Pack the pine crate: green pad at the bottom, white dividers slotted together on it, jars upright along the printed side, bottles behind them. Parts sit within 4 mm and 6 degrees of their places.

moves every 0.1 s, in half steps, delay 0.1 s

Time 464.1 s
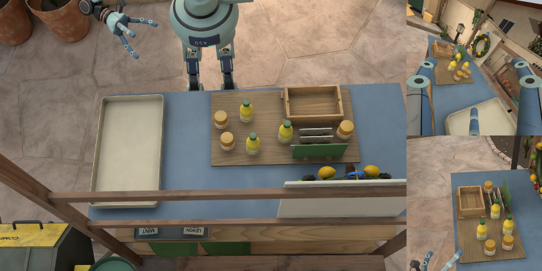C564 R410822509579516441441496420142t500418647i571541647m429541647e424754566

hold
B500502500
B502505500
B503511500
B505516500
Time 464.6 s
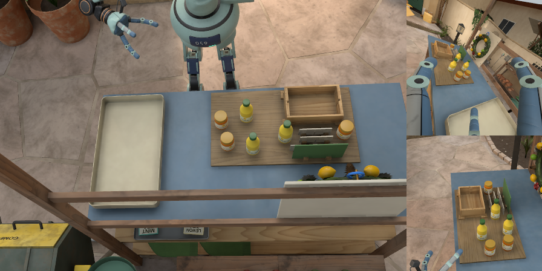C564 R411822509579516441441496420142t500418647i571541647m429541647e425754566

B506522500
B507526500
B508529500
B509532500
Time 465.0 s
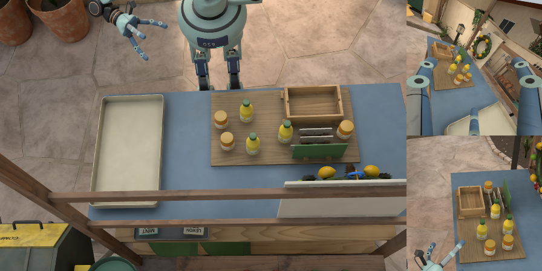C564 R421822506579516441441495420142t500418647i571541647m429541647e433754563

B510535500
B510535500
B510536500
B510536500
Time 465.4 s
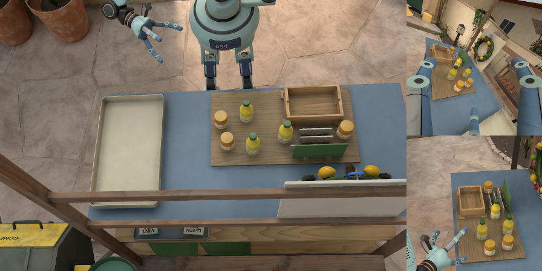C564 R436822501579516441441496420142t500418647i571541647m429541647e448754559

B510535500
B509532500
B508529500
B507525499
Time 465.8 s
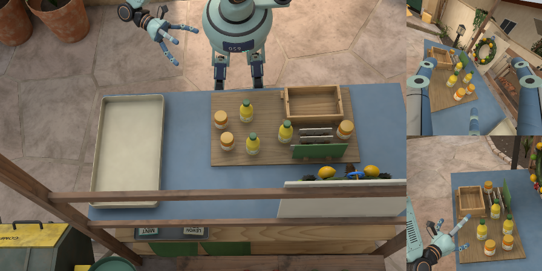C564 R451822497579516441441495420142t500418647i571541647m429541647e463754555

B506522499
B505517500
B503512500
B502506500
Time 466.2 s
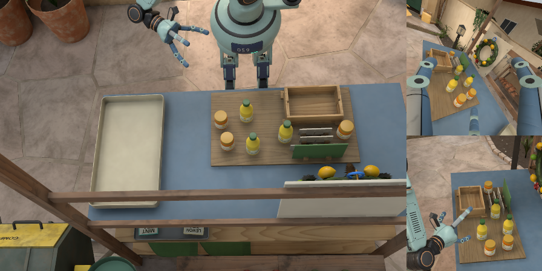C564 R460822495579516441441495420142t500418647i571541647m429541647e473754552

hold
hold
hold
hold
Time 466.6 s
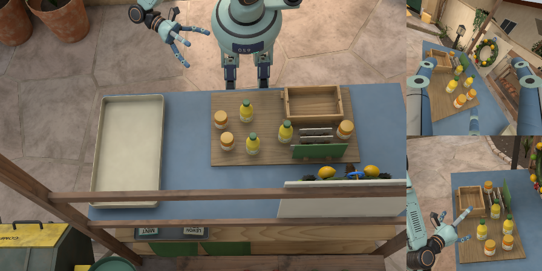C564 R460822495579516441441496420142t500418647i571541647m429541647e475754552

hold
R511504493508494499500t500512500i490494500m510494500
R524510481516488498500
R546518464530476500500t500510499i491495499m509495499
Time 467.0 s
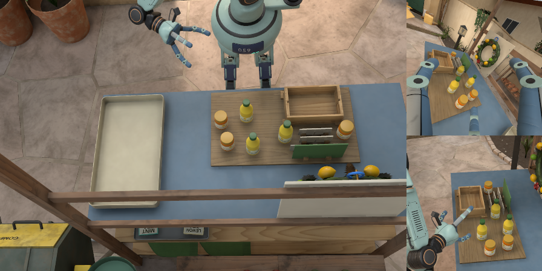C564 R462822494581518444443499418134t500425647i565537647m435537647e475754551

R565526452543468503500t500507499i491495499m509495499
R578530442549464508500t500506500i490495500m510495500
R585534435552464514500t500506500i490494500m510494500
R587534435549466518500t500506500i489494500m511494500
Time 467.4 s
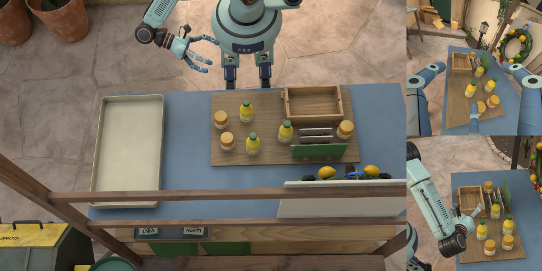C564 R477829483590535474464526410110t500435647i553531647m447531647e479756542

R587532437545470523500t500507500i490494500m510494500
R587532437542474529500t500508500i490494500m510494500
R587534437538478534500t500508500i490494500m510494500
R587534439533482536500t500509500i490494500m510494500
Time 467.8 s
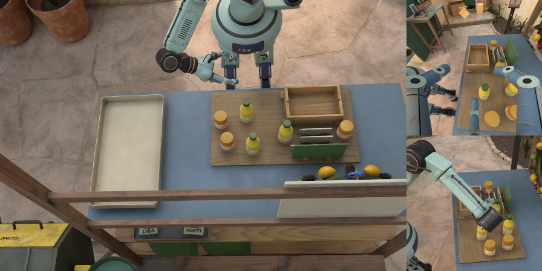C564 R496837470583555509476550417085t500444647i541524647m459524647e487760529

R589534439527486539500t500509500i490494500m510494500
R591534438523490541500t500510500i490494500m510494500
R591534438519494542500t500512500i489494500m511494500
R589534441513500541500t500512500i489494500m511494500
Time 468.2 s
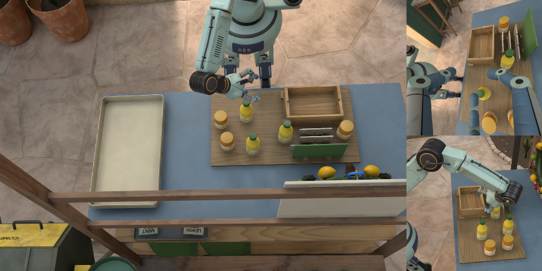C564 R515845457562573530468558425059t500456647i530517647m470517647e498765517

R589534441507504541500t500512500i491495500m509495500
R589534441503506542500t500512500i495497500m505497500
R589534441499510540500t500512500i497498500m503498500
R591536440494514537500t500502499i495497498m505497498
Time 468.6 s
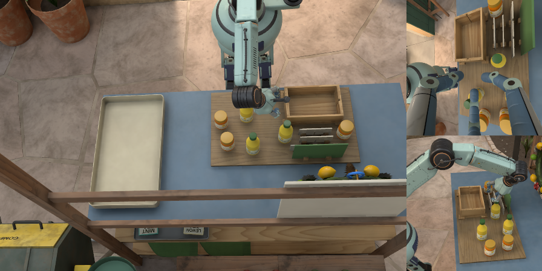C564 R534853444537586534449549430034t500471647i520512647m480512647e511773508

R589536441490516535500t500508497i486492494m514492494
R587534441486520534500t500503499i497498499m503498499
R588534443484522530500t500510497i493496496m507496496
R586536443479524527500t500500502i507504503m493504503
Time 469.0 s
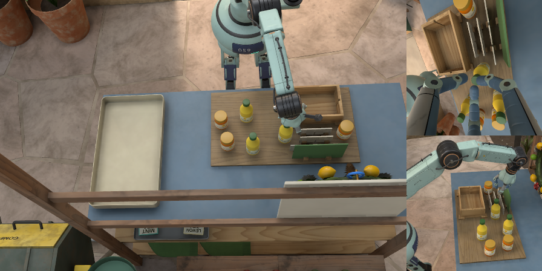C564 R553861430516596523430528435017t500478645i512507644m488507644e526783501

R586536443477526525500t500500501i501500501m499500501
R576532448476526519500t500497502i507504503m493504503
R565530456477522513500t500499501
R543520471485516508500
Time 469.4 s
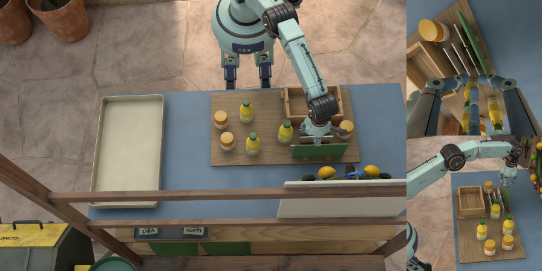C564 R571868418503600506416506446022t500479646i516509645m484509645e540795497

R526512481491510505500i502501501m498501501
R511504491494506501500
hold
R498500500
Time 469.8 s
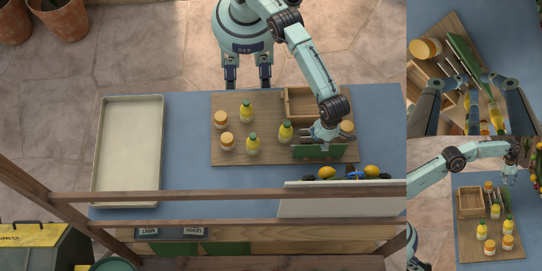C564 R576870415500600500412500452027t500478647i519511647m481511647e545801496

hold
hold
hold
R500508500
R500518500t500501500i499500500m501500500
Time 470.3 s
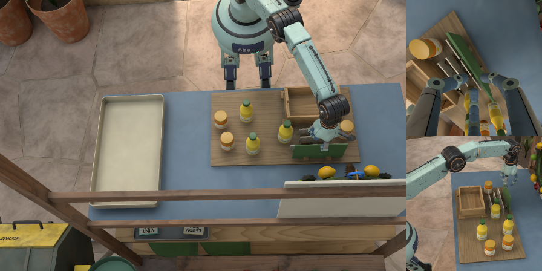C564 R576870415500600499412500452027t500478647i519511647m481511647e544800496

R500532500500498502500t500504499i494497498m506497498
R500540500t500505500i496498500m504498500
R502534500t500505500i496498500m504498500
R500520500t500504501i497498501m503498501
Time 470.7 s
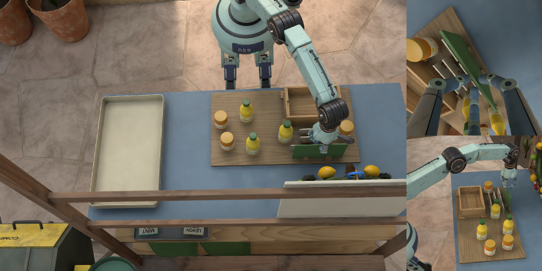C564 R576876415499600500413499451020t500482646i515509646m485509646e545802496

Rt500505500i496498500m504498500
R500502500t500505500i496497500m504497500
Rt500505500i495497500m505497500
Rt500505500
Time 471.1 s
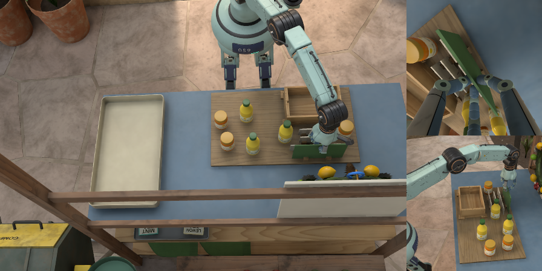C564 R576879415499600500413499451010t500488647i511507647m489506647e545803495

Rt500506500i500500499m505497500
Rt500507499m500500499
Rt500504498i493496497m505497497
R500498500t500507495i486491493m510494493
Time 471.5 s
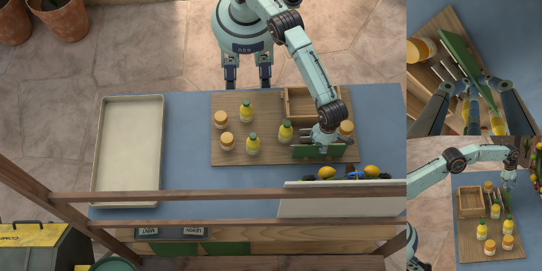C564 R576879415499600500413499451005t500493648i512508647m492505647e545803495

R500488500t500511493i480487489m516491490
R500472502t500512492i481488488
R499452512494500501500
R501436524490500499500m514494491
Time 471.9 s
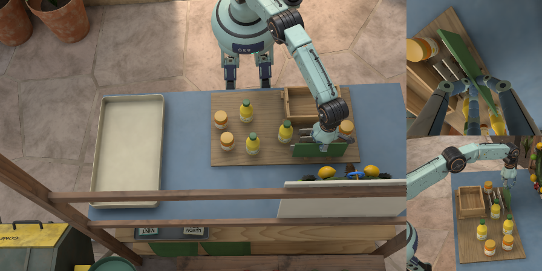C564 R576875415499600499413499451001t500492646i510506647m494502645e545802496

R501432538487498492500i482489489m514493491
R498438547486496482500
R496450549487496473500
R496464549490496467500
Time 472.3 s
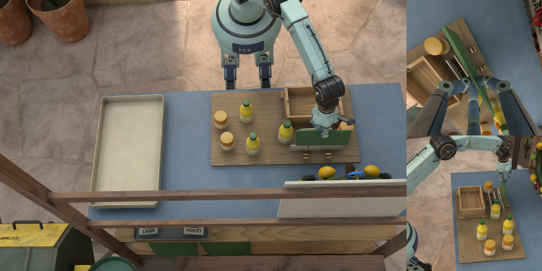C564 R576861423508599488414501450001t500492646i510506647m493502645e540780507

R498474551490498465500
R498478551486502467500
R499480555482506470500
R499482561478510472500
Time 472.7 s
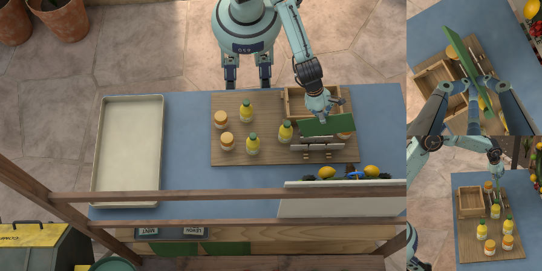C564 R577855433532592478416517449001t500492646i510506647m493502645e531763521

R500488566475514479500t500511494i483488489
R501494570472516485500
R499502575471518497500
R500512581473520507500
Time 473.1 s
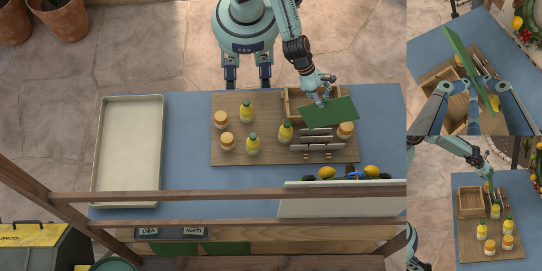C564 R577852447540581457413519454001t500492646i510506647m493502645e525751538

R504522584473518511500
R504532584472514516500
R502540578475510523500
R501544570479508529500
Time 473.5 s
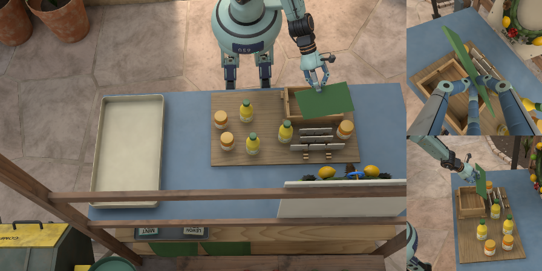C564 R577857465526572436407501463001t500492646i510506647m493502645e525746550

R501544560484506532500
R502540550488502536500
R503534538492502533500
R501528528493502527500
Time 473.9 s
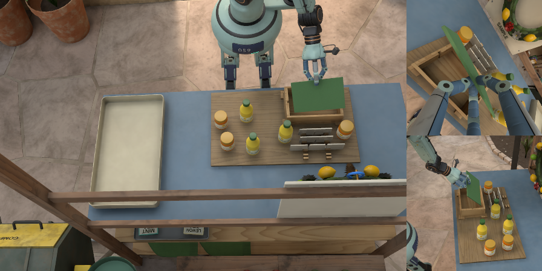C564 R577866477507569428409474467001t500492646i510506647m493502645e533748549

R502520520496500519500
R501512512499500510500
R501504506499500504500
hold
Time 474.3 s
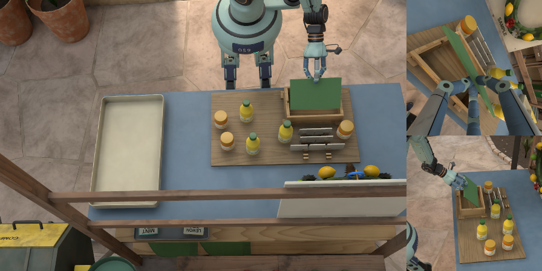C564 R577869481498567426413462468001t500492646i510506647m493502645e541750548

hold
Rt500510495i483488488
R500500498
R499500494500498504500
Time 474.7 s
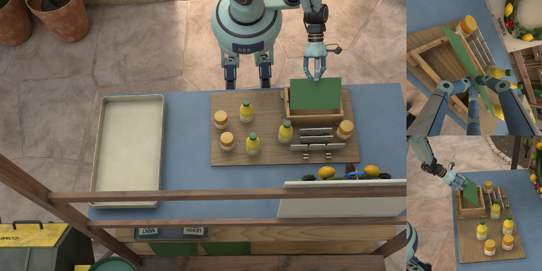C564 R577869481498567425413462468001t500492646i510506647m493501645e541750547

R501500492501496506500
R501500488501496506500
R500502486499494508500
R501512488
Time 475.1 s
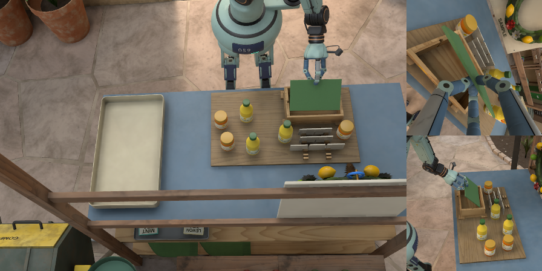C564 R577869479497567426416459466001t500492646i510506647m493501645e541751547

R501526490500498504500
R501544490
R501556490
R501554492
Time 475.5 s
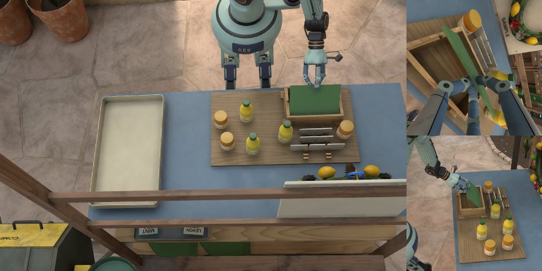C564 R577877477497567426418456464001t500492646i510506647m493501645e546754542

R499546494
R500534500
R501526508i483488488m514493490
R499520512500498500500
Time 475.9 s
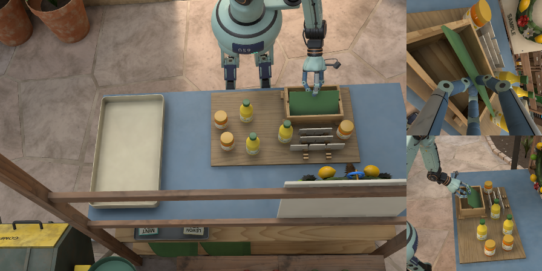C564 R577886476497567426418456464001t500492646i510506647m493501645e553761536

R499516512
R501510506
hold
hold
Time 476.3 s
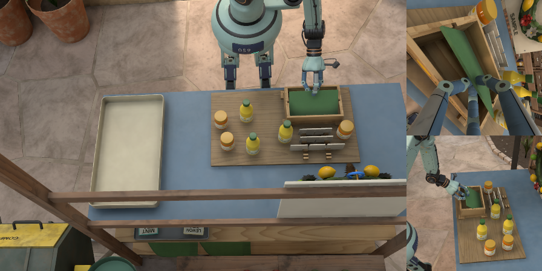C564 R577888478498567426418456464001t500491647i509505646m493501645e556763535

Rt500508496i487491492m511495493
Rt500503499i496497498m504498498
Rt500499500i501501500m499501500
Rt500497500i503502500m497502500
Rt500495500i504502500m496503500
Rt500491499i506504499m493506500
Ri504503499m494506501
Rt500496500i502501500
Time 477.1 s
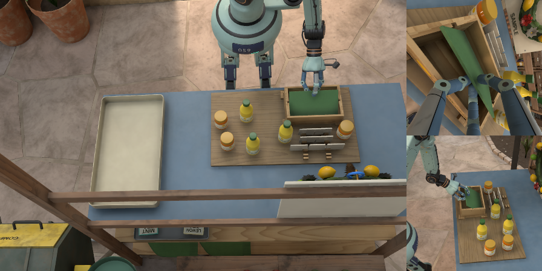C564 R577889478498567426418456463012t500485647i514508647m489504645e556763535

R500498502t500498500i502501500m496504501
R499492512504500500500
R500482520508500499500t500499500
R500466518510500499500
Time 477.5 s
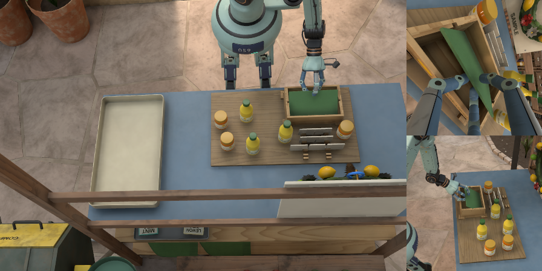C564 R577888479498568426418457463023t500481646i517510646m483509646e555762536

R501458506512498497500
R498466470518488486500t500504498i496498498m505498498
R497482430525478477500t500502500i498499500m502499500
R494496404534470480500t500504499i495497498m505497498
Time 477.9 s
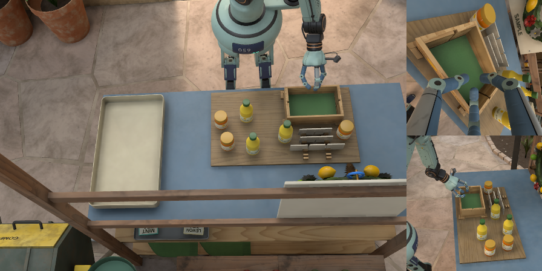C564 R578881479504575433417465456023t500481646i517510646m483509646e544754540

R495504390537460489500t500507497i491495496m510495495
R496508386534448494500t500501500i499500500m501500500
R498508385530442494500t500502499i497498499m503498499
R498512389529436503500t500495503i505503504m494503504
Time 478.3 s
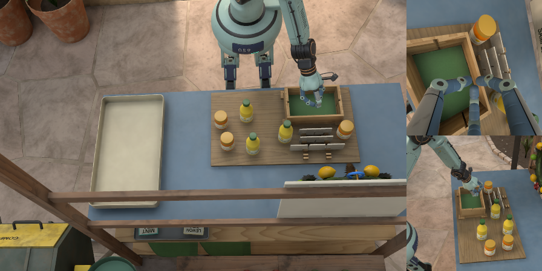C564 R577882458527587459432487428008t500487644i510506643m491506643e534757529

R500518399524436513500t500496502
R501522407520442528500i504502502
R501520413515448538500
R503518425509458541500
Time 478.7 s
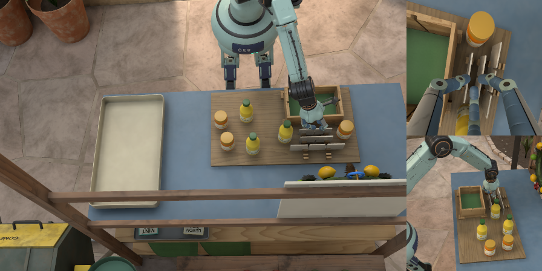C564 R577886436530595491472499404018t500482647i514509647m485508647e535775509

R503516439503468540500
R503512459499482528500
R503506475498490518500
R503502490497496508500
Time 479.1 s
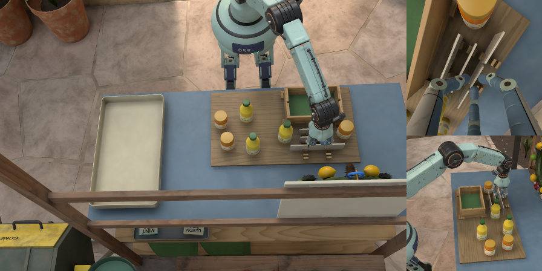C564 R576890423503600500496501400019t500482647i515509646m485509647e543795499

hold
hold
R502506500
R502516498500500500500
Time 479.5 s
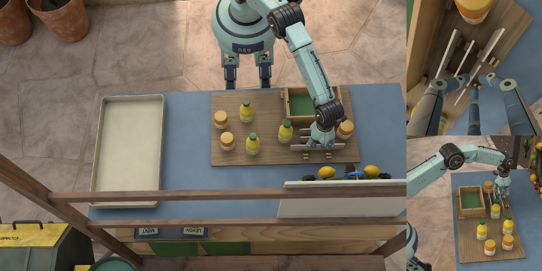C564 R576890422500600499498499400019t500482647i515509646m485509647e545797498

R500526498
R500534500t500505500i496498500m505497500
R500528500
R500518500t500505500i496498500m505497500
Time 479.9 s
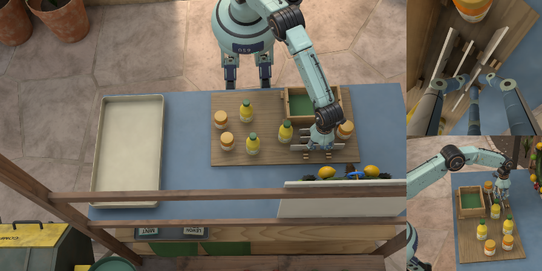C564 R576896422500600499498499400018t500483647i515508646m485508647e545800497

R500508500t500505500i496497500m505497500
Rt500505500i496497500m505497500
Rt500500499i496497500m506497499
Rt500504498i496498498m505496497
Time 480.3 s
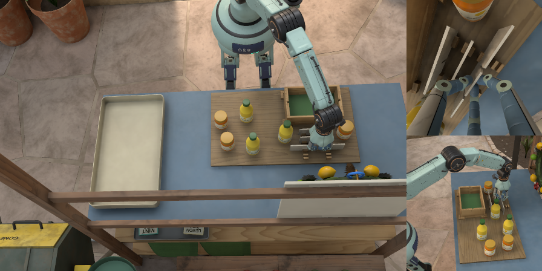C564 R576898422500600499498499400007t500489647i510506647m491506648e545801496

Rt500511495i489493493m512492492
Rt500518491i483490488m517489487
Rt500519489i482488486m519487485
R500498500i482488486m518486485
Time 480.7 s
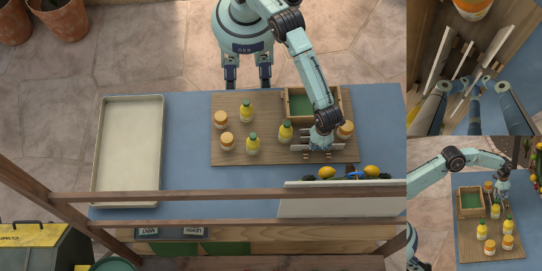C564 R576898422500600499498499400001t500490647i507505646m495505646e545801496

R500486500
R500470500t500517490
R502446500
R504424503i482488487m519487485
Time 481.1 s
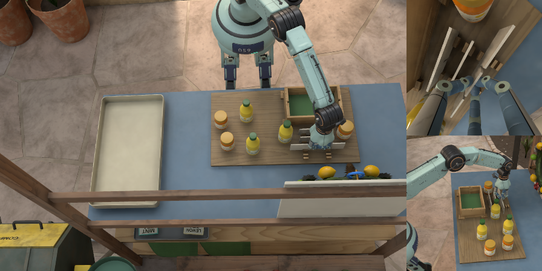C564 R576895422500600499498499400000t500490646i506505645m495505646e545799497

R513416521
R525422541
R534438566
R537460584
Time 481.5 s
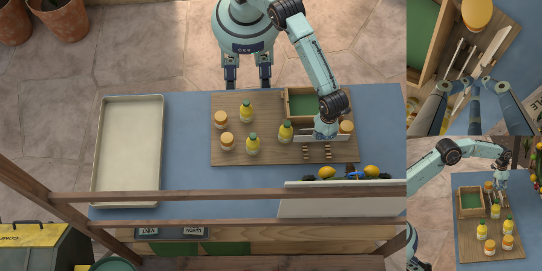C564 R579878426500600499498499400000t500490646i506505645m496505645e545788503

R528478599
R515492607
R495506607
R478516601
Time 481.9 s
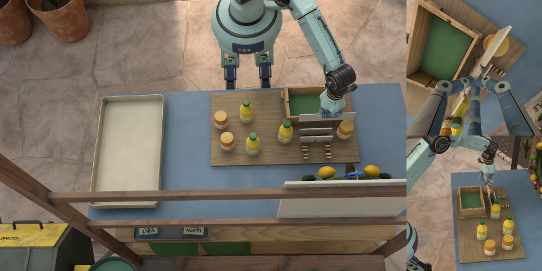C564 R585872446500600499498499400000t500490646i506505645m496505645e545772516

R468524587
R468526568
R475520545
R483512526
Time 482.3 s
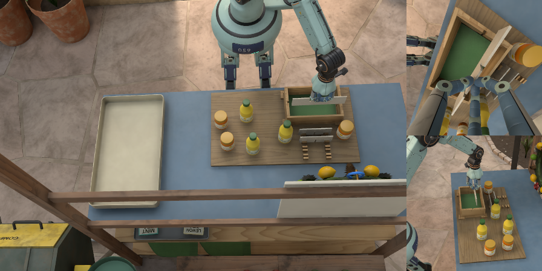C564 R580877465500600499498499400000t500490646i506505645m496505645e541762525

R491506511
hold
hold
R500500500502500500500
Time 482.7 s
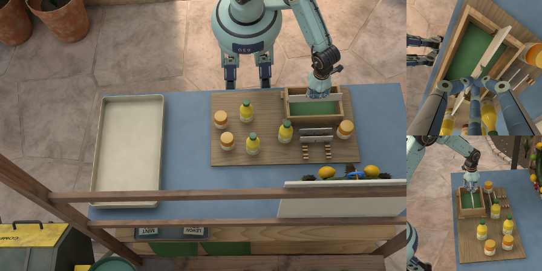C564 R578878469500600499498499400000t500490646i506505645m496505645e540761527

R498500500504500500500
R498502500506502499500
R500506500
R500514500502500500500
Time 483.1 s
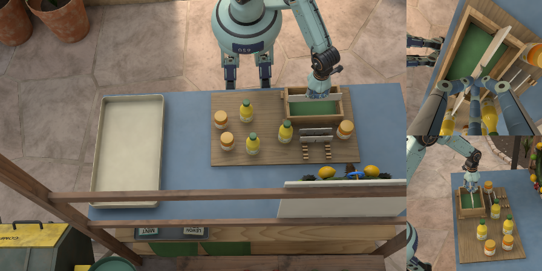C564 R577879469500600502498502400000t500490646i506505645m496505645e540761526

R500520500
R500530500
R500540500
R500544500
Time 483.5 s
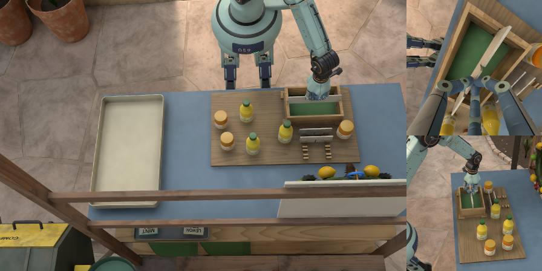C564 R577883469500600503498503400000t500490646i506505645m496505645e541763523

R500544500
R500534500
R500522500
R500510500
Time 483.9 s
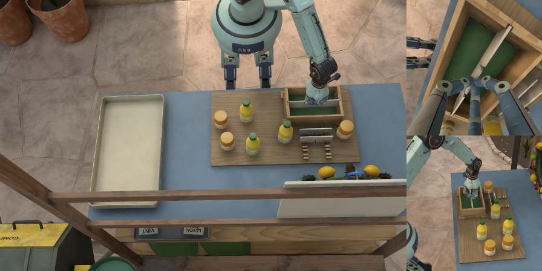C564 R577892469500600503498503400000t500490646i506505645m496505645e543768520

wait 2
R500500500t500509495i491494494m510493493
Rt500499500i499500500m501500500
Rt500498500i502501500m498501500
R500498500t500496500i503502500m496502500
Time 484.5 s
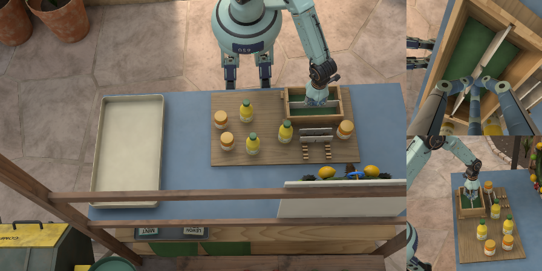C564 R577893469500600503498503400001t500489647i507505645m495505646e544768519

R500490500
R500478500i502501500
R499462494i502501500m496501500
R496456482t500497500i505502501m494502501
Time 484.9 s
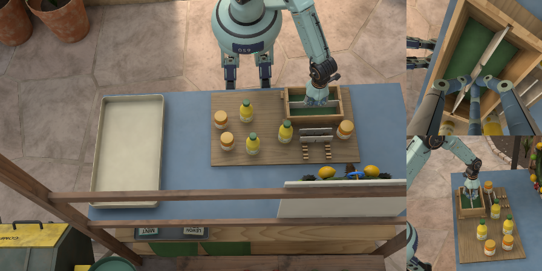C564 R577891469500600503498503400009t500486647i509507645m492507646e543767520

R491468457i505502501m494502501
R486484433
R484498415498500502500t500499500
R483508407i501500500
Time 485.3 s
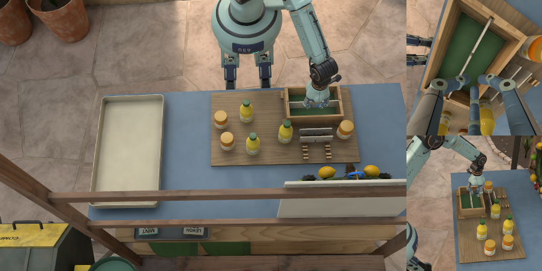C564 R575884460500600503498503400018t500483647i514509646m486509647e541767519

R483516409496500500500i501500500m499500500
R481520412
R485522425
R488522439
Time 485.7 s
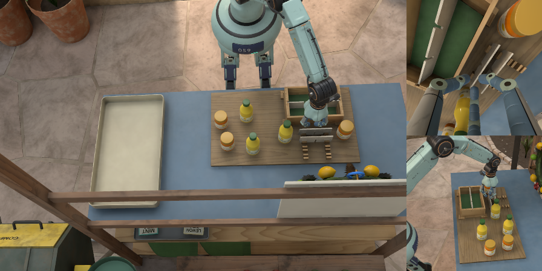C564 R571887441499600501498501400019t500482647i515509646m485509647e541778508

R491516461496500500500
R495510476
R499504490
hold
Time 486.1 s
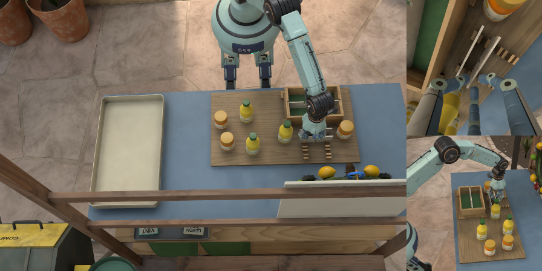C564 R569890431499600500498500400020t500482647i515509646m485509647e541786503

hold
R500500500
hold
R498506500
R496514499500498498500
R496524499
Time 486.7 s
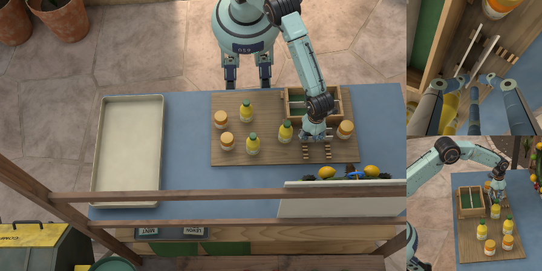C564 R569891431499600500498500400020t500482647i515509646m485509647e541786502

R496530500t500505500i496498500m504497500
R498526500
R500516500t500505500i496498500m505497500
R500506500t500505500i496497500m505497500
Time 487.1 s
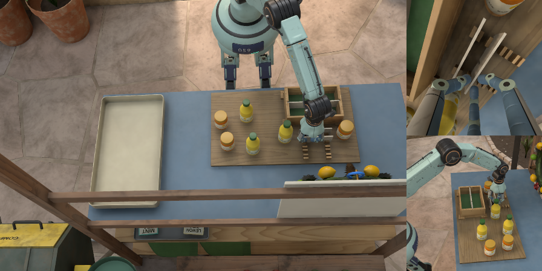C564 R568896431500600500499500400014t500486647i513508647m487507647e541789501

R500502500t500505500i496497500m505497500
Rt500500499i496497500m501500500
Rt500499499i495497500m500500499
Ri495496499
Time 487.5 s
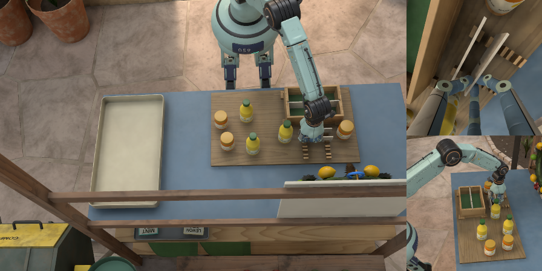C564 R568897431500600500499500400007t500489647i510506647m490506648e541789501

Rt500504498i496497497m505496497
Rt500512495i490493493m513492493
R500498500t500517491i483489487m520488487
R500488500t500518490i481488485m519488486
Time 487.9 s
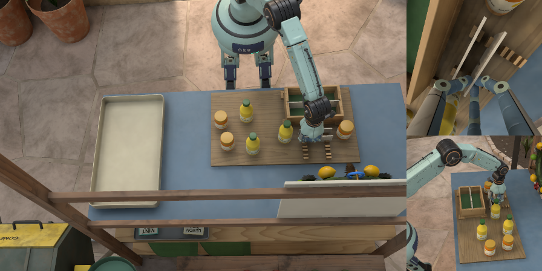C564 R568897431500600500499500400004t500488646i507504647m492505646e541789501

R500472500m517488487
R503450506500504500500i482488486
R504434514500512500500
R510436529500528500500m517488487
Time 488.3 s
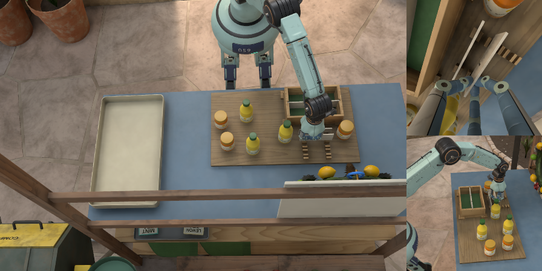C564 R569891431500600499497499400000t500490646i506504646m494504645e540786503

R516448544500544500500
R521462556500554500500
R522470562502558500500i483487486m517487487
R522476564502558500500
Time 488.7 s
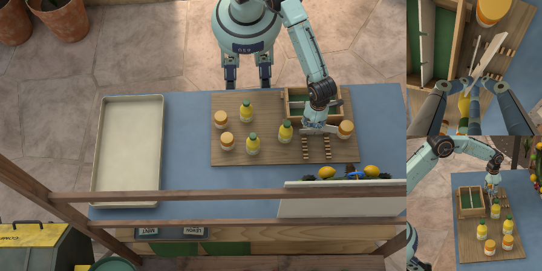C564 R572880440500600499468499405000t500490646i506504646m494504645e540775511

R522480562502560500500
R522486562502560500500
R522492562500560500500
R524496564500562500500
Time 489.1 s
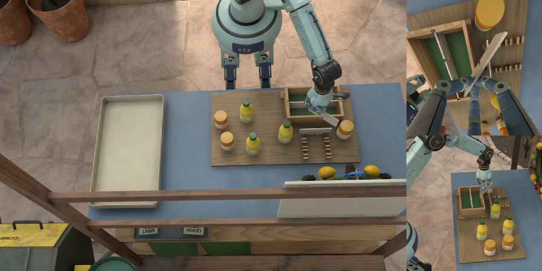C564 R577875453500600499431500428000t500490646i506504646m495504645e540767519

R522500562502562500500i484487487m516486488
R522504562502560500500
R521508558500558500500
R519512552500552500500
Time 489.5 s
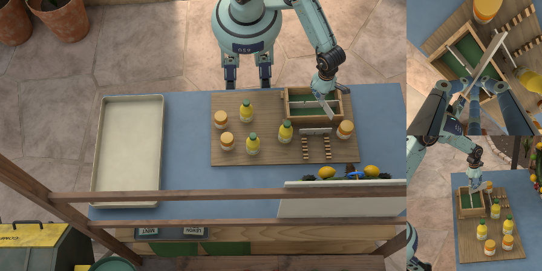C564 R582875467500600499406500466000t500489646i506504646m495504645e541761526

R516512544502542500500
R512508529502528500500
R506506517500518500500
R501504508500508500500
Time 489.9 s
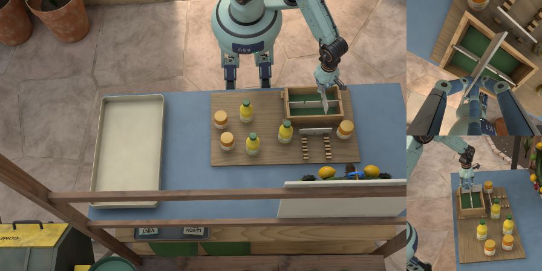C564 R585877476500600499400500498000t500489646i506504646m495504645e543759530

Ri484486487m515486487
R500500500
hold
hold
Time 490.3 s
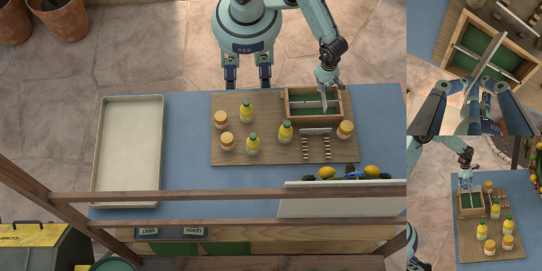C564 R585878478500600499400500501000t500489646i506503646m495504645e543759530

R500504500502502498500
R500508498501504496500
R500514498
R500522500500502498500
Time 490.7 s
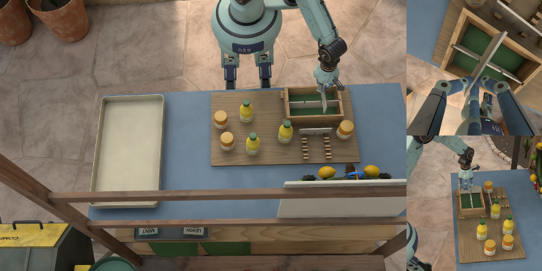C564 R585879477502600500400502503000t500489646i506503646m495504645e543760530

R500530502500500498500i485486487m514485487
R500538500
R500546500
R500550500
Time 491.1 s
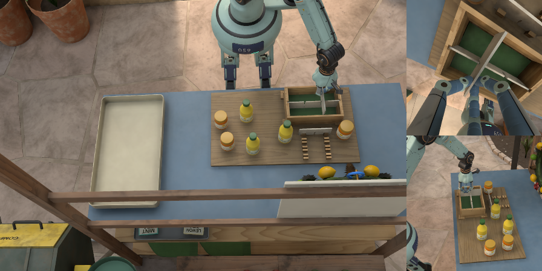C564 R586886477503600500400503503000t500489646i506503646m495503645e544762527

R500542500
R500528500
R500512500
hold
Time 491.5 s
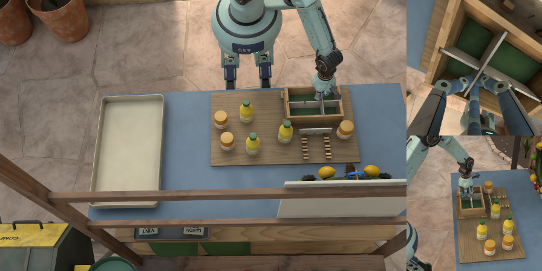C564 R586894478503600500400503503000t500489646i506503646m495503645e547766523

Rt501518490i486486488m513485488
hold
Rt500514493i489490492m511490492
Rt500505498i496496498m504496498
R500498500t500499500i501501500m499501500
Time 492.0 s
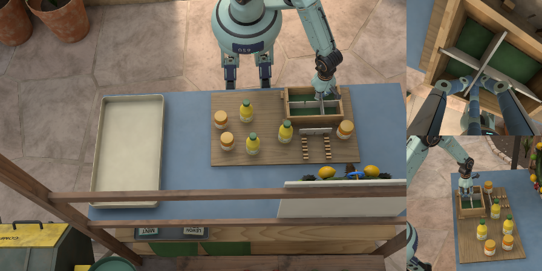C564 R586894478503600500400503503001t500489647i506503646m495503645e547766523

Rt500497500i503501500m497501500
R500498500i503501499m497501499
R500488500
R500474498t500499499
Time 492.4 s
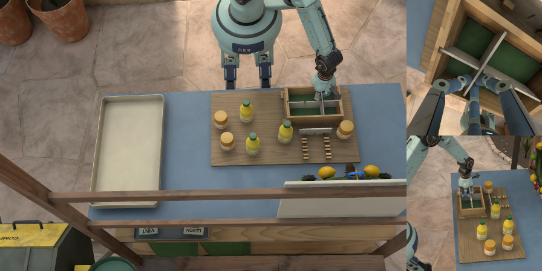C564 R586893478503600500400503503007t500485647i509505646m492505645e547766523

R497458492500492500500
R492452485500480500500t500496500i505503501m495503501
R486460469500464500500t500498500m494503501
R480474456500448502500t500498500i505503501m495503501
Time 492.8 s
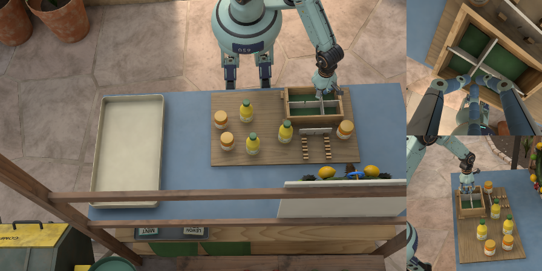C564 R584885475503600500400503493013t500483646i512506646m489506645e544763526

R477486446500438502500m497502501
R477490442498434500500
R477496442498430500500
R475502443498430502500i500501500m499500500
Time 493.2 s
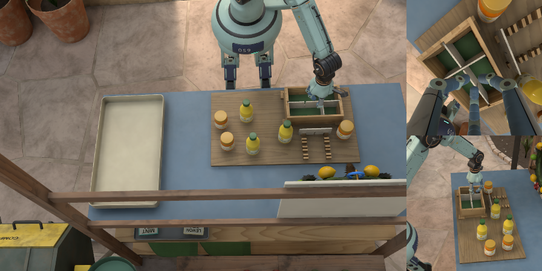C564 R579881463502600500415502448019t500482646i515508647m485509646e542764523

R475508443498430502500
R477514442498432500500
R475520443498430500500
R475524445498432500500
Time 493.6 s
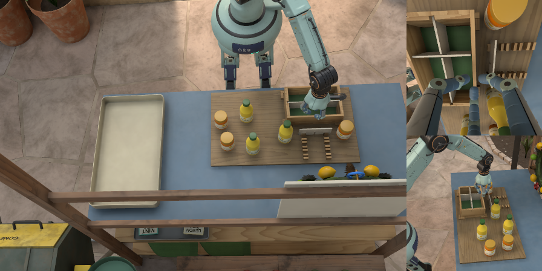C564 R574884451501600500452501412020t500482646i515509647m485509646e541770516

R480526450498440502500
R483526458498450502500
R488520471500466500500
R492512483500478500500
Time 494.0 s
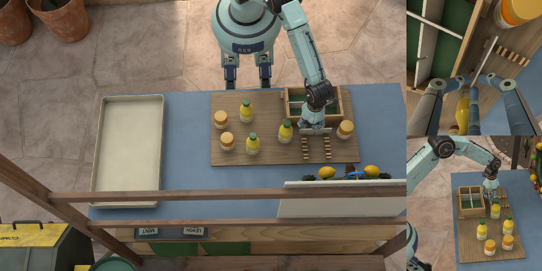C564 R569889441499600500491500400020t500482646i515509647m485509646e540777509

R495506493
hold
hold
R502506500
R502514500
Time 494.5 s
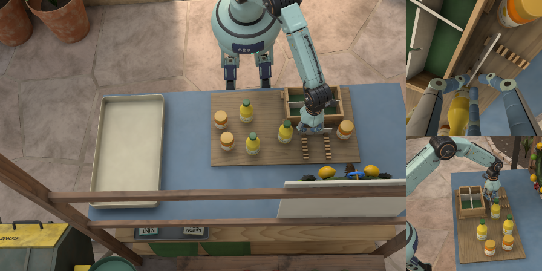C564 R568890439499600500498500400020t500482646i515509647m485509646e540780507

R502524500
R500530500498498498500t500504500i496497500m504498500
R500526502
R500516502t500504500i495497500m504498500
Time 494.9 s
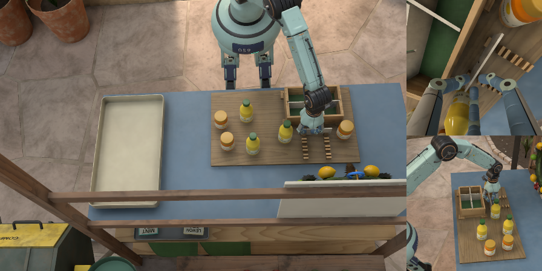C564 R569895439500600499499499400018t500483646i515509647m485508646e541782506

R500508500t500504501i495497500m504498500
Rt500504501i495497500m504498500
Rt500505500i495497500m504498500
Rt500500499i499500499m505497500
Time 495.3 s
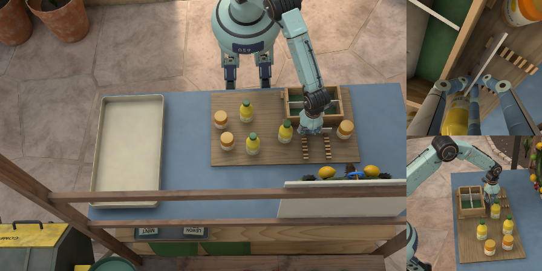C564 R569897439500600499499499400007t500488647i509505647m490506647e541783505

Rt500499499m505497500
Rt500502499i498498499m504497499
Rt500510496i490493495m507495495
R502498500t500517492i482489489m514491489
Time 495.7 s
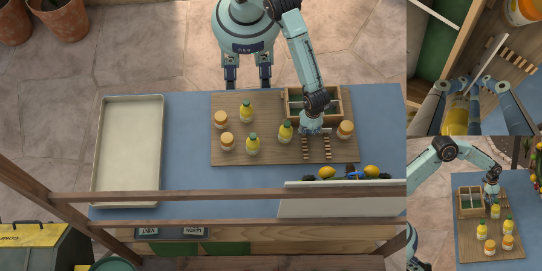C564 R569897439500600499499499400005t500487647i508505647m493505648e541782505

R502488500t500520489i478486484m519488484
R500472500500502500500
R499448504500506500500t500518490
R499430510500512500500
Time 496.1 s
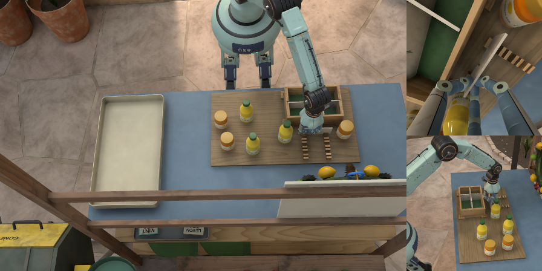C564 R569894439500600499498499400000t500490647i505504646m494504646e541781506

R499430524500526500500
R499438538500542500500
R499450544502552500500
R500458550502558500500
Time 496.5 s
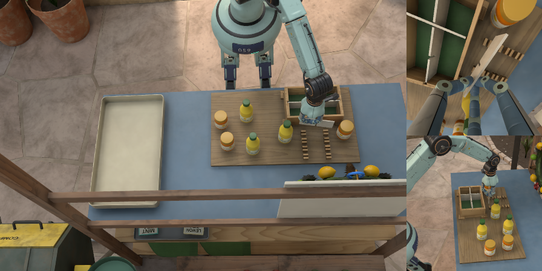C564 R569880444500600498479498402000t500490647i505504646m494504646e538771513

R500468552502560502500
R500474550500560502500t500517490i481486485m518487486
R498484551500560500500
R498490553500562500500
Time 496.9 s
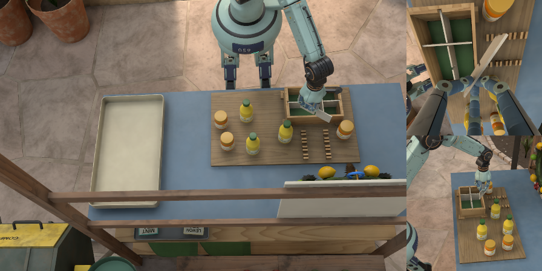C564 R569872455499600499439499421000t500490647i505504646m494504646e536763522

R498498551502562500500
R500504550502560500500
R500514550500560500500
R500520550500558500500i481485484m517487486
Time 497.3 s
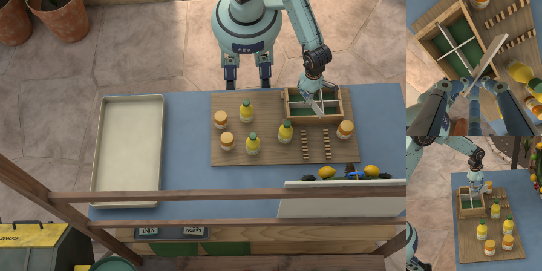C564 R569871466499600499410499456000t500490647i505504646m494504646e535757529

R499522544500552500500
R498522534500544500500
R499518524500530500500
R500512514500518500500
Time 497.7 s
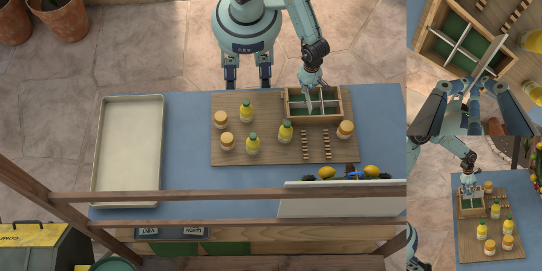C564 R569876476499600499400499493000t500490647i505504646m494504646e534755533

hold
R500502502
hold
Ri482484485m517486487
hold
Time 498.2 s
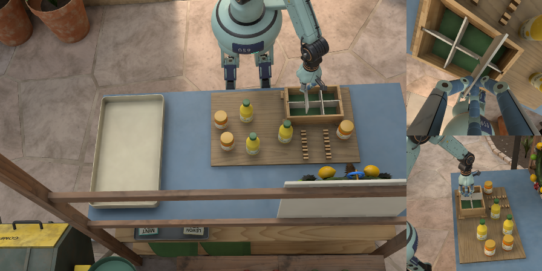C564 R569878478499600499400499501000t500490647i505504646m494504646e535755533

R500502500500500498500
R498506498498498496500
R498510498498498496500
R498512500498498496500
R500518500
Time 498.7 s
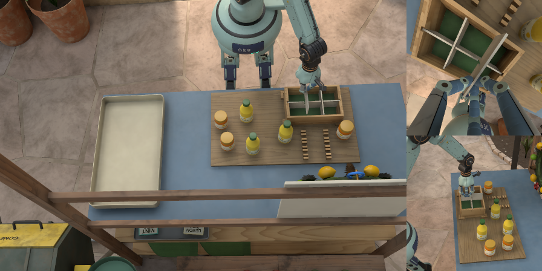C564 R568879478501600498400501500000t500489647i505504646m494504646e534755533

R500522500
R500532500
R500540500
R500544500
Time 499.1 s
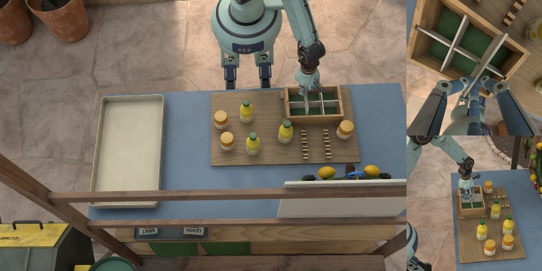C564 R568884478502600497400502500000t500489647i505504646m494504646e536757530

R500542500t500518490i482484485m516486487
R500532500
R500520500
R500510502
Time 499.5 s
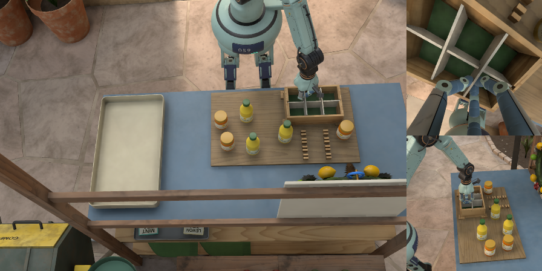C564 R568893478502600497400502500000t500489647i505503646m494503646e538761525

hold
hold
R500498498t500514492i486488489m512490490
Rt500505498i495495497m504496497
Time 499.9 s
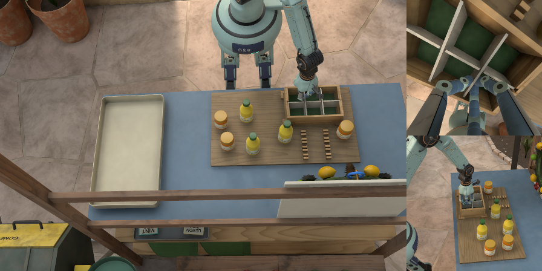C564 R568894478502600497400502500000t500489647i505503646m494503646e539762525

R500498500t500499500i501500500m499500500
R500498500t500497500i503502500m497501500
R500488500t500496500i504502500m496502500
R500478500
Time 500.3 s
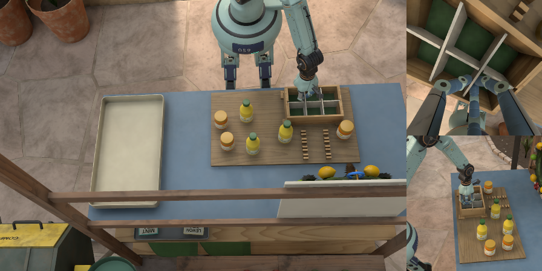C564 R568893478502600497400502500005t500486647i507505646m492505646e538761525

R504464498498496496500i502501500
R511456489493490495500t500497499i506503500m494503500
R523466475485480490500t500486499i516509500m484509500
R538482461474470485500t500478499i526515500m475515500
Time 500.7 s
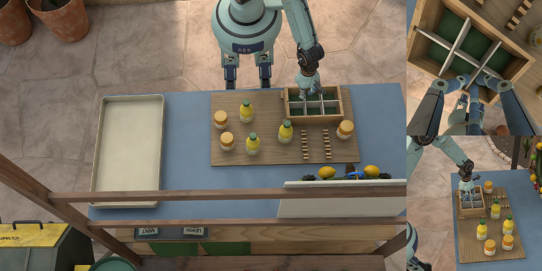C564 R570885476505600493400505494015t500482647i512507646m487507646e536758529

R548490450466460482500t500475500i525514500m476514500
R554490445458456485500t500483500
R555492443454454489500t500491500m492505500
R557492439451454492500
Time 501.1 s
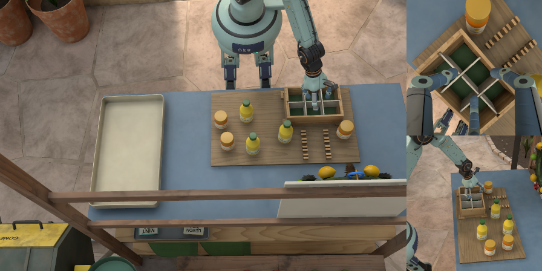C564 R581883464521593471408510463071t500456647i538522646m462522646e536757530

R559492436447456494500
R559492438445458499500
R561492438444462503500
R559492438444466505500
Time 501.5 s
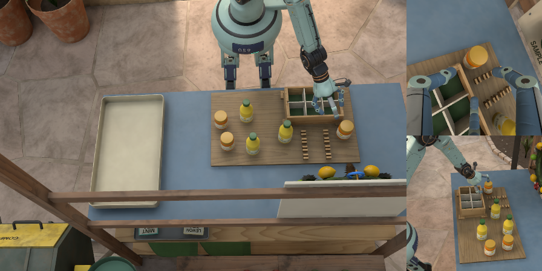C564 R594880450536577448425491435075t500454647i539523646m461523647e540761526

R552492445448470506500
R543494456457478507500
R530496468466486506500
R518500482480492502500
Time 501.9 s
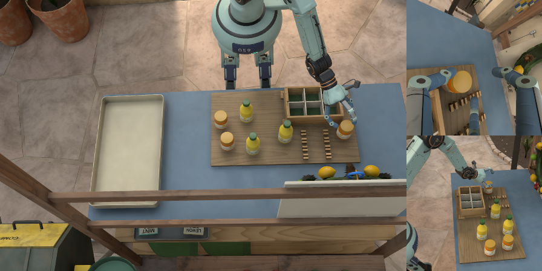C564 R605878439545558432440463429075t500454647i539523646m461523647e546768520

R507500491490496501500
hold
hold
hold
R500510500
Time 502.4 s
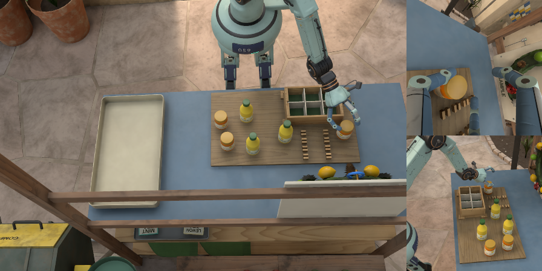C564 R606878437546554429442458430075t500454647i539523646m461523647e548771519

R500520500t500501500i499500500m501499500
R502534500t500505499i495497499m505497499
R502542500t500505500i496498500m504497500
R500536502t500512500i490494500m510494500
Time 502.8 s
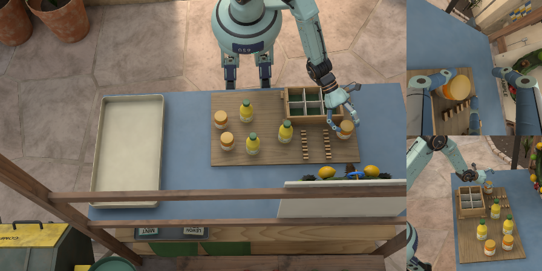C564 R607882437546554429442458430072t500456646i538522646m462522646e549773517

R498522502t500511501i490494501m510494501
R500510502t500502500i497498500m504498500
R500504500t500508497i490494497m511492496
Rt500516494i482490492m520485490
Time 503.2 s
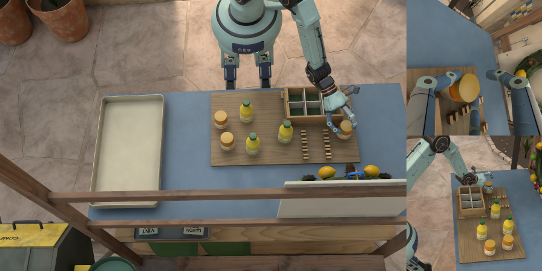C564 R607887437546554429442458430055t500464647i529517647m469520647e551777514

Rt500521492i478487489m524482488
Rt500519493i485491492
R500498500t500523492i490494495m524477487
R500488500t500522493i497498500m521476488
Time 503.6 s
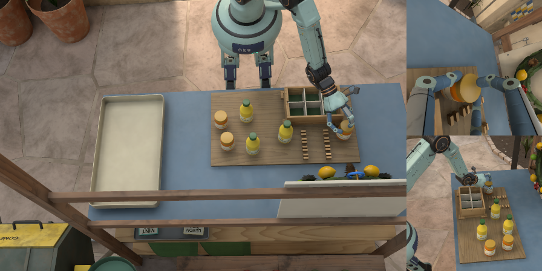C564 R607888437546554429442458430036t500467645i509505637m475522645e551777514

R500474500t500520494i500500503m517475490
R500450500t500519494i504502503m514475491
R499432504t500517495i505503503m511475493
R496420515t500515496i506504503m509477494
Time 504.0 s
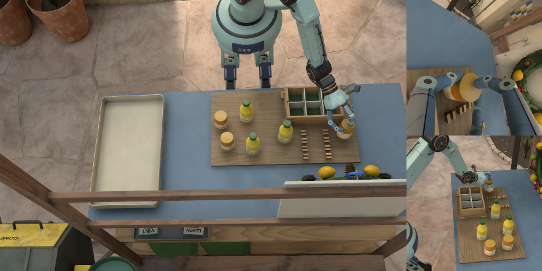C564 R607882437546554429442458430034t500466646i507504638m476522645e549773517

R493420527500498500500t500514496i506504503m508479494
R486428548500496500500t500514496i505503502m509481494
R480446569500496500500t500514496m510483494
R478466585500494500500m512483494
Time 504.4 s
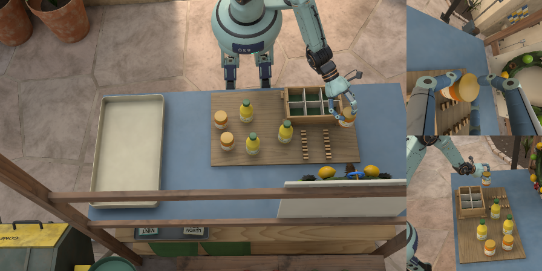C564 R605866443547554430443458430042t500465647i514508641m470518647e543761527

R475484592500492500500t500516495i498499500m515482493
R475502592500494500500t500517495i497498499m517481492
R477514588500494500500t500517494i496498498
R479522577502494500500i498499499
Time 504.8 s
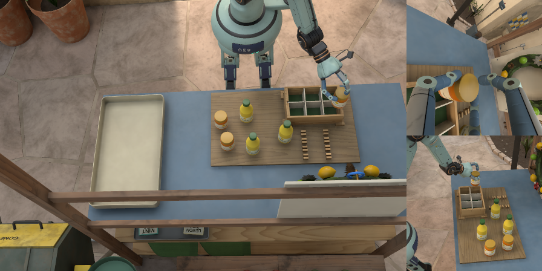C564 R600862462550554432446457427042t500465647i514508642m470518647e537753538

R484524562502494500500t500516495
R489520540i501500500m516482492
R495512523
R497506510
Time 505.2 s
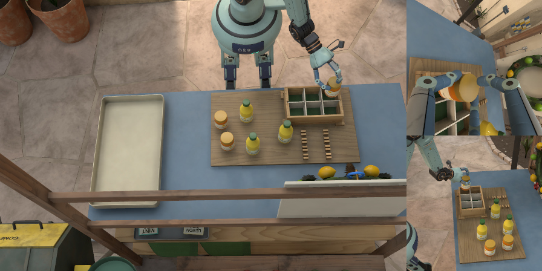C564 R596866476552554434449458425040t500465647i512507640m470518647e537752540

hold
hold
hold
R498510500
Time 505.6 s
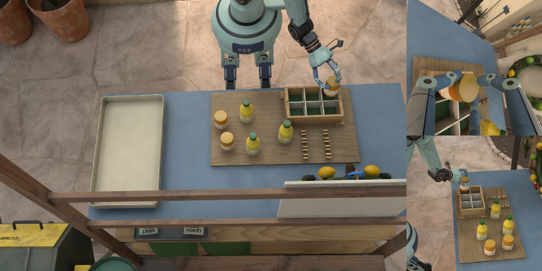C564 R596867477552554434449458425041t500465647i513507640m470518647e537752540

R498524500
R498540500
R500552500
R500554500
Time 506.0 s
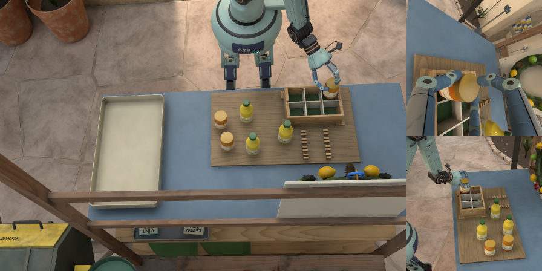C564 R596871477552554434449458425041t500465647i513507640m470518647e541755536

R500548502
R500536502
R500520500
R498508500
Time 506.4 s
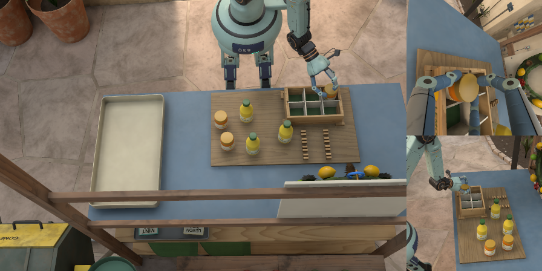C564 R596883477552554434449458425041t500465647i513507640m470518647e548763528

hold
hold
R500500500
Rt500512497m512486495
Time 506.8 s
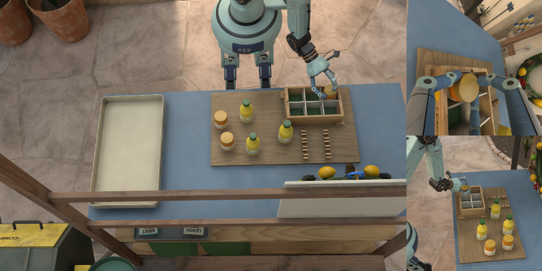C564 R596884477552554434449458425041t500465647i513507640m470518647e548764527

Rt500504499m504495499
R500498500t500499500i501501500m499500500
Rt500497500i503502500m497501500
Rt500496500i505503501m495502500
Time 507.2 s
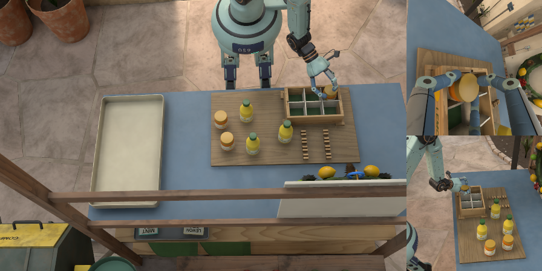C564 R596884477552554434449458425042t500464647i513507640m469519647e548764527

Rt500490499i518510504m491504499
R500498500t500491499i519511505m494503500
R500488500t500497500i517510504m498501500
R496474499t500502500i510506502
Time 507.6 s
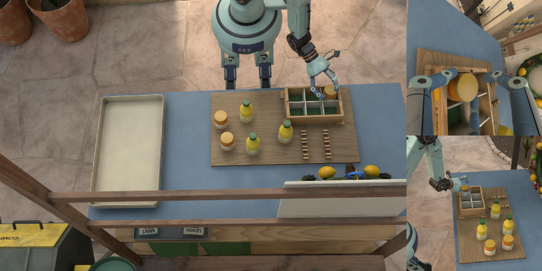C564 R596883477552554434449458425065t500454646i527515644m462522647e548763527

R483454494500502500500i505503501
R464440486500504500500t500499500i505503501m498501500
R439448475500508500500
R417464464500512500500
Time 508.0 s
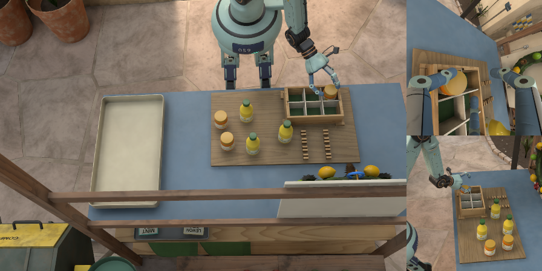C564 R592874476552554433448458426071t500456646i537521646m462522647e540756534

R408476457500514502500
R406482457500514502500
R406484459500514500500
R404488459500514500500
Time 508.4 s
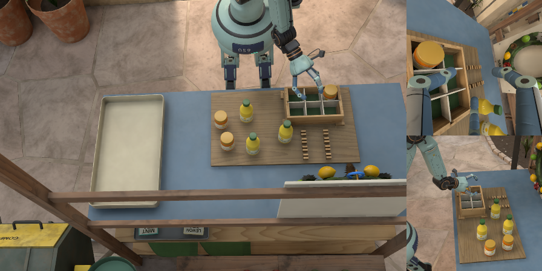C564 R573868467545554429442458431075t500454646i539523647m460523647e528752537

R404492457500514502500
R404494455502514502500
R404498457502514500500
R402502456500514500500
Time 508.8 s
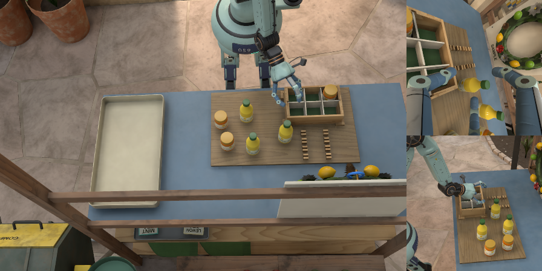C564 R551866458538555426435459436075t500454646i539523647m460523647e520750538

R402506458500514502500
R404508457500514502500
R404512457500516502500
R404516457500514502500
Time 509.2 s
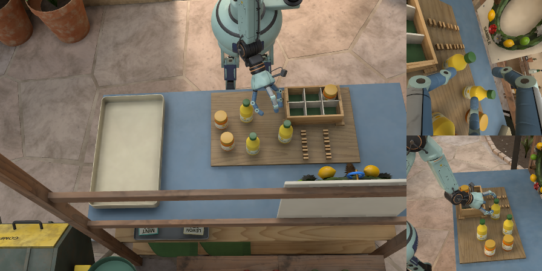C564 R530867449530556423429459443075t500454646i539523647m460523647e513752534

R404518457500514500500
R404522457500514500500
R406526457500514502500
R408528459500514502500
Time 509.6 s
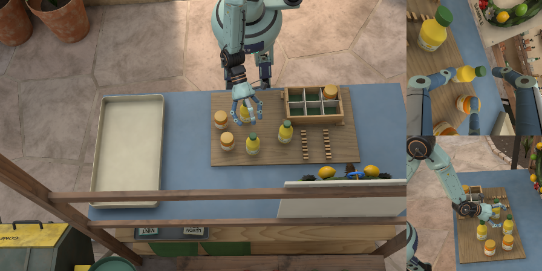C564 R509871439523556420424459450075t500454646i539523647m460523647e505757527

R419526464500512502500
R434522472500510500500
R455516481500508500500
R474510489
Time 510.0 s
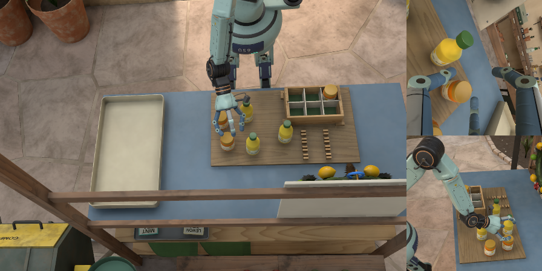C564 R491877432516556419420459456075t500454646i539523647m460523647e497764520

R487504494
R496502499500502500500
hold
hold
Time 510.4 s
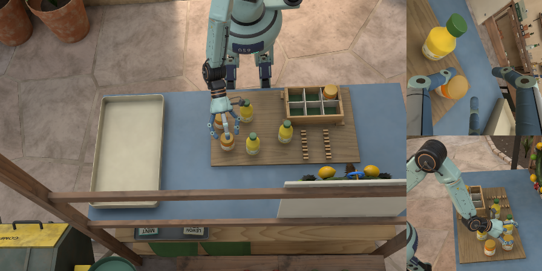C564 R487878430514556419419459458075t500454646i539523647m460523647e496765518

R502510500
R502520500t500501500i499500500m501499500
R500532500t500504499i494497499m506496499
R500540500t500505500i496498500m504497500
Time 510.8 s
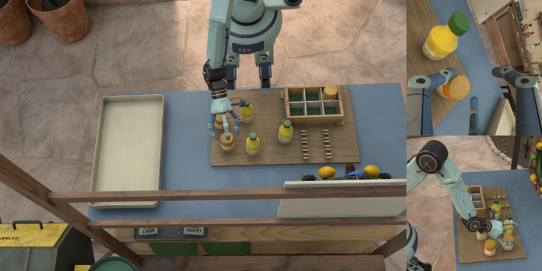C564 R487880430514556419419459458075t500454646i539523647m460523647e495767517

R500536500t500512500i490494500m510494500
R500522498t500511500i490494500m510494500
Rt500502500i498499500m502499500
R502504500t500505498i492495497m509493497
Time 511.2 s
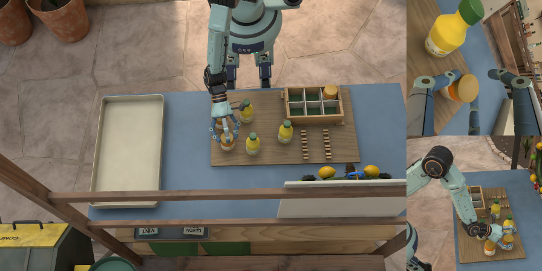C564 R487887430514556418419459458056t500464646i530518647m468519647e494771512

Rt500513496i484490493m519486492
R500502500t500520493i476486489m526482488
Ri483490492m523482489
R500496500t500523492i488493494m525478487
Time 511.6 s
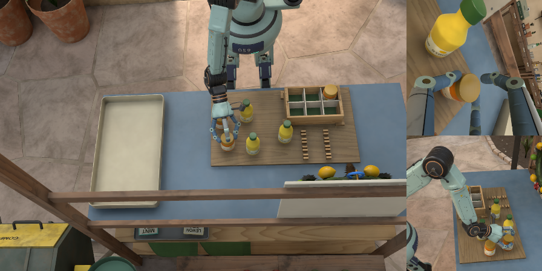C564 R488888430514556419419459458041t500465646i515508641m473520646e494772512

R500486500t500522493i496498499m521476488
R502472500t500520494i500501502m517475490
R509448505t500518494i503502503m513475491
R522430513500496502500t500516495i505503503m510476492
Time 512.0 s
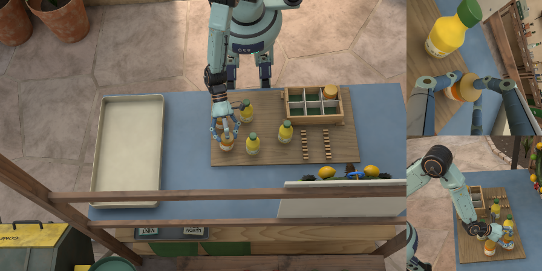C564 R488885430514556419419459458033t500466646i506503637m477522645e494770514

R548436526500488500500t500515496i506503503m509477494
R569454538500482500500t500514496i505503503m508479494
R584470544500480500500i504502502m509480494
R588480546500478500500
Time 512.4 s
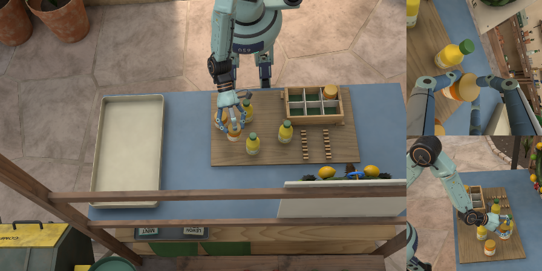C564 R497873435519556420423458452039t500465647i512507640m472519647e500760524

R593486549500476500500
R590488547500478500500t500516495i499500499m515482492
R593488549502478500500t500517495i498499499m516481492
R590490547502476500500i497499499m517481492
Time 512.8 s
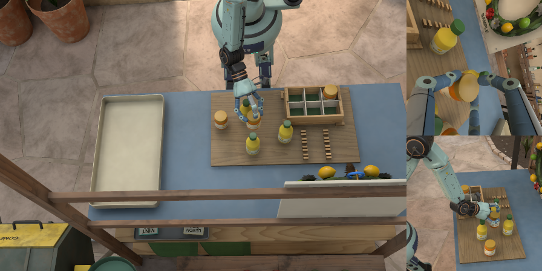C564 R517869445532556424432458440041t500465647i514508641m470518647e507755530

R590492547500476498500
R590492547500478498500
R591494549500476500500i501500500m516481492
R593496549500476500500
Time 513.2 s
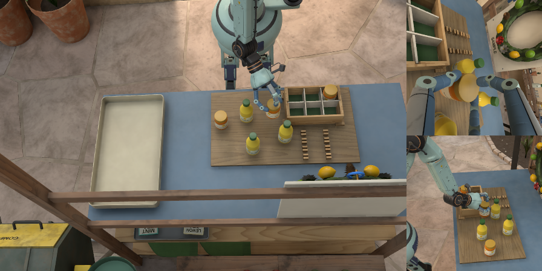C564 R538867456544557430442458430039t500465647i511507640m470518647e513751535

R590496547500478500500t500516495m515482492
R592498547500476500500
R590500545500476498500
R588500546502478498500
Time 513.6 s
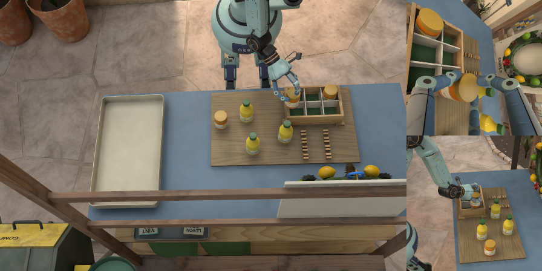C564 R558866467555557438455458421040t500465647i512507640m470518647e518750539

R578500541502480500500t500517495m516481492
R565500534500484500500
R543502523500488500500
R526500513500492498500
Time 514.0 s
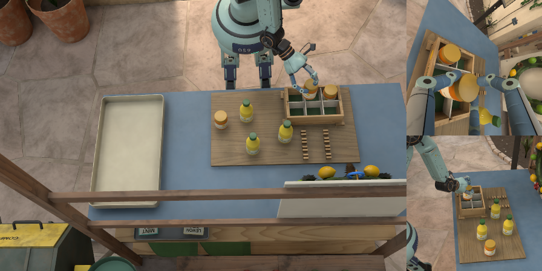C564 R576867476563557447467458415040t500465647i512507640m470518647e524750539

R511500507
hold
hold
R500498500
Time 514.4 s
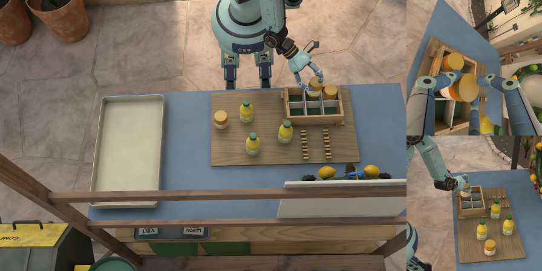C564 R579867478565556449469458414040t500465647i512507640m470518647e525750539

R500500500
R500510498
R498524498
R498540498
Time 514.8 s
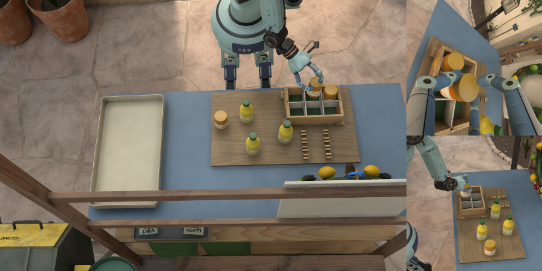C564 R579868478565556449469459414040t500465647i512507640m470518647e525751538

R498552500
R498554500
R498548502
R498534502
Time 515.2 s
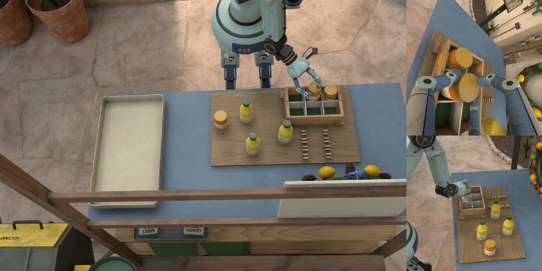C564 R579877477565556449469459414040t500465647i512507640m470518647e529758527

R498520500
R500508500
hold
Rm515481492
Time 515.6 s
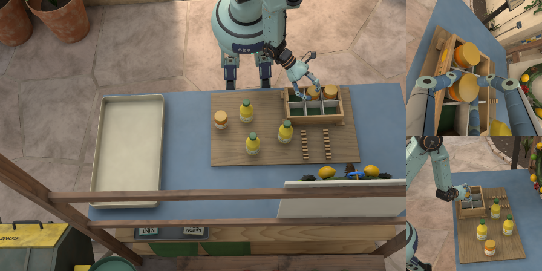C564 R579884477565556449469458414040t500465647i512507640m470518647e531762521

hold
R500500500t500513496m513489495
Rt500504499m504495499
R500498500t500499500i501501500m499500500
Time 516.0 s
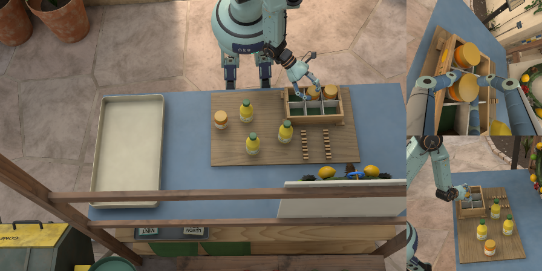C564 R579884478565556449469458414040t500465647i512507640m470518647e531762521

Rt500497500i503502500m497501500
R498498502t500495500i505503501m496502500
Rt500490499i519511504m491504499
R500498500t500493500i520511505m493503500
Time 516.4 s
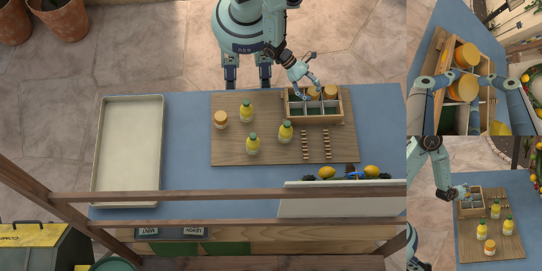C564 R579883478565556449469458414047t500461647i515508641m467520647e531762522

R500488500t500498500i517510504m497501500
R498470500i510506502
R490444497500502500500t500502500
R475424495500504502500t500499500i505503501m499501500
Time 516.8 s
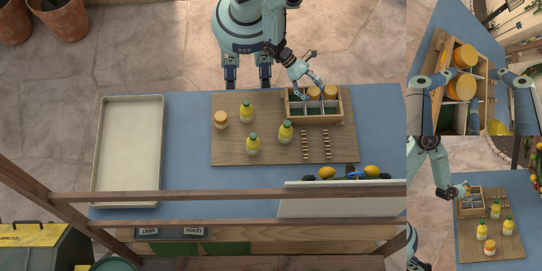C564 R579880478565556449469458414070t500455647i534520646m461522647e529759525

R457418491500506502500t500498500
R440416487502508500500
R427424483502510500500
R421428481500512500500
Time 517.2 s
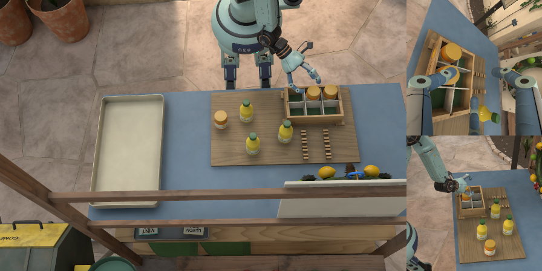C564 R570863476563557447466459415075t500454647i539523647m461523647e520748544

R417434480500514500500
R413442478500514502500
R409454477500514502500
R402464476502514502500
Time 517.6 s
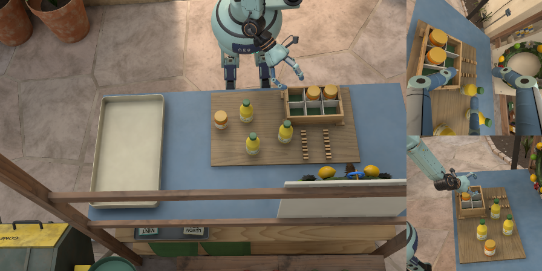C564 R551849471557557441458459419075t500454647i539523647m461523647e515743561

R400480474502514500500i501500500
R398494474500516500500
R396512473500516502500
R398526474500516502500
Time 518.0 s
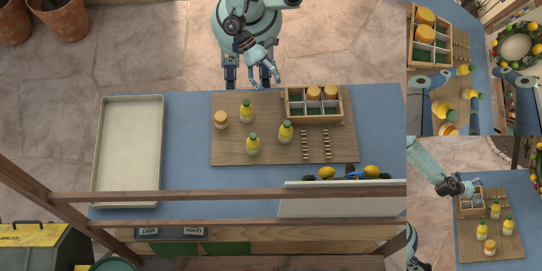C564 R529844466551558436450460423075t500454647i539523647m461523647e513742563

R402542476502516502500
R409552479502514502500
R413562478500514502500
R417570480500514502500
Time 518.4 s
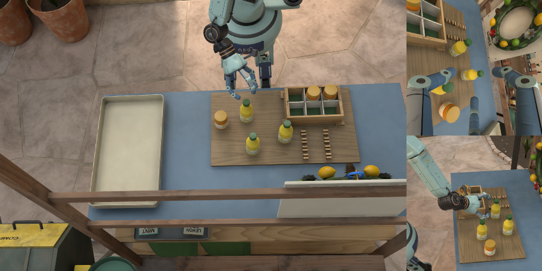C564 R508852461543559432442460429076t500454647i540523647m461523647e507745551

R423574481500512502500
R429576482500510502500
R438572485500510502500
R450560488502508500500
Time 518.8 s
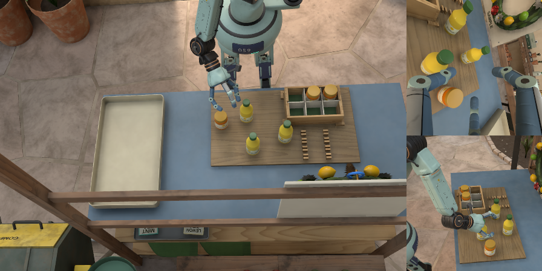C564 R490868457537560429437460434076t500454647i540523647m461523647e494754535

R467542494502506500500
R479526496500504502500
R494512499
hold
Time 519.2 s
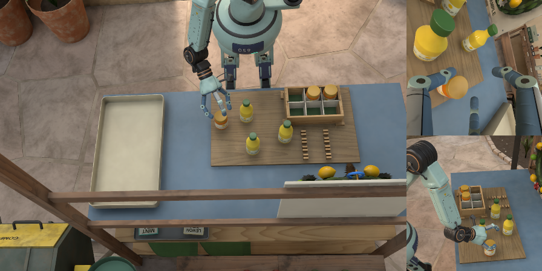C564 R482878455534560428434460436076t500454647i540523647m461523647e486761528

R500500500
hold
hold
hold
R502508500
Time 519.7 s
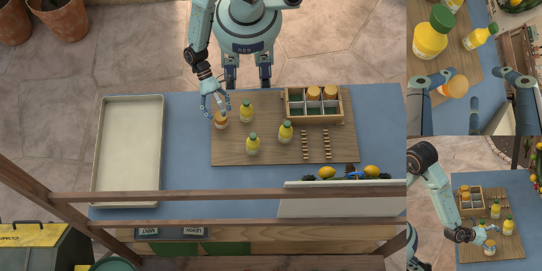C564 R482878455534560428434460436076t500454647i540523647m461523647e486761528

R502520500t500501500i499500500m501499500
R500534498t500505499i494497499m506496499
R500540498500502498500t500505500i496498500m504497500
R500534500t500512500i490494500m510494500
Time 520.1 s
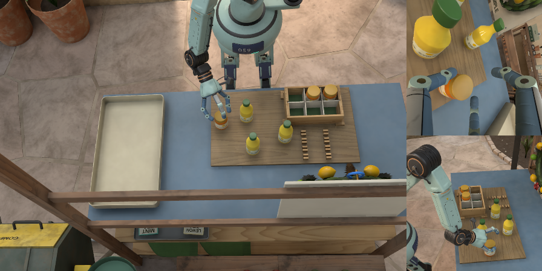C564 R482883455534560428434460436069t500457646i537521646m463521646e484764525

R500522500t500511500i490494500m510494500
R500510500t500503499i496498499m505497499
Rt500508497i489494496m512491495
Rt500516494i481489491m521484490
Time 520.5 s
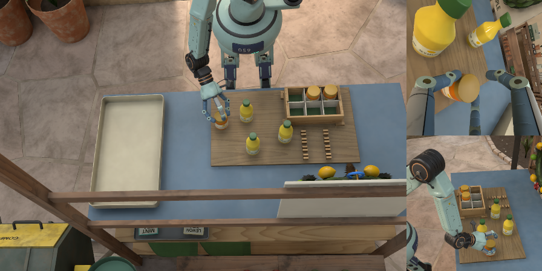C564 R482887455533560427433461437054t500464646i529516646m470520647e482767522

Rt500520493i478487490m524482488
Ri486492493m522481489
R498496500t500522493i492495497m523477488
R498486500i497498500m521476488
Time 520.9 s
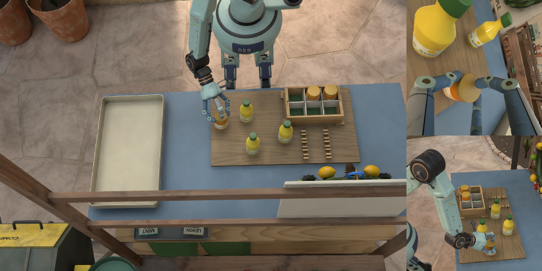C564 R482888455534560427433461437035t500466645i508504636m475522645e482768522

R500472500t500521493i500500501m518475489
R502448500t500519494i502502502m514475491
R506426499498498500500t500517495i504503503m512475492
R519418494498496500500t500516495i505503503m510476493
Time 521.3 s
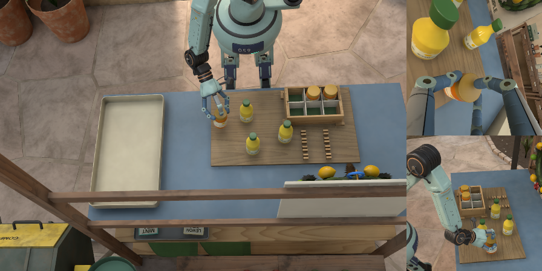C564 R482880455533560427433461437034t500466646i507504638m476522645e485763526

R536420485500492500500t500515496i505502503m510477493
R560434479500488500500i504502502m510479493
R579452474500486500500
R592464475500482500500t500516495m512481493
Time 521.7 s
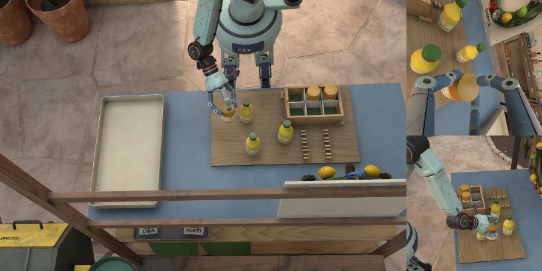C564 R492864451538560429438460433040t500464647i512507641m471518646e495754535

R596470480500480500500
R599476490500480500500t500517495i499499499m515481492
R601482500500480498500
R600488512500478498500
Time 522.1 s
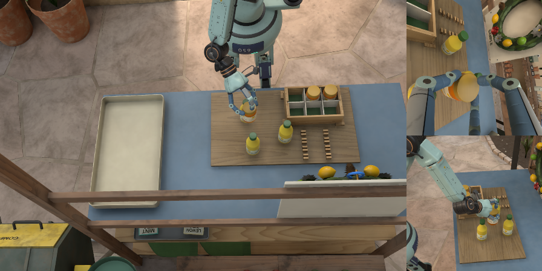C564 R514858448547560436448460424040t500464647i513507641m471518647e503751537

R599494520500476500500
R595500533500476500500
R592506543500478500500
R587514552500478498500m515480492
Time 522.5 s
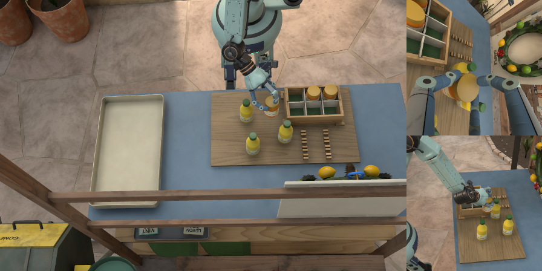C564 R536858453557560445461460417040t500464647i512507640m471518647e509750539

R582520560500478498500
R575524567500480500500
R565524569500482500500
R554524562500484500500
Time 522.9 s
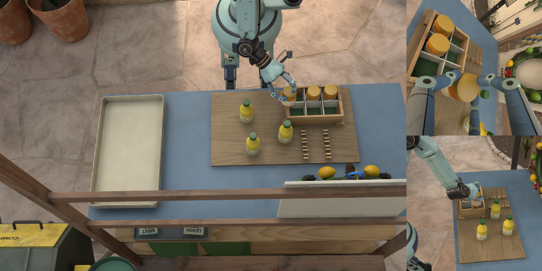C564 R553862467565560453474460412040t500464647i512507640m471518647e513749540

R543522553500486500500
R527516539502490500500m514479492
R515510524
R505504511
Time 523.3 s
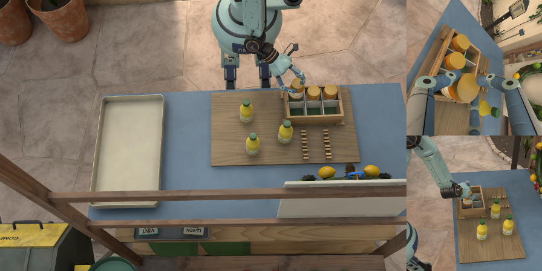C564 R561866476569560459481460410040t500464647i512507640m471518647e516749540

R502500504500498500500
hold
hold
R498510498
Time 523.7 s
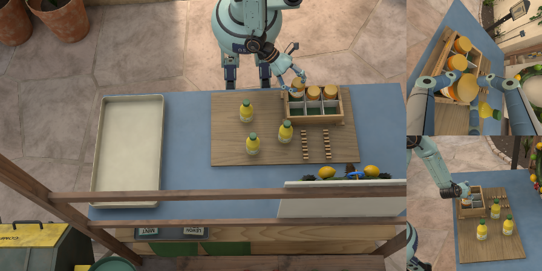C564 R562867478569560460482460410040t500464647i512507640m470517647e516749539

R498524496
R498542496
R498554500
R500554502
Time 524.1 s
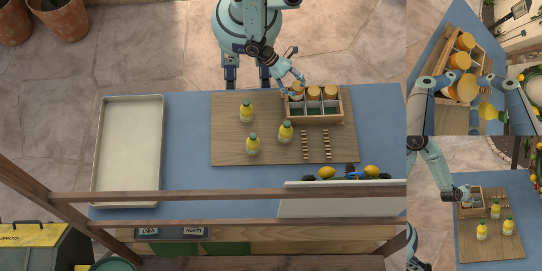C564 R562874477569560460482460410040t500464647i512507640m470517647e516753533

R500546502
R498534502
R498522502
hold
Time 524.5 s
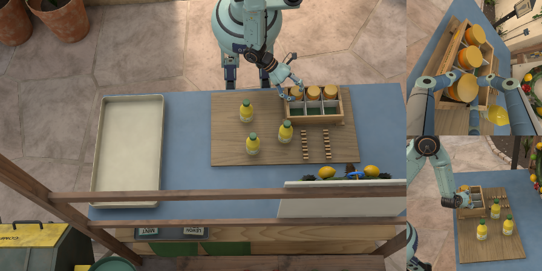C564 R562883478569560460482460410040t500464647i512507640m470517647e517760522

hold
R500500500
hold
Rt501513496m513489495
Rt500505499m504495499
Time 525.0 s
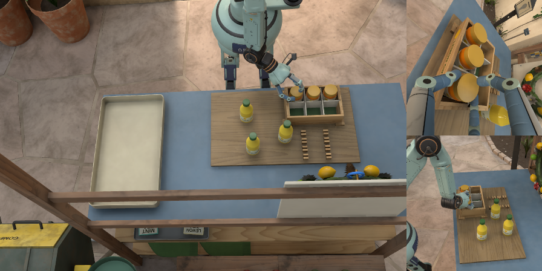C564 R562884478569560460482460410040t500464647i512507640m470517647e517760521

Rt500499500i501501500m499500500
R500498500t500496500i503502500m497500500
Rt500495500i505503501m495501500
Rt500490500i519511505m491504500
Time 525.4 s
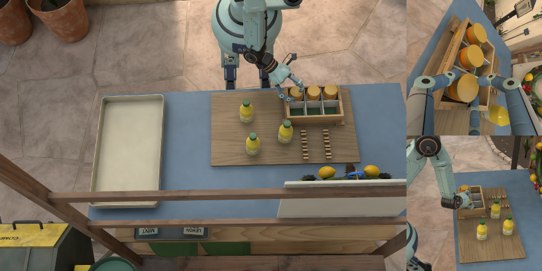C564 R562883478569560460482460410045t500461647i514508640m468519647e517760521

R500498500t500494500i520512505m493503499
R500488500t500498500i517510505m497502500
R500474498500502500500t500502500i510506502
R497452490500506498500m501500500
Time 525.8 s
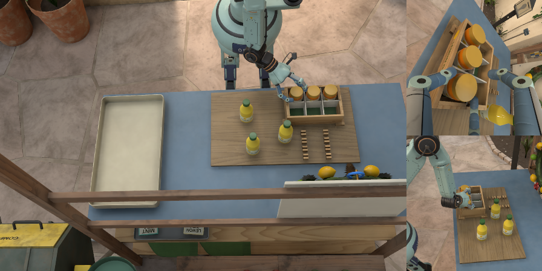C564 R562882478569560460482460410070t500455647i534519646m461522647e517759523

R491436477500512498500t500506500i496498501m505497500
R482436454498522500500t500512500i496498501m511494500
R476444432498532500500t500502499i497499499m503498499
R470456419498538498500t500510497i487493496m512493496
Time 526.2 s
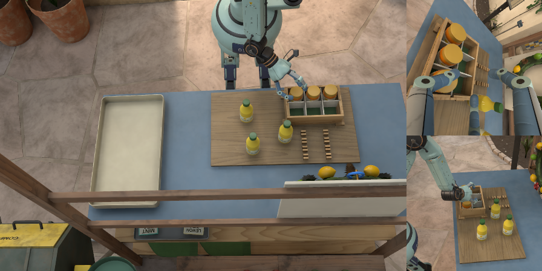C564 R559869470564559451471460413058t500464647i533519647m468519647e516752534

R467470411498542498500t500503499i496498499m504498499
R466484407498544498500t500512498i488493497m513492497
R469498413498542498500t500500502i502501502m499500502
R472510423498538500500t500504500i494496499m505497499
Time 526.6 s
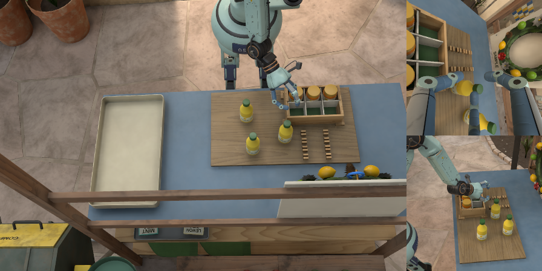C564 R551863450547558433445460427039t500471645i523514644m477513645e517751537

R476514438498530500500t500496502i505502502m495503502
R482514456498522500500
R489512475498514500500t500497501
R495506489t500499500
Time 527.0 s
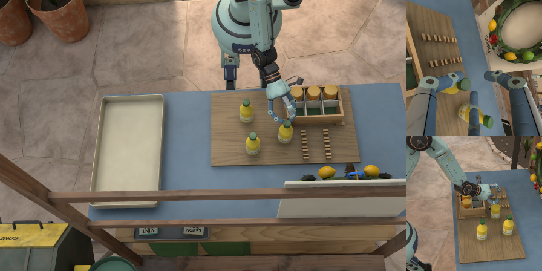C564 R547866438533557425432459439046t500468647i526515646m474515646e519754530

R498502496500502500500
R500500500
hold
R500502500
R500512500
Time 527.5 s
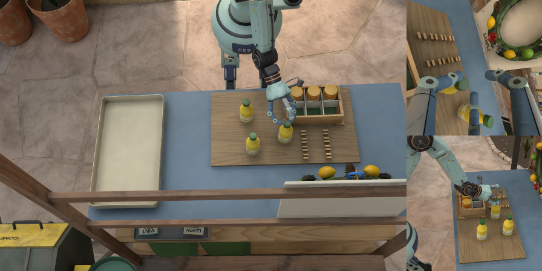C564 R546866437531557424431459441048t500468647i528516646m473516647e520755529

R500522500t500501500
R500536500t500505499i495497499m505497499
R500546502t500505500i496498500m504498500
R500542502500500502500t500505500i496498500m504498500
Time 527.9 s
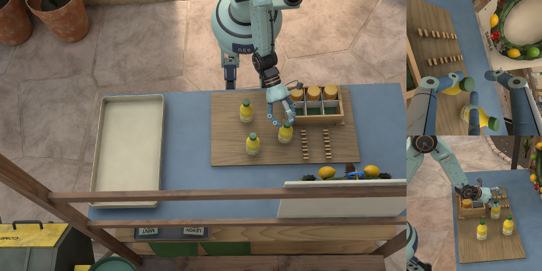C564 R546872437531557424431459441043t500471646i526515646m474515646e520758525

R500526500t500504500i497498500m503498500
R500512500t500505500i496498500m504498500
Rt500505500i496498500m504498500
Rt500504500i501501500m504498500
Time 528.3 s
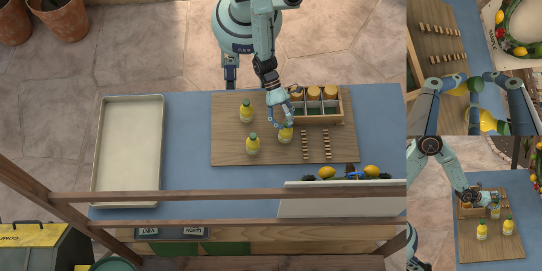C564 R546877437531557424431458441033t500477646i522513646m479512646e521761521

Rt500505500i501501500m504498500
Rt500499500m504498500
Rt500501500i498499500m501499500
Rt500509496i488493495m510493495
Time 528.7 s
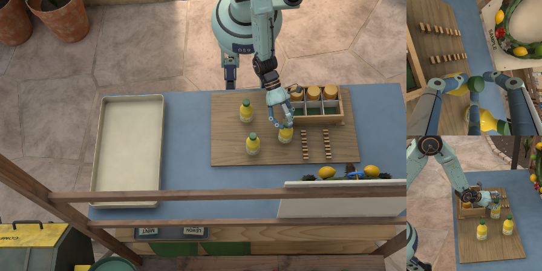C564 R546877438531557424431459441030t500479647i523513647m482511647e521761521

R500498500t500517492i479488490m519489489
R500488500i482489491m518489490
R502472500
R508448503t500517492i482488490m520489488
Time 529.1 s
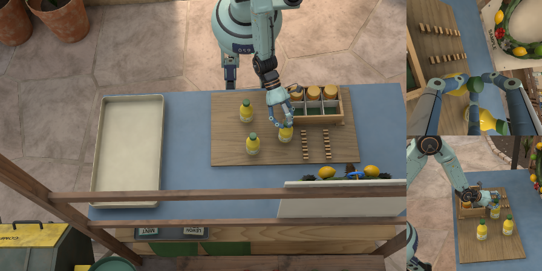C564 R546876437531557424431459441026t500480646i520512646m483509646e521761521

R517428510500498500500t500519490i479487488m523488486
R537424522500494500500t500521489i477485486m525486484
R558432531500492500500
R575450539500490500500m524486484
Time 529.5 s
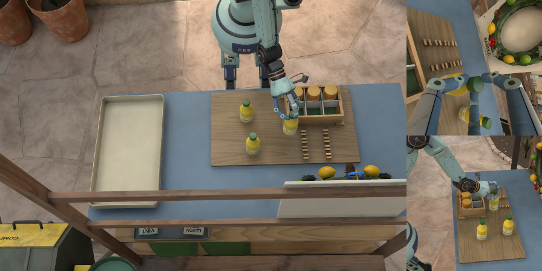C564 R552861441533557425433458439025t500481646i520512646m483510646e521753533

R586462544500490500500
R590476545500488498500
R590486545500488498500
R592494547500488500500
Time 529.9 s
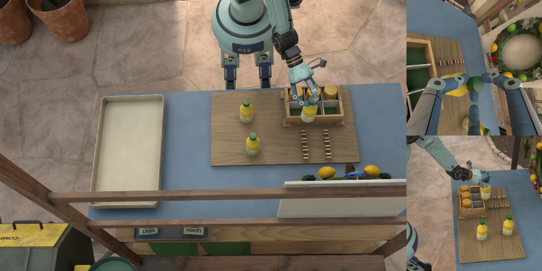C564 R571854450539557428438458434025t500480646i520512646m483509646e524749543

R590502545500488500500
R580512541500488500500
R564514532500490498500
R543510521
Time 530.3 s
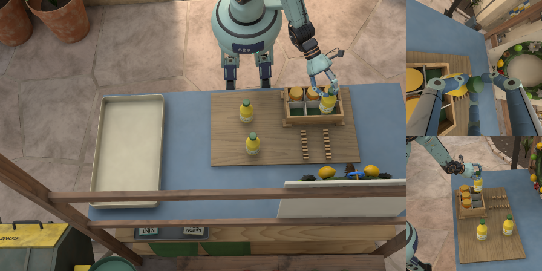C564 R590856459544557431443458429025t500480646i520512646m483509646e529749544

R526506513500496500500
R511502507
hold
hold
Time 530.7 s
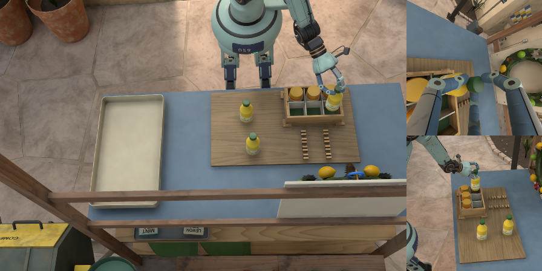C564 R595857462546557432445458428025t500480646i520512646m483509646e533750543

hold
R498510500i478485486m524486484
R500524498
R500542498
R500552498
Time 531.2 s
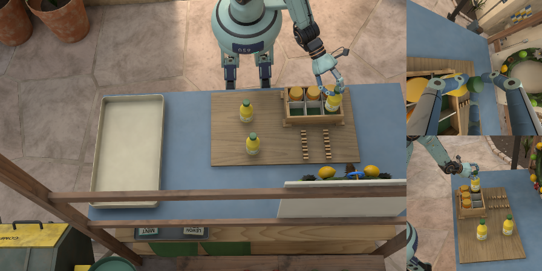C564 R595860461546557432445458428025t500480646i520511646m483509646e534751541

R500554500
R498546500
R498532502
R498520502
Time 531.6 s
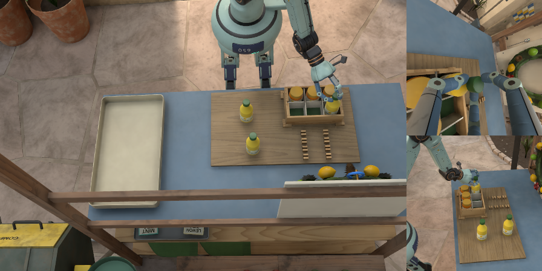C564 R595871461546557432445458428025t500480646i520511646m483509646e539757533

hold
R500500500
Ri479484487m523485485
hold
R500500500t500516492i483488491m518488489
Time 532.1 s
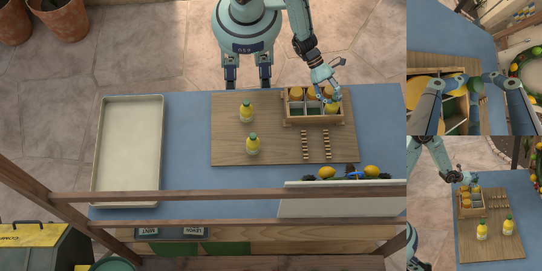C564 R595874461546557432445458428026t500480646i520511646m483509646e541758531

Rt500506498i494496498m506496497
Rt500499500i501501500m499501500
Rt500497500i502502500m497502500
Rt500495500i504502500m496502500
Rt500491500i507504500m493504500
R500496500t500493500i505502500m493504500
R500486500i502501500m496503500
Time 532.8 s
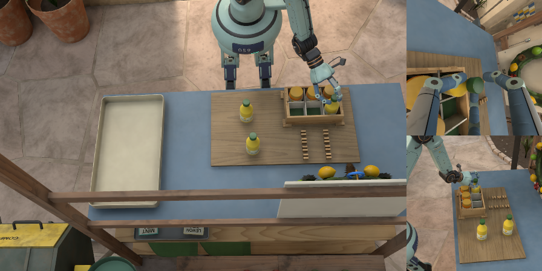C564 R595874461546557432445458428037t500474646i524514646m478512646e541758531

R500470500
R498444498
R494424497500502500500
R472422489500506500500
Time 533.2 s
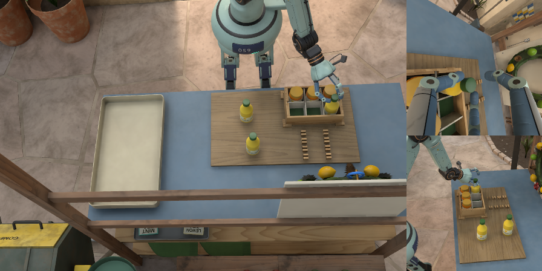C564 R595867461546557432445458428044t500470646i526515646m474515646e537754536

R451434480500510500500t500498500i501501500m498501500
R425456467500516500500
R408480459500520500500
R402496456500522500500
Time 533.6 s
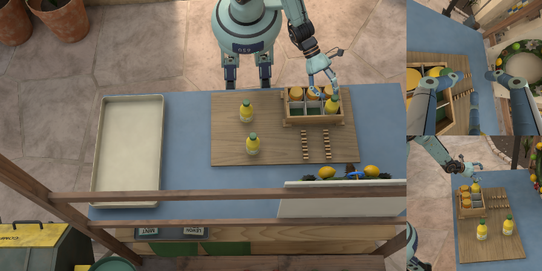C564 R584853457541557429440458432046t500469646i527516646m473516646e528748546

R402502458500524500500
R398506456500524500500
R398510456498524500500
R402514456498522500500
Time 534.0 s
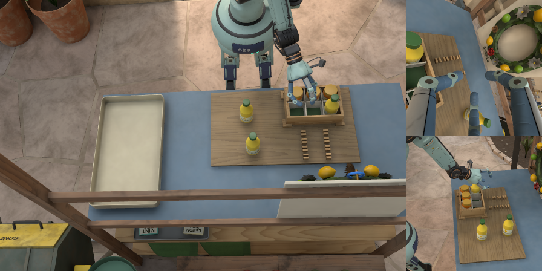C564 R562853447529557423429459443048t500468646i527516646m473516646e523748545

R400518456500522500500
R402522458500522500500
R404526457498524500500
R404532457498524500500
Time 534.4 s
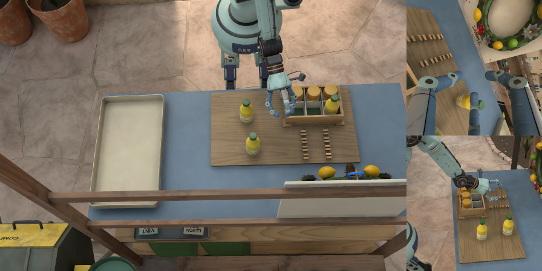C564 R540856438517557419421459455048t500468646i527516646m473516646e520750539

R406532457500522502500
R417532464500518502500
R434528470500516500500
R453520478498512500500
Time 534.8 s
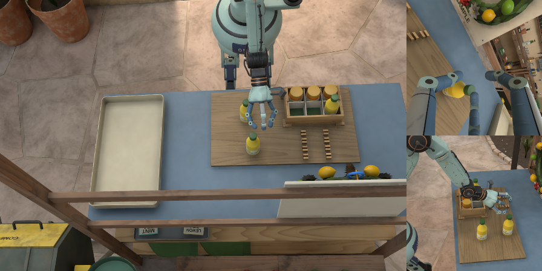C564 R520863429504557418415459468048t500468646i527516646m473516646e516755530

R472512487498508500500
R487506496
hold
R500500500
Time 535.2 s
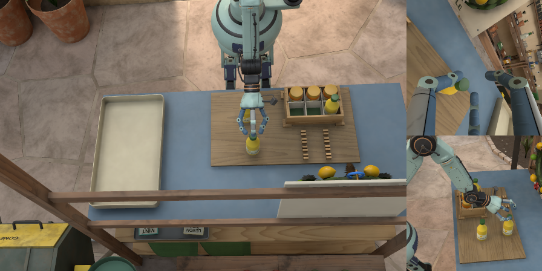C564 R513866426499556417413459473048t500468646i527516646m473516646e514757525

R500500500
R500502500
R500510500
R500522500t500503500i498498500m502498500
R500536500t500504499i495497499m505497499
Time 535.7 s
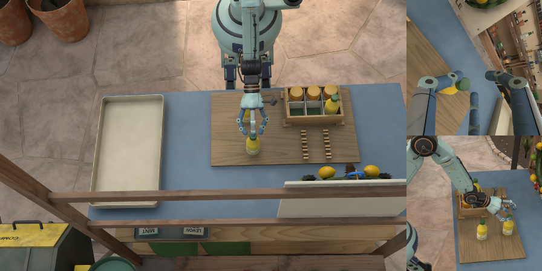C564 R512868426499556417413459474048t500468646i527516646m473516646e514758525

R500546500t500504500i497498500m503498500
R500540500500500502500t500504501i497498501m503499501
R500524500t500503501i497498501m502499501
R502512502t500504500i496498500m503498500
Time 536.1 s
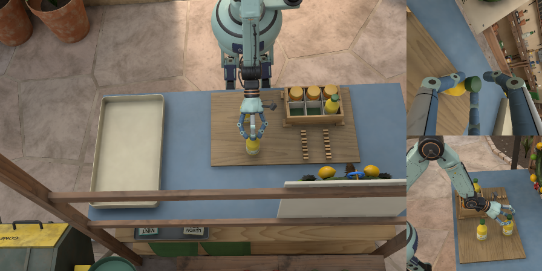C564 R512876426498556417413458474038t500473647i524514647m476514646e514763518

Rt500506500i495497500m504497500
Ri499500500m504498500
Rt500505500m504498500
Rt500505500m504498500
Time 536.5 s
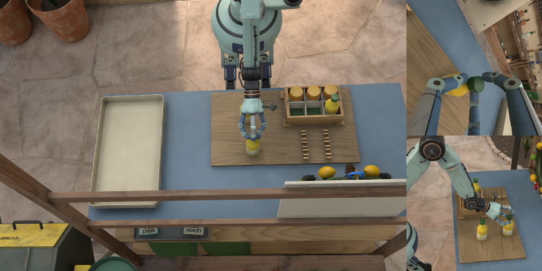C564 R513877426498556417413458474030t500479647i522513647m480511647e514764517

Rt500501500m504497500
Rt500508496i488493495m509494496
R498498500t500515492i479487489m518489489
R500488500t500516492i479487489m518489489
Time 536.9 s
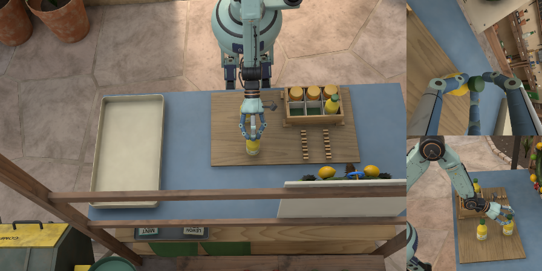C564 R513877426498556417413458474027t500481647i521513647m482511647e514764517

R504472501500498500500
R519452510500494500500t500516492i480488489m519490489
R539440523500490500500t500518491i478487488m522488487
R561442537500486500500t500520489i475485485m524487484
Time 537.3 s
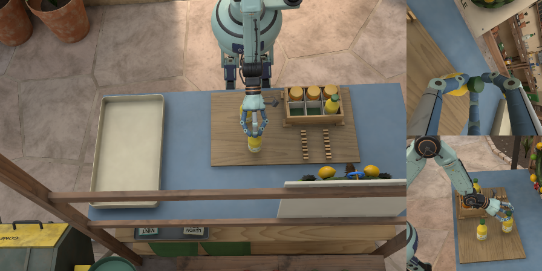C564 R516870427501556417414458471026t500481646i520512646m482510646e515760522

R578452547500482500500t500521488i474484484m525486483
R587462550500480500500t500521489
R589468550500480498500
R589472550500480498500
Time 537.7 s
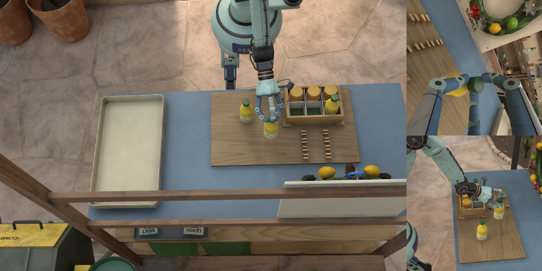C564 R533860437511556418419458460025t500482646i520512646m482510646e518752534

R591476551500478500500
R591482553502478500500
R591488553502478500500
R593494551500478500500
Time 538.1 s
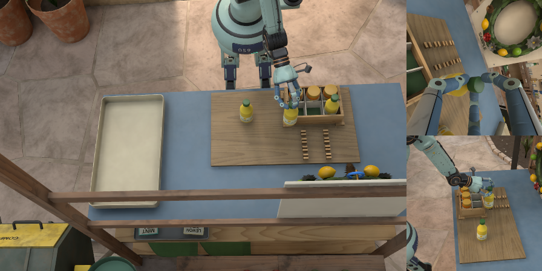C564 R553856449524557421426458448025t500482646i520512646m482510646e521748543

R591500549500478498500
R582504544500480498500
R567504536500484500500
R546504527500488500500
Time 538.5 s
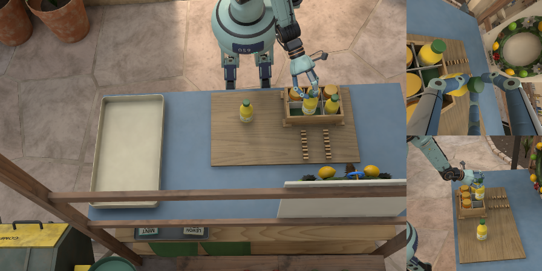C564 R572856459535556425434458438025t500482646i520512646m482510646e525747546

R526504517500492498500
R511502507
R504500501500498500500
hold
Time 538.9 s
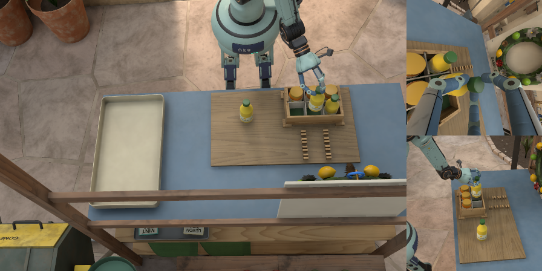C564 R577857462539556427437458435025t500482646i519512646m482510646e527748546

hold
R496508499
R494522497
R496540499
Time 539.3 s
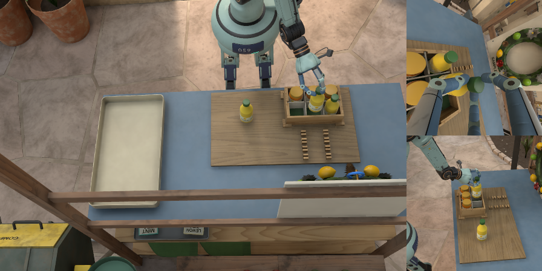C564 R577858462539556427437458434025t500482646i519512646m482510646e527748545

R500552500
R500554500
R500546500i475484485m526487483
R500532502
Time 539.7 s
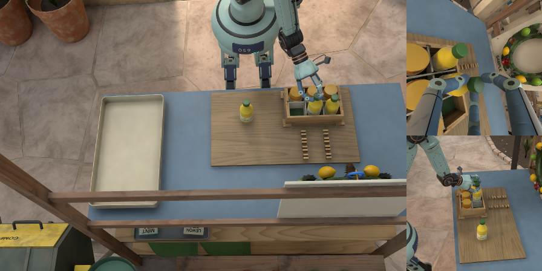C564 R577870461539556427437458434025t500482646i519512646m482510646e532753536

R500520502
hold
R500502500
hold
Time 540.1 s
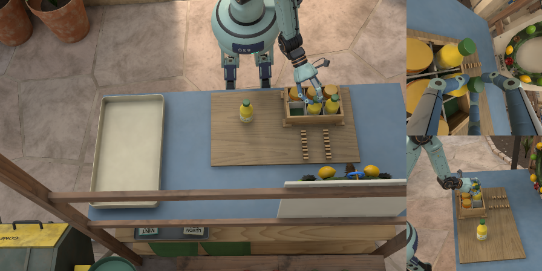C564 R577874461539556427437458434025t500482646i520512646m483510646e534756531

hold
Rt500516492i481488489m520489488
Rt500505498i493496497m507496497
Rt500499500i501500500m499500500
R498498500t500497500i503501500m498502500
Rt500496500i504502500m496503500
R500498500t500491500i507504500m493505500
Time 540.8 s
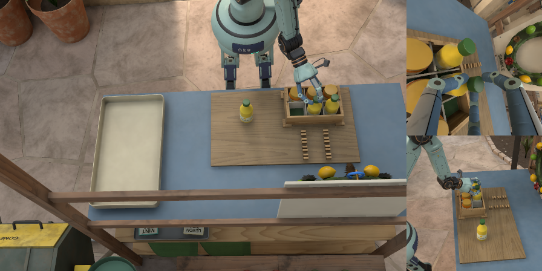C564 R577873461539556427437458434030t500479647i522512647m481511647e534756531

R500488500t500490500i504502500
R500474500t500493500i501501500m496502500
R498452502t500498500
R496432500t500501500
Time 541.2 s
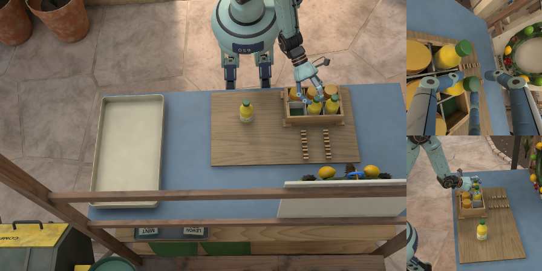C564 R577871461539556427437458434045t500469647i527515647m474515647e533754534

R480426500
R460436501502502500500t500499500i502501500m498501500
R432460502502504502500
R412486503502504502500
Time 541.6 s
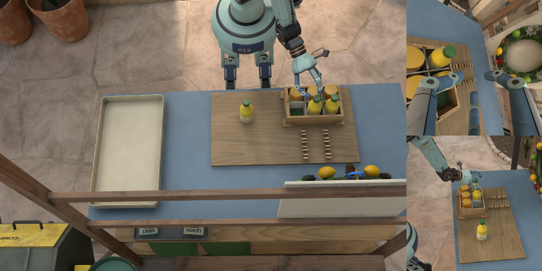C564 R572856462539556427437458435045t500469647i526515647m474515646e524747548

R402502502502506502500
R399510500502506502500
R400514502502506502500
R398518503504506501500
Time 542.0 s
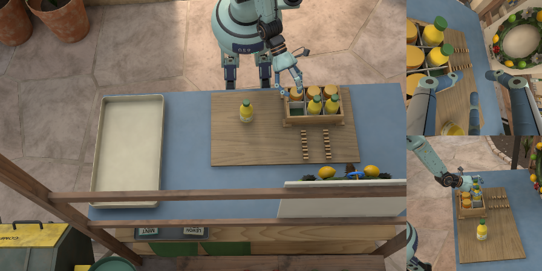C564 R552855462536558427435459436048t500468647i528516647m472516647e518745553

R400520502504506501500
R402522502502506502500
R402524502502506502500
R407526501
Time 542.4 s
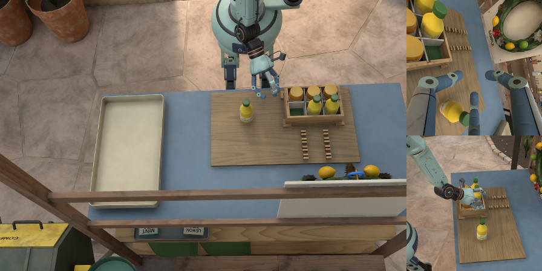C564 R530859463533560427433460438048t500468647i528516647m472516647e513745551

R418526502502504502500
R434522502502504502500
R454514500
R472508499500502502500
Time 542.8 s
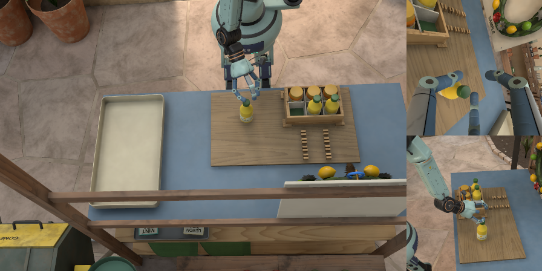C564 R512865464531561427431461439048t500468647i528516647m472516647e507748545

R488506499
R498502500
hold
hold
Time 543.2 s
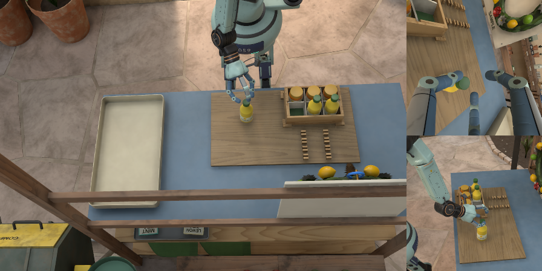C564 R508866464530561427431461439048t500468647i528516647m472516647e505748543

R500512500
R500524500t500501500
R500538500500502500500t500505498i494497498m506497498
R500546500t500505500i496498500m504498500
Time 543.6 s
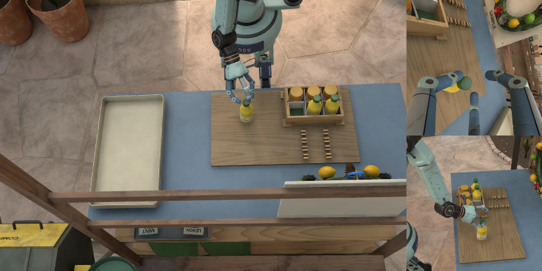C564 R508868464529561427431461439048t500468647i528516647m472516647e504749541

R500540500t500504500i496498500m503498500
R500526500t500503501i497498501m502498501
R500514500t500504500i497498500m503498500
Rt500505500i496498500m504498500
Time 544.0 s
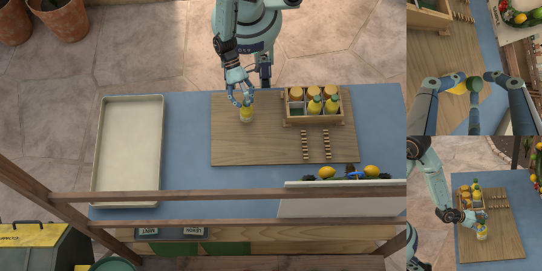C564 R508877464529561427431461440038t500473646i523514646m476514646e501754532

Rt500505500i501500500m504498500
Rt500504500i501500500m504498500
Rt500505500m504498500
Rt500499500m504498500
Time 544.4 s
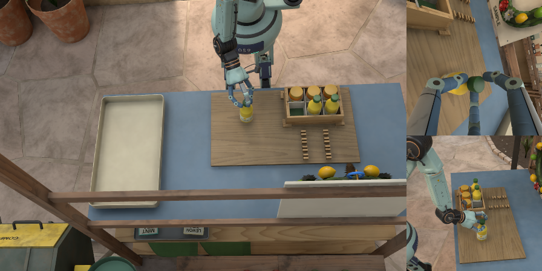C564 R508877464529561426431460440031t500479647i523513647m481511646e501755532

Rt500503498i495497498m504498498
R500498500t500511495i484491493m513492493
R502486500t500516492i480488490m518489489
R506470499t500515493i482490491
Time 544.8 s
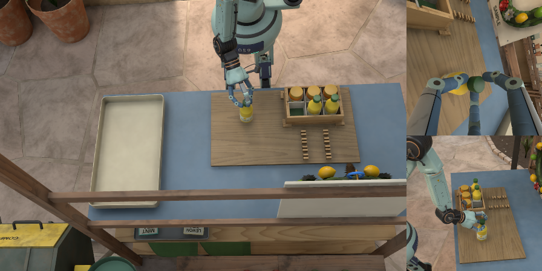C564 R508877464529561427431461440028t500480646i522512646m483510646e501755532

R524448499t500516492i482490491m519490489
R546434500t500518491i481488489m522489487
R573432501t500520490i478486488m524487485
R593442501t500521489i477485486m525486484
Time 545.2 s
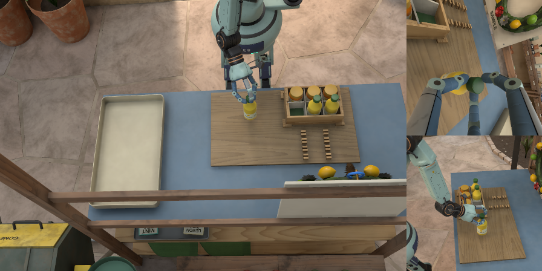C564 R513867463529562427431461440026t500480646i520512645m483509646e507748542

R603456499i477486487
R604466497i478486487
R608476497
R607486499500500498500
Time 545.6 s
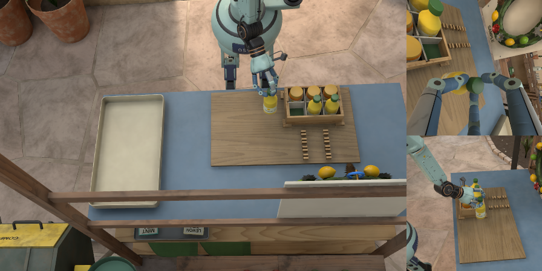C564 R535857463528562426431460440025t500481646i519512645m483509646e515744555

R598496498
R583504500
R554506499
R534504500
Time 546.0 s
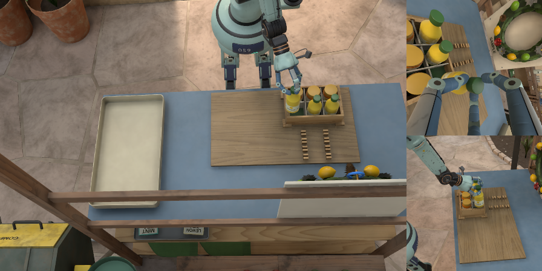C564 R556856462528562426430460440025t500481646i520512645m483509646e519745553

R516502500
hold
hold
Ri479485487
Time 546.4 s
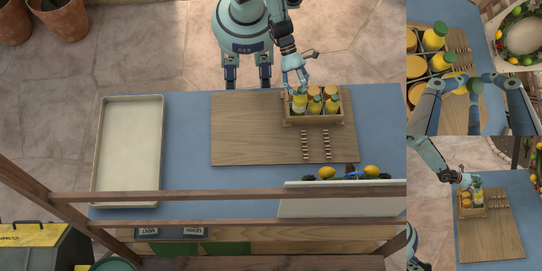C564 R560857462528561426430460440025t500481646i519512645m483509646e521745551

hold
hold
R498508502502500502500
R496520502504500503500
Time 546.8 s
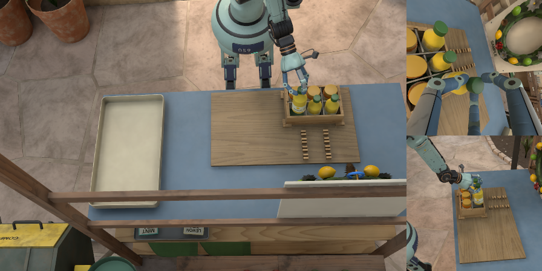C564 R560857462528561426430460440025t500481646i520511645m483509646e521745551

R496538502
R498552500
R500554500i479485488m524485484
R500548500
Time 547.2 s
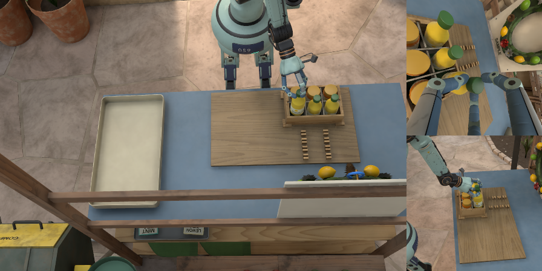C564 R560865462528563428431461439025t500481646i520511645m483509646e524748544

R500534502
R500522502
R500510500
hold
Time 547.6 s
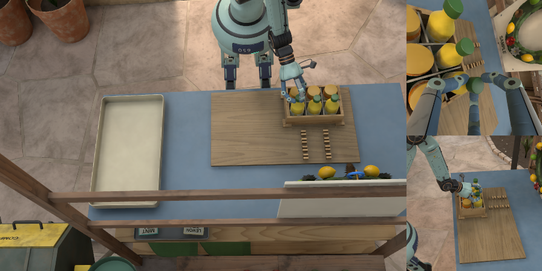C564 R560873463528563428431461439025t500480646i520511645m483509646e527752536

R498500502502500500500
hold
hold
R500500500t500516493i484489492m518488489
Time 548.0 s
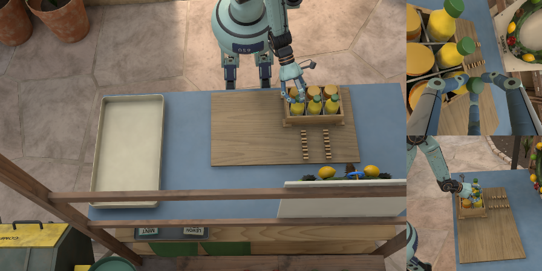C564 R560874463528564428431461439025t500481646i520511645m483509645e527752536

Rt500506498i494496498m506496497
R500498500t500499500i501500500m499500500
Rt500497500i502501500m497502500
Rt500495500i504502500m496502500
R500498500t500492500i506504500m493505500
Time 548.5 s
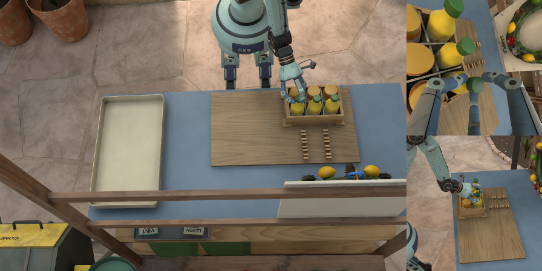C564 R560873463528564428431461439030t500478646i522512646m481510646e527752536

R500490500i507504500
R500478500i503502500
R498458502i499500500
R497438506
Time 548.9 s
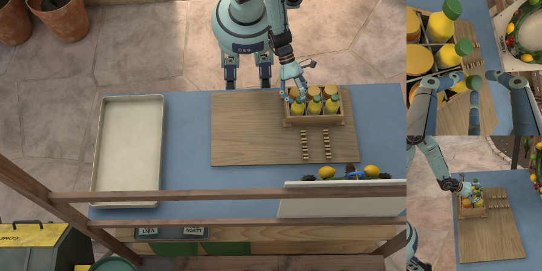C564 R560871463528564428431461439045t500470647i528516646m475515646e526751539

R494424517
R491418523
R490418529
R488420532
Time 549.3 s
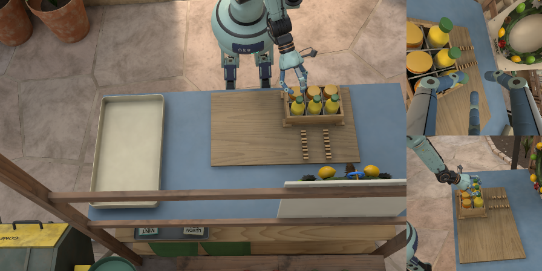C564 R558856466528564428431461439044t500470646i526515646m474515646e519744556

R488430530
R491446523
R496464515
R499478508
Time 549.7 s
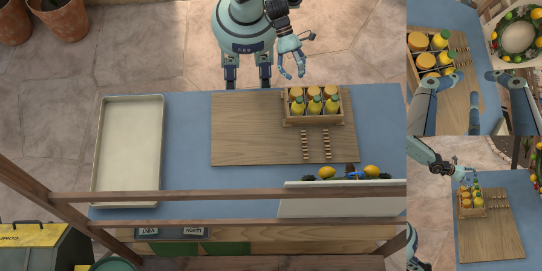C564 R556840472527564428431461439044t500470646i526515646m474515646e511741575

hold
hold
R500500500
hold
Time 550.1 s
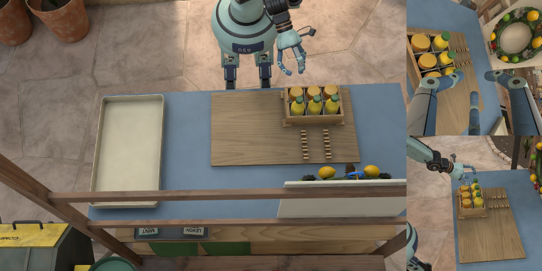C564 R556837473527564428431461439044t500470646i526515646m474515646e509741579

hold
hold
hold
hold
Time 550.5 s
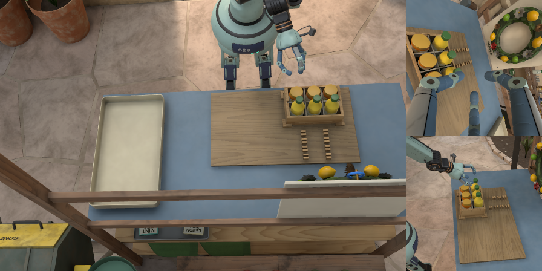C564 R556837473527564428431461439044t500470646i526515646m474515646e509741579

hold
hold
hold
hold
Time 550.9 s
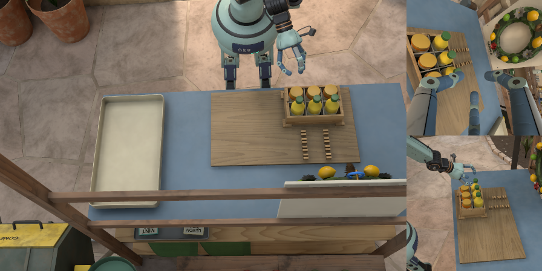C564 R556837473527564428431461439044t500470646i526515646m474515646e509741579

done
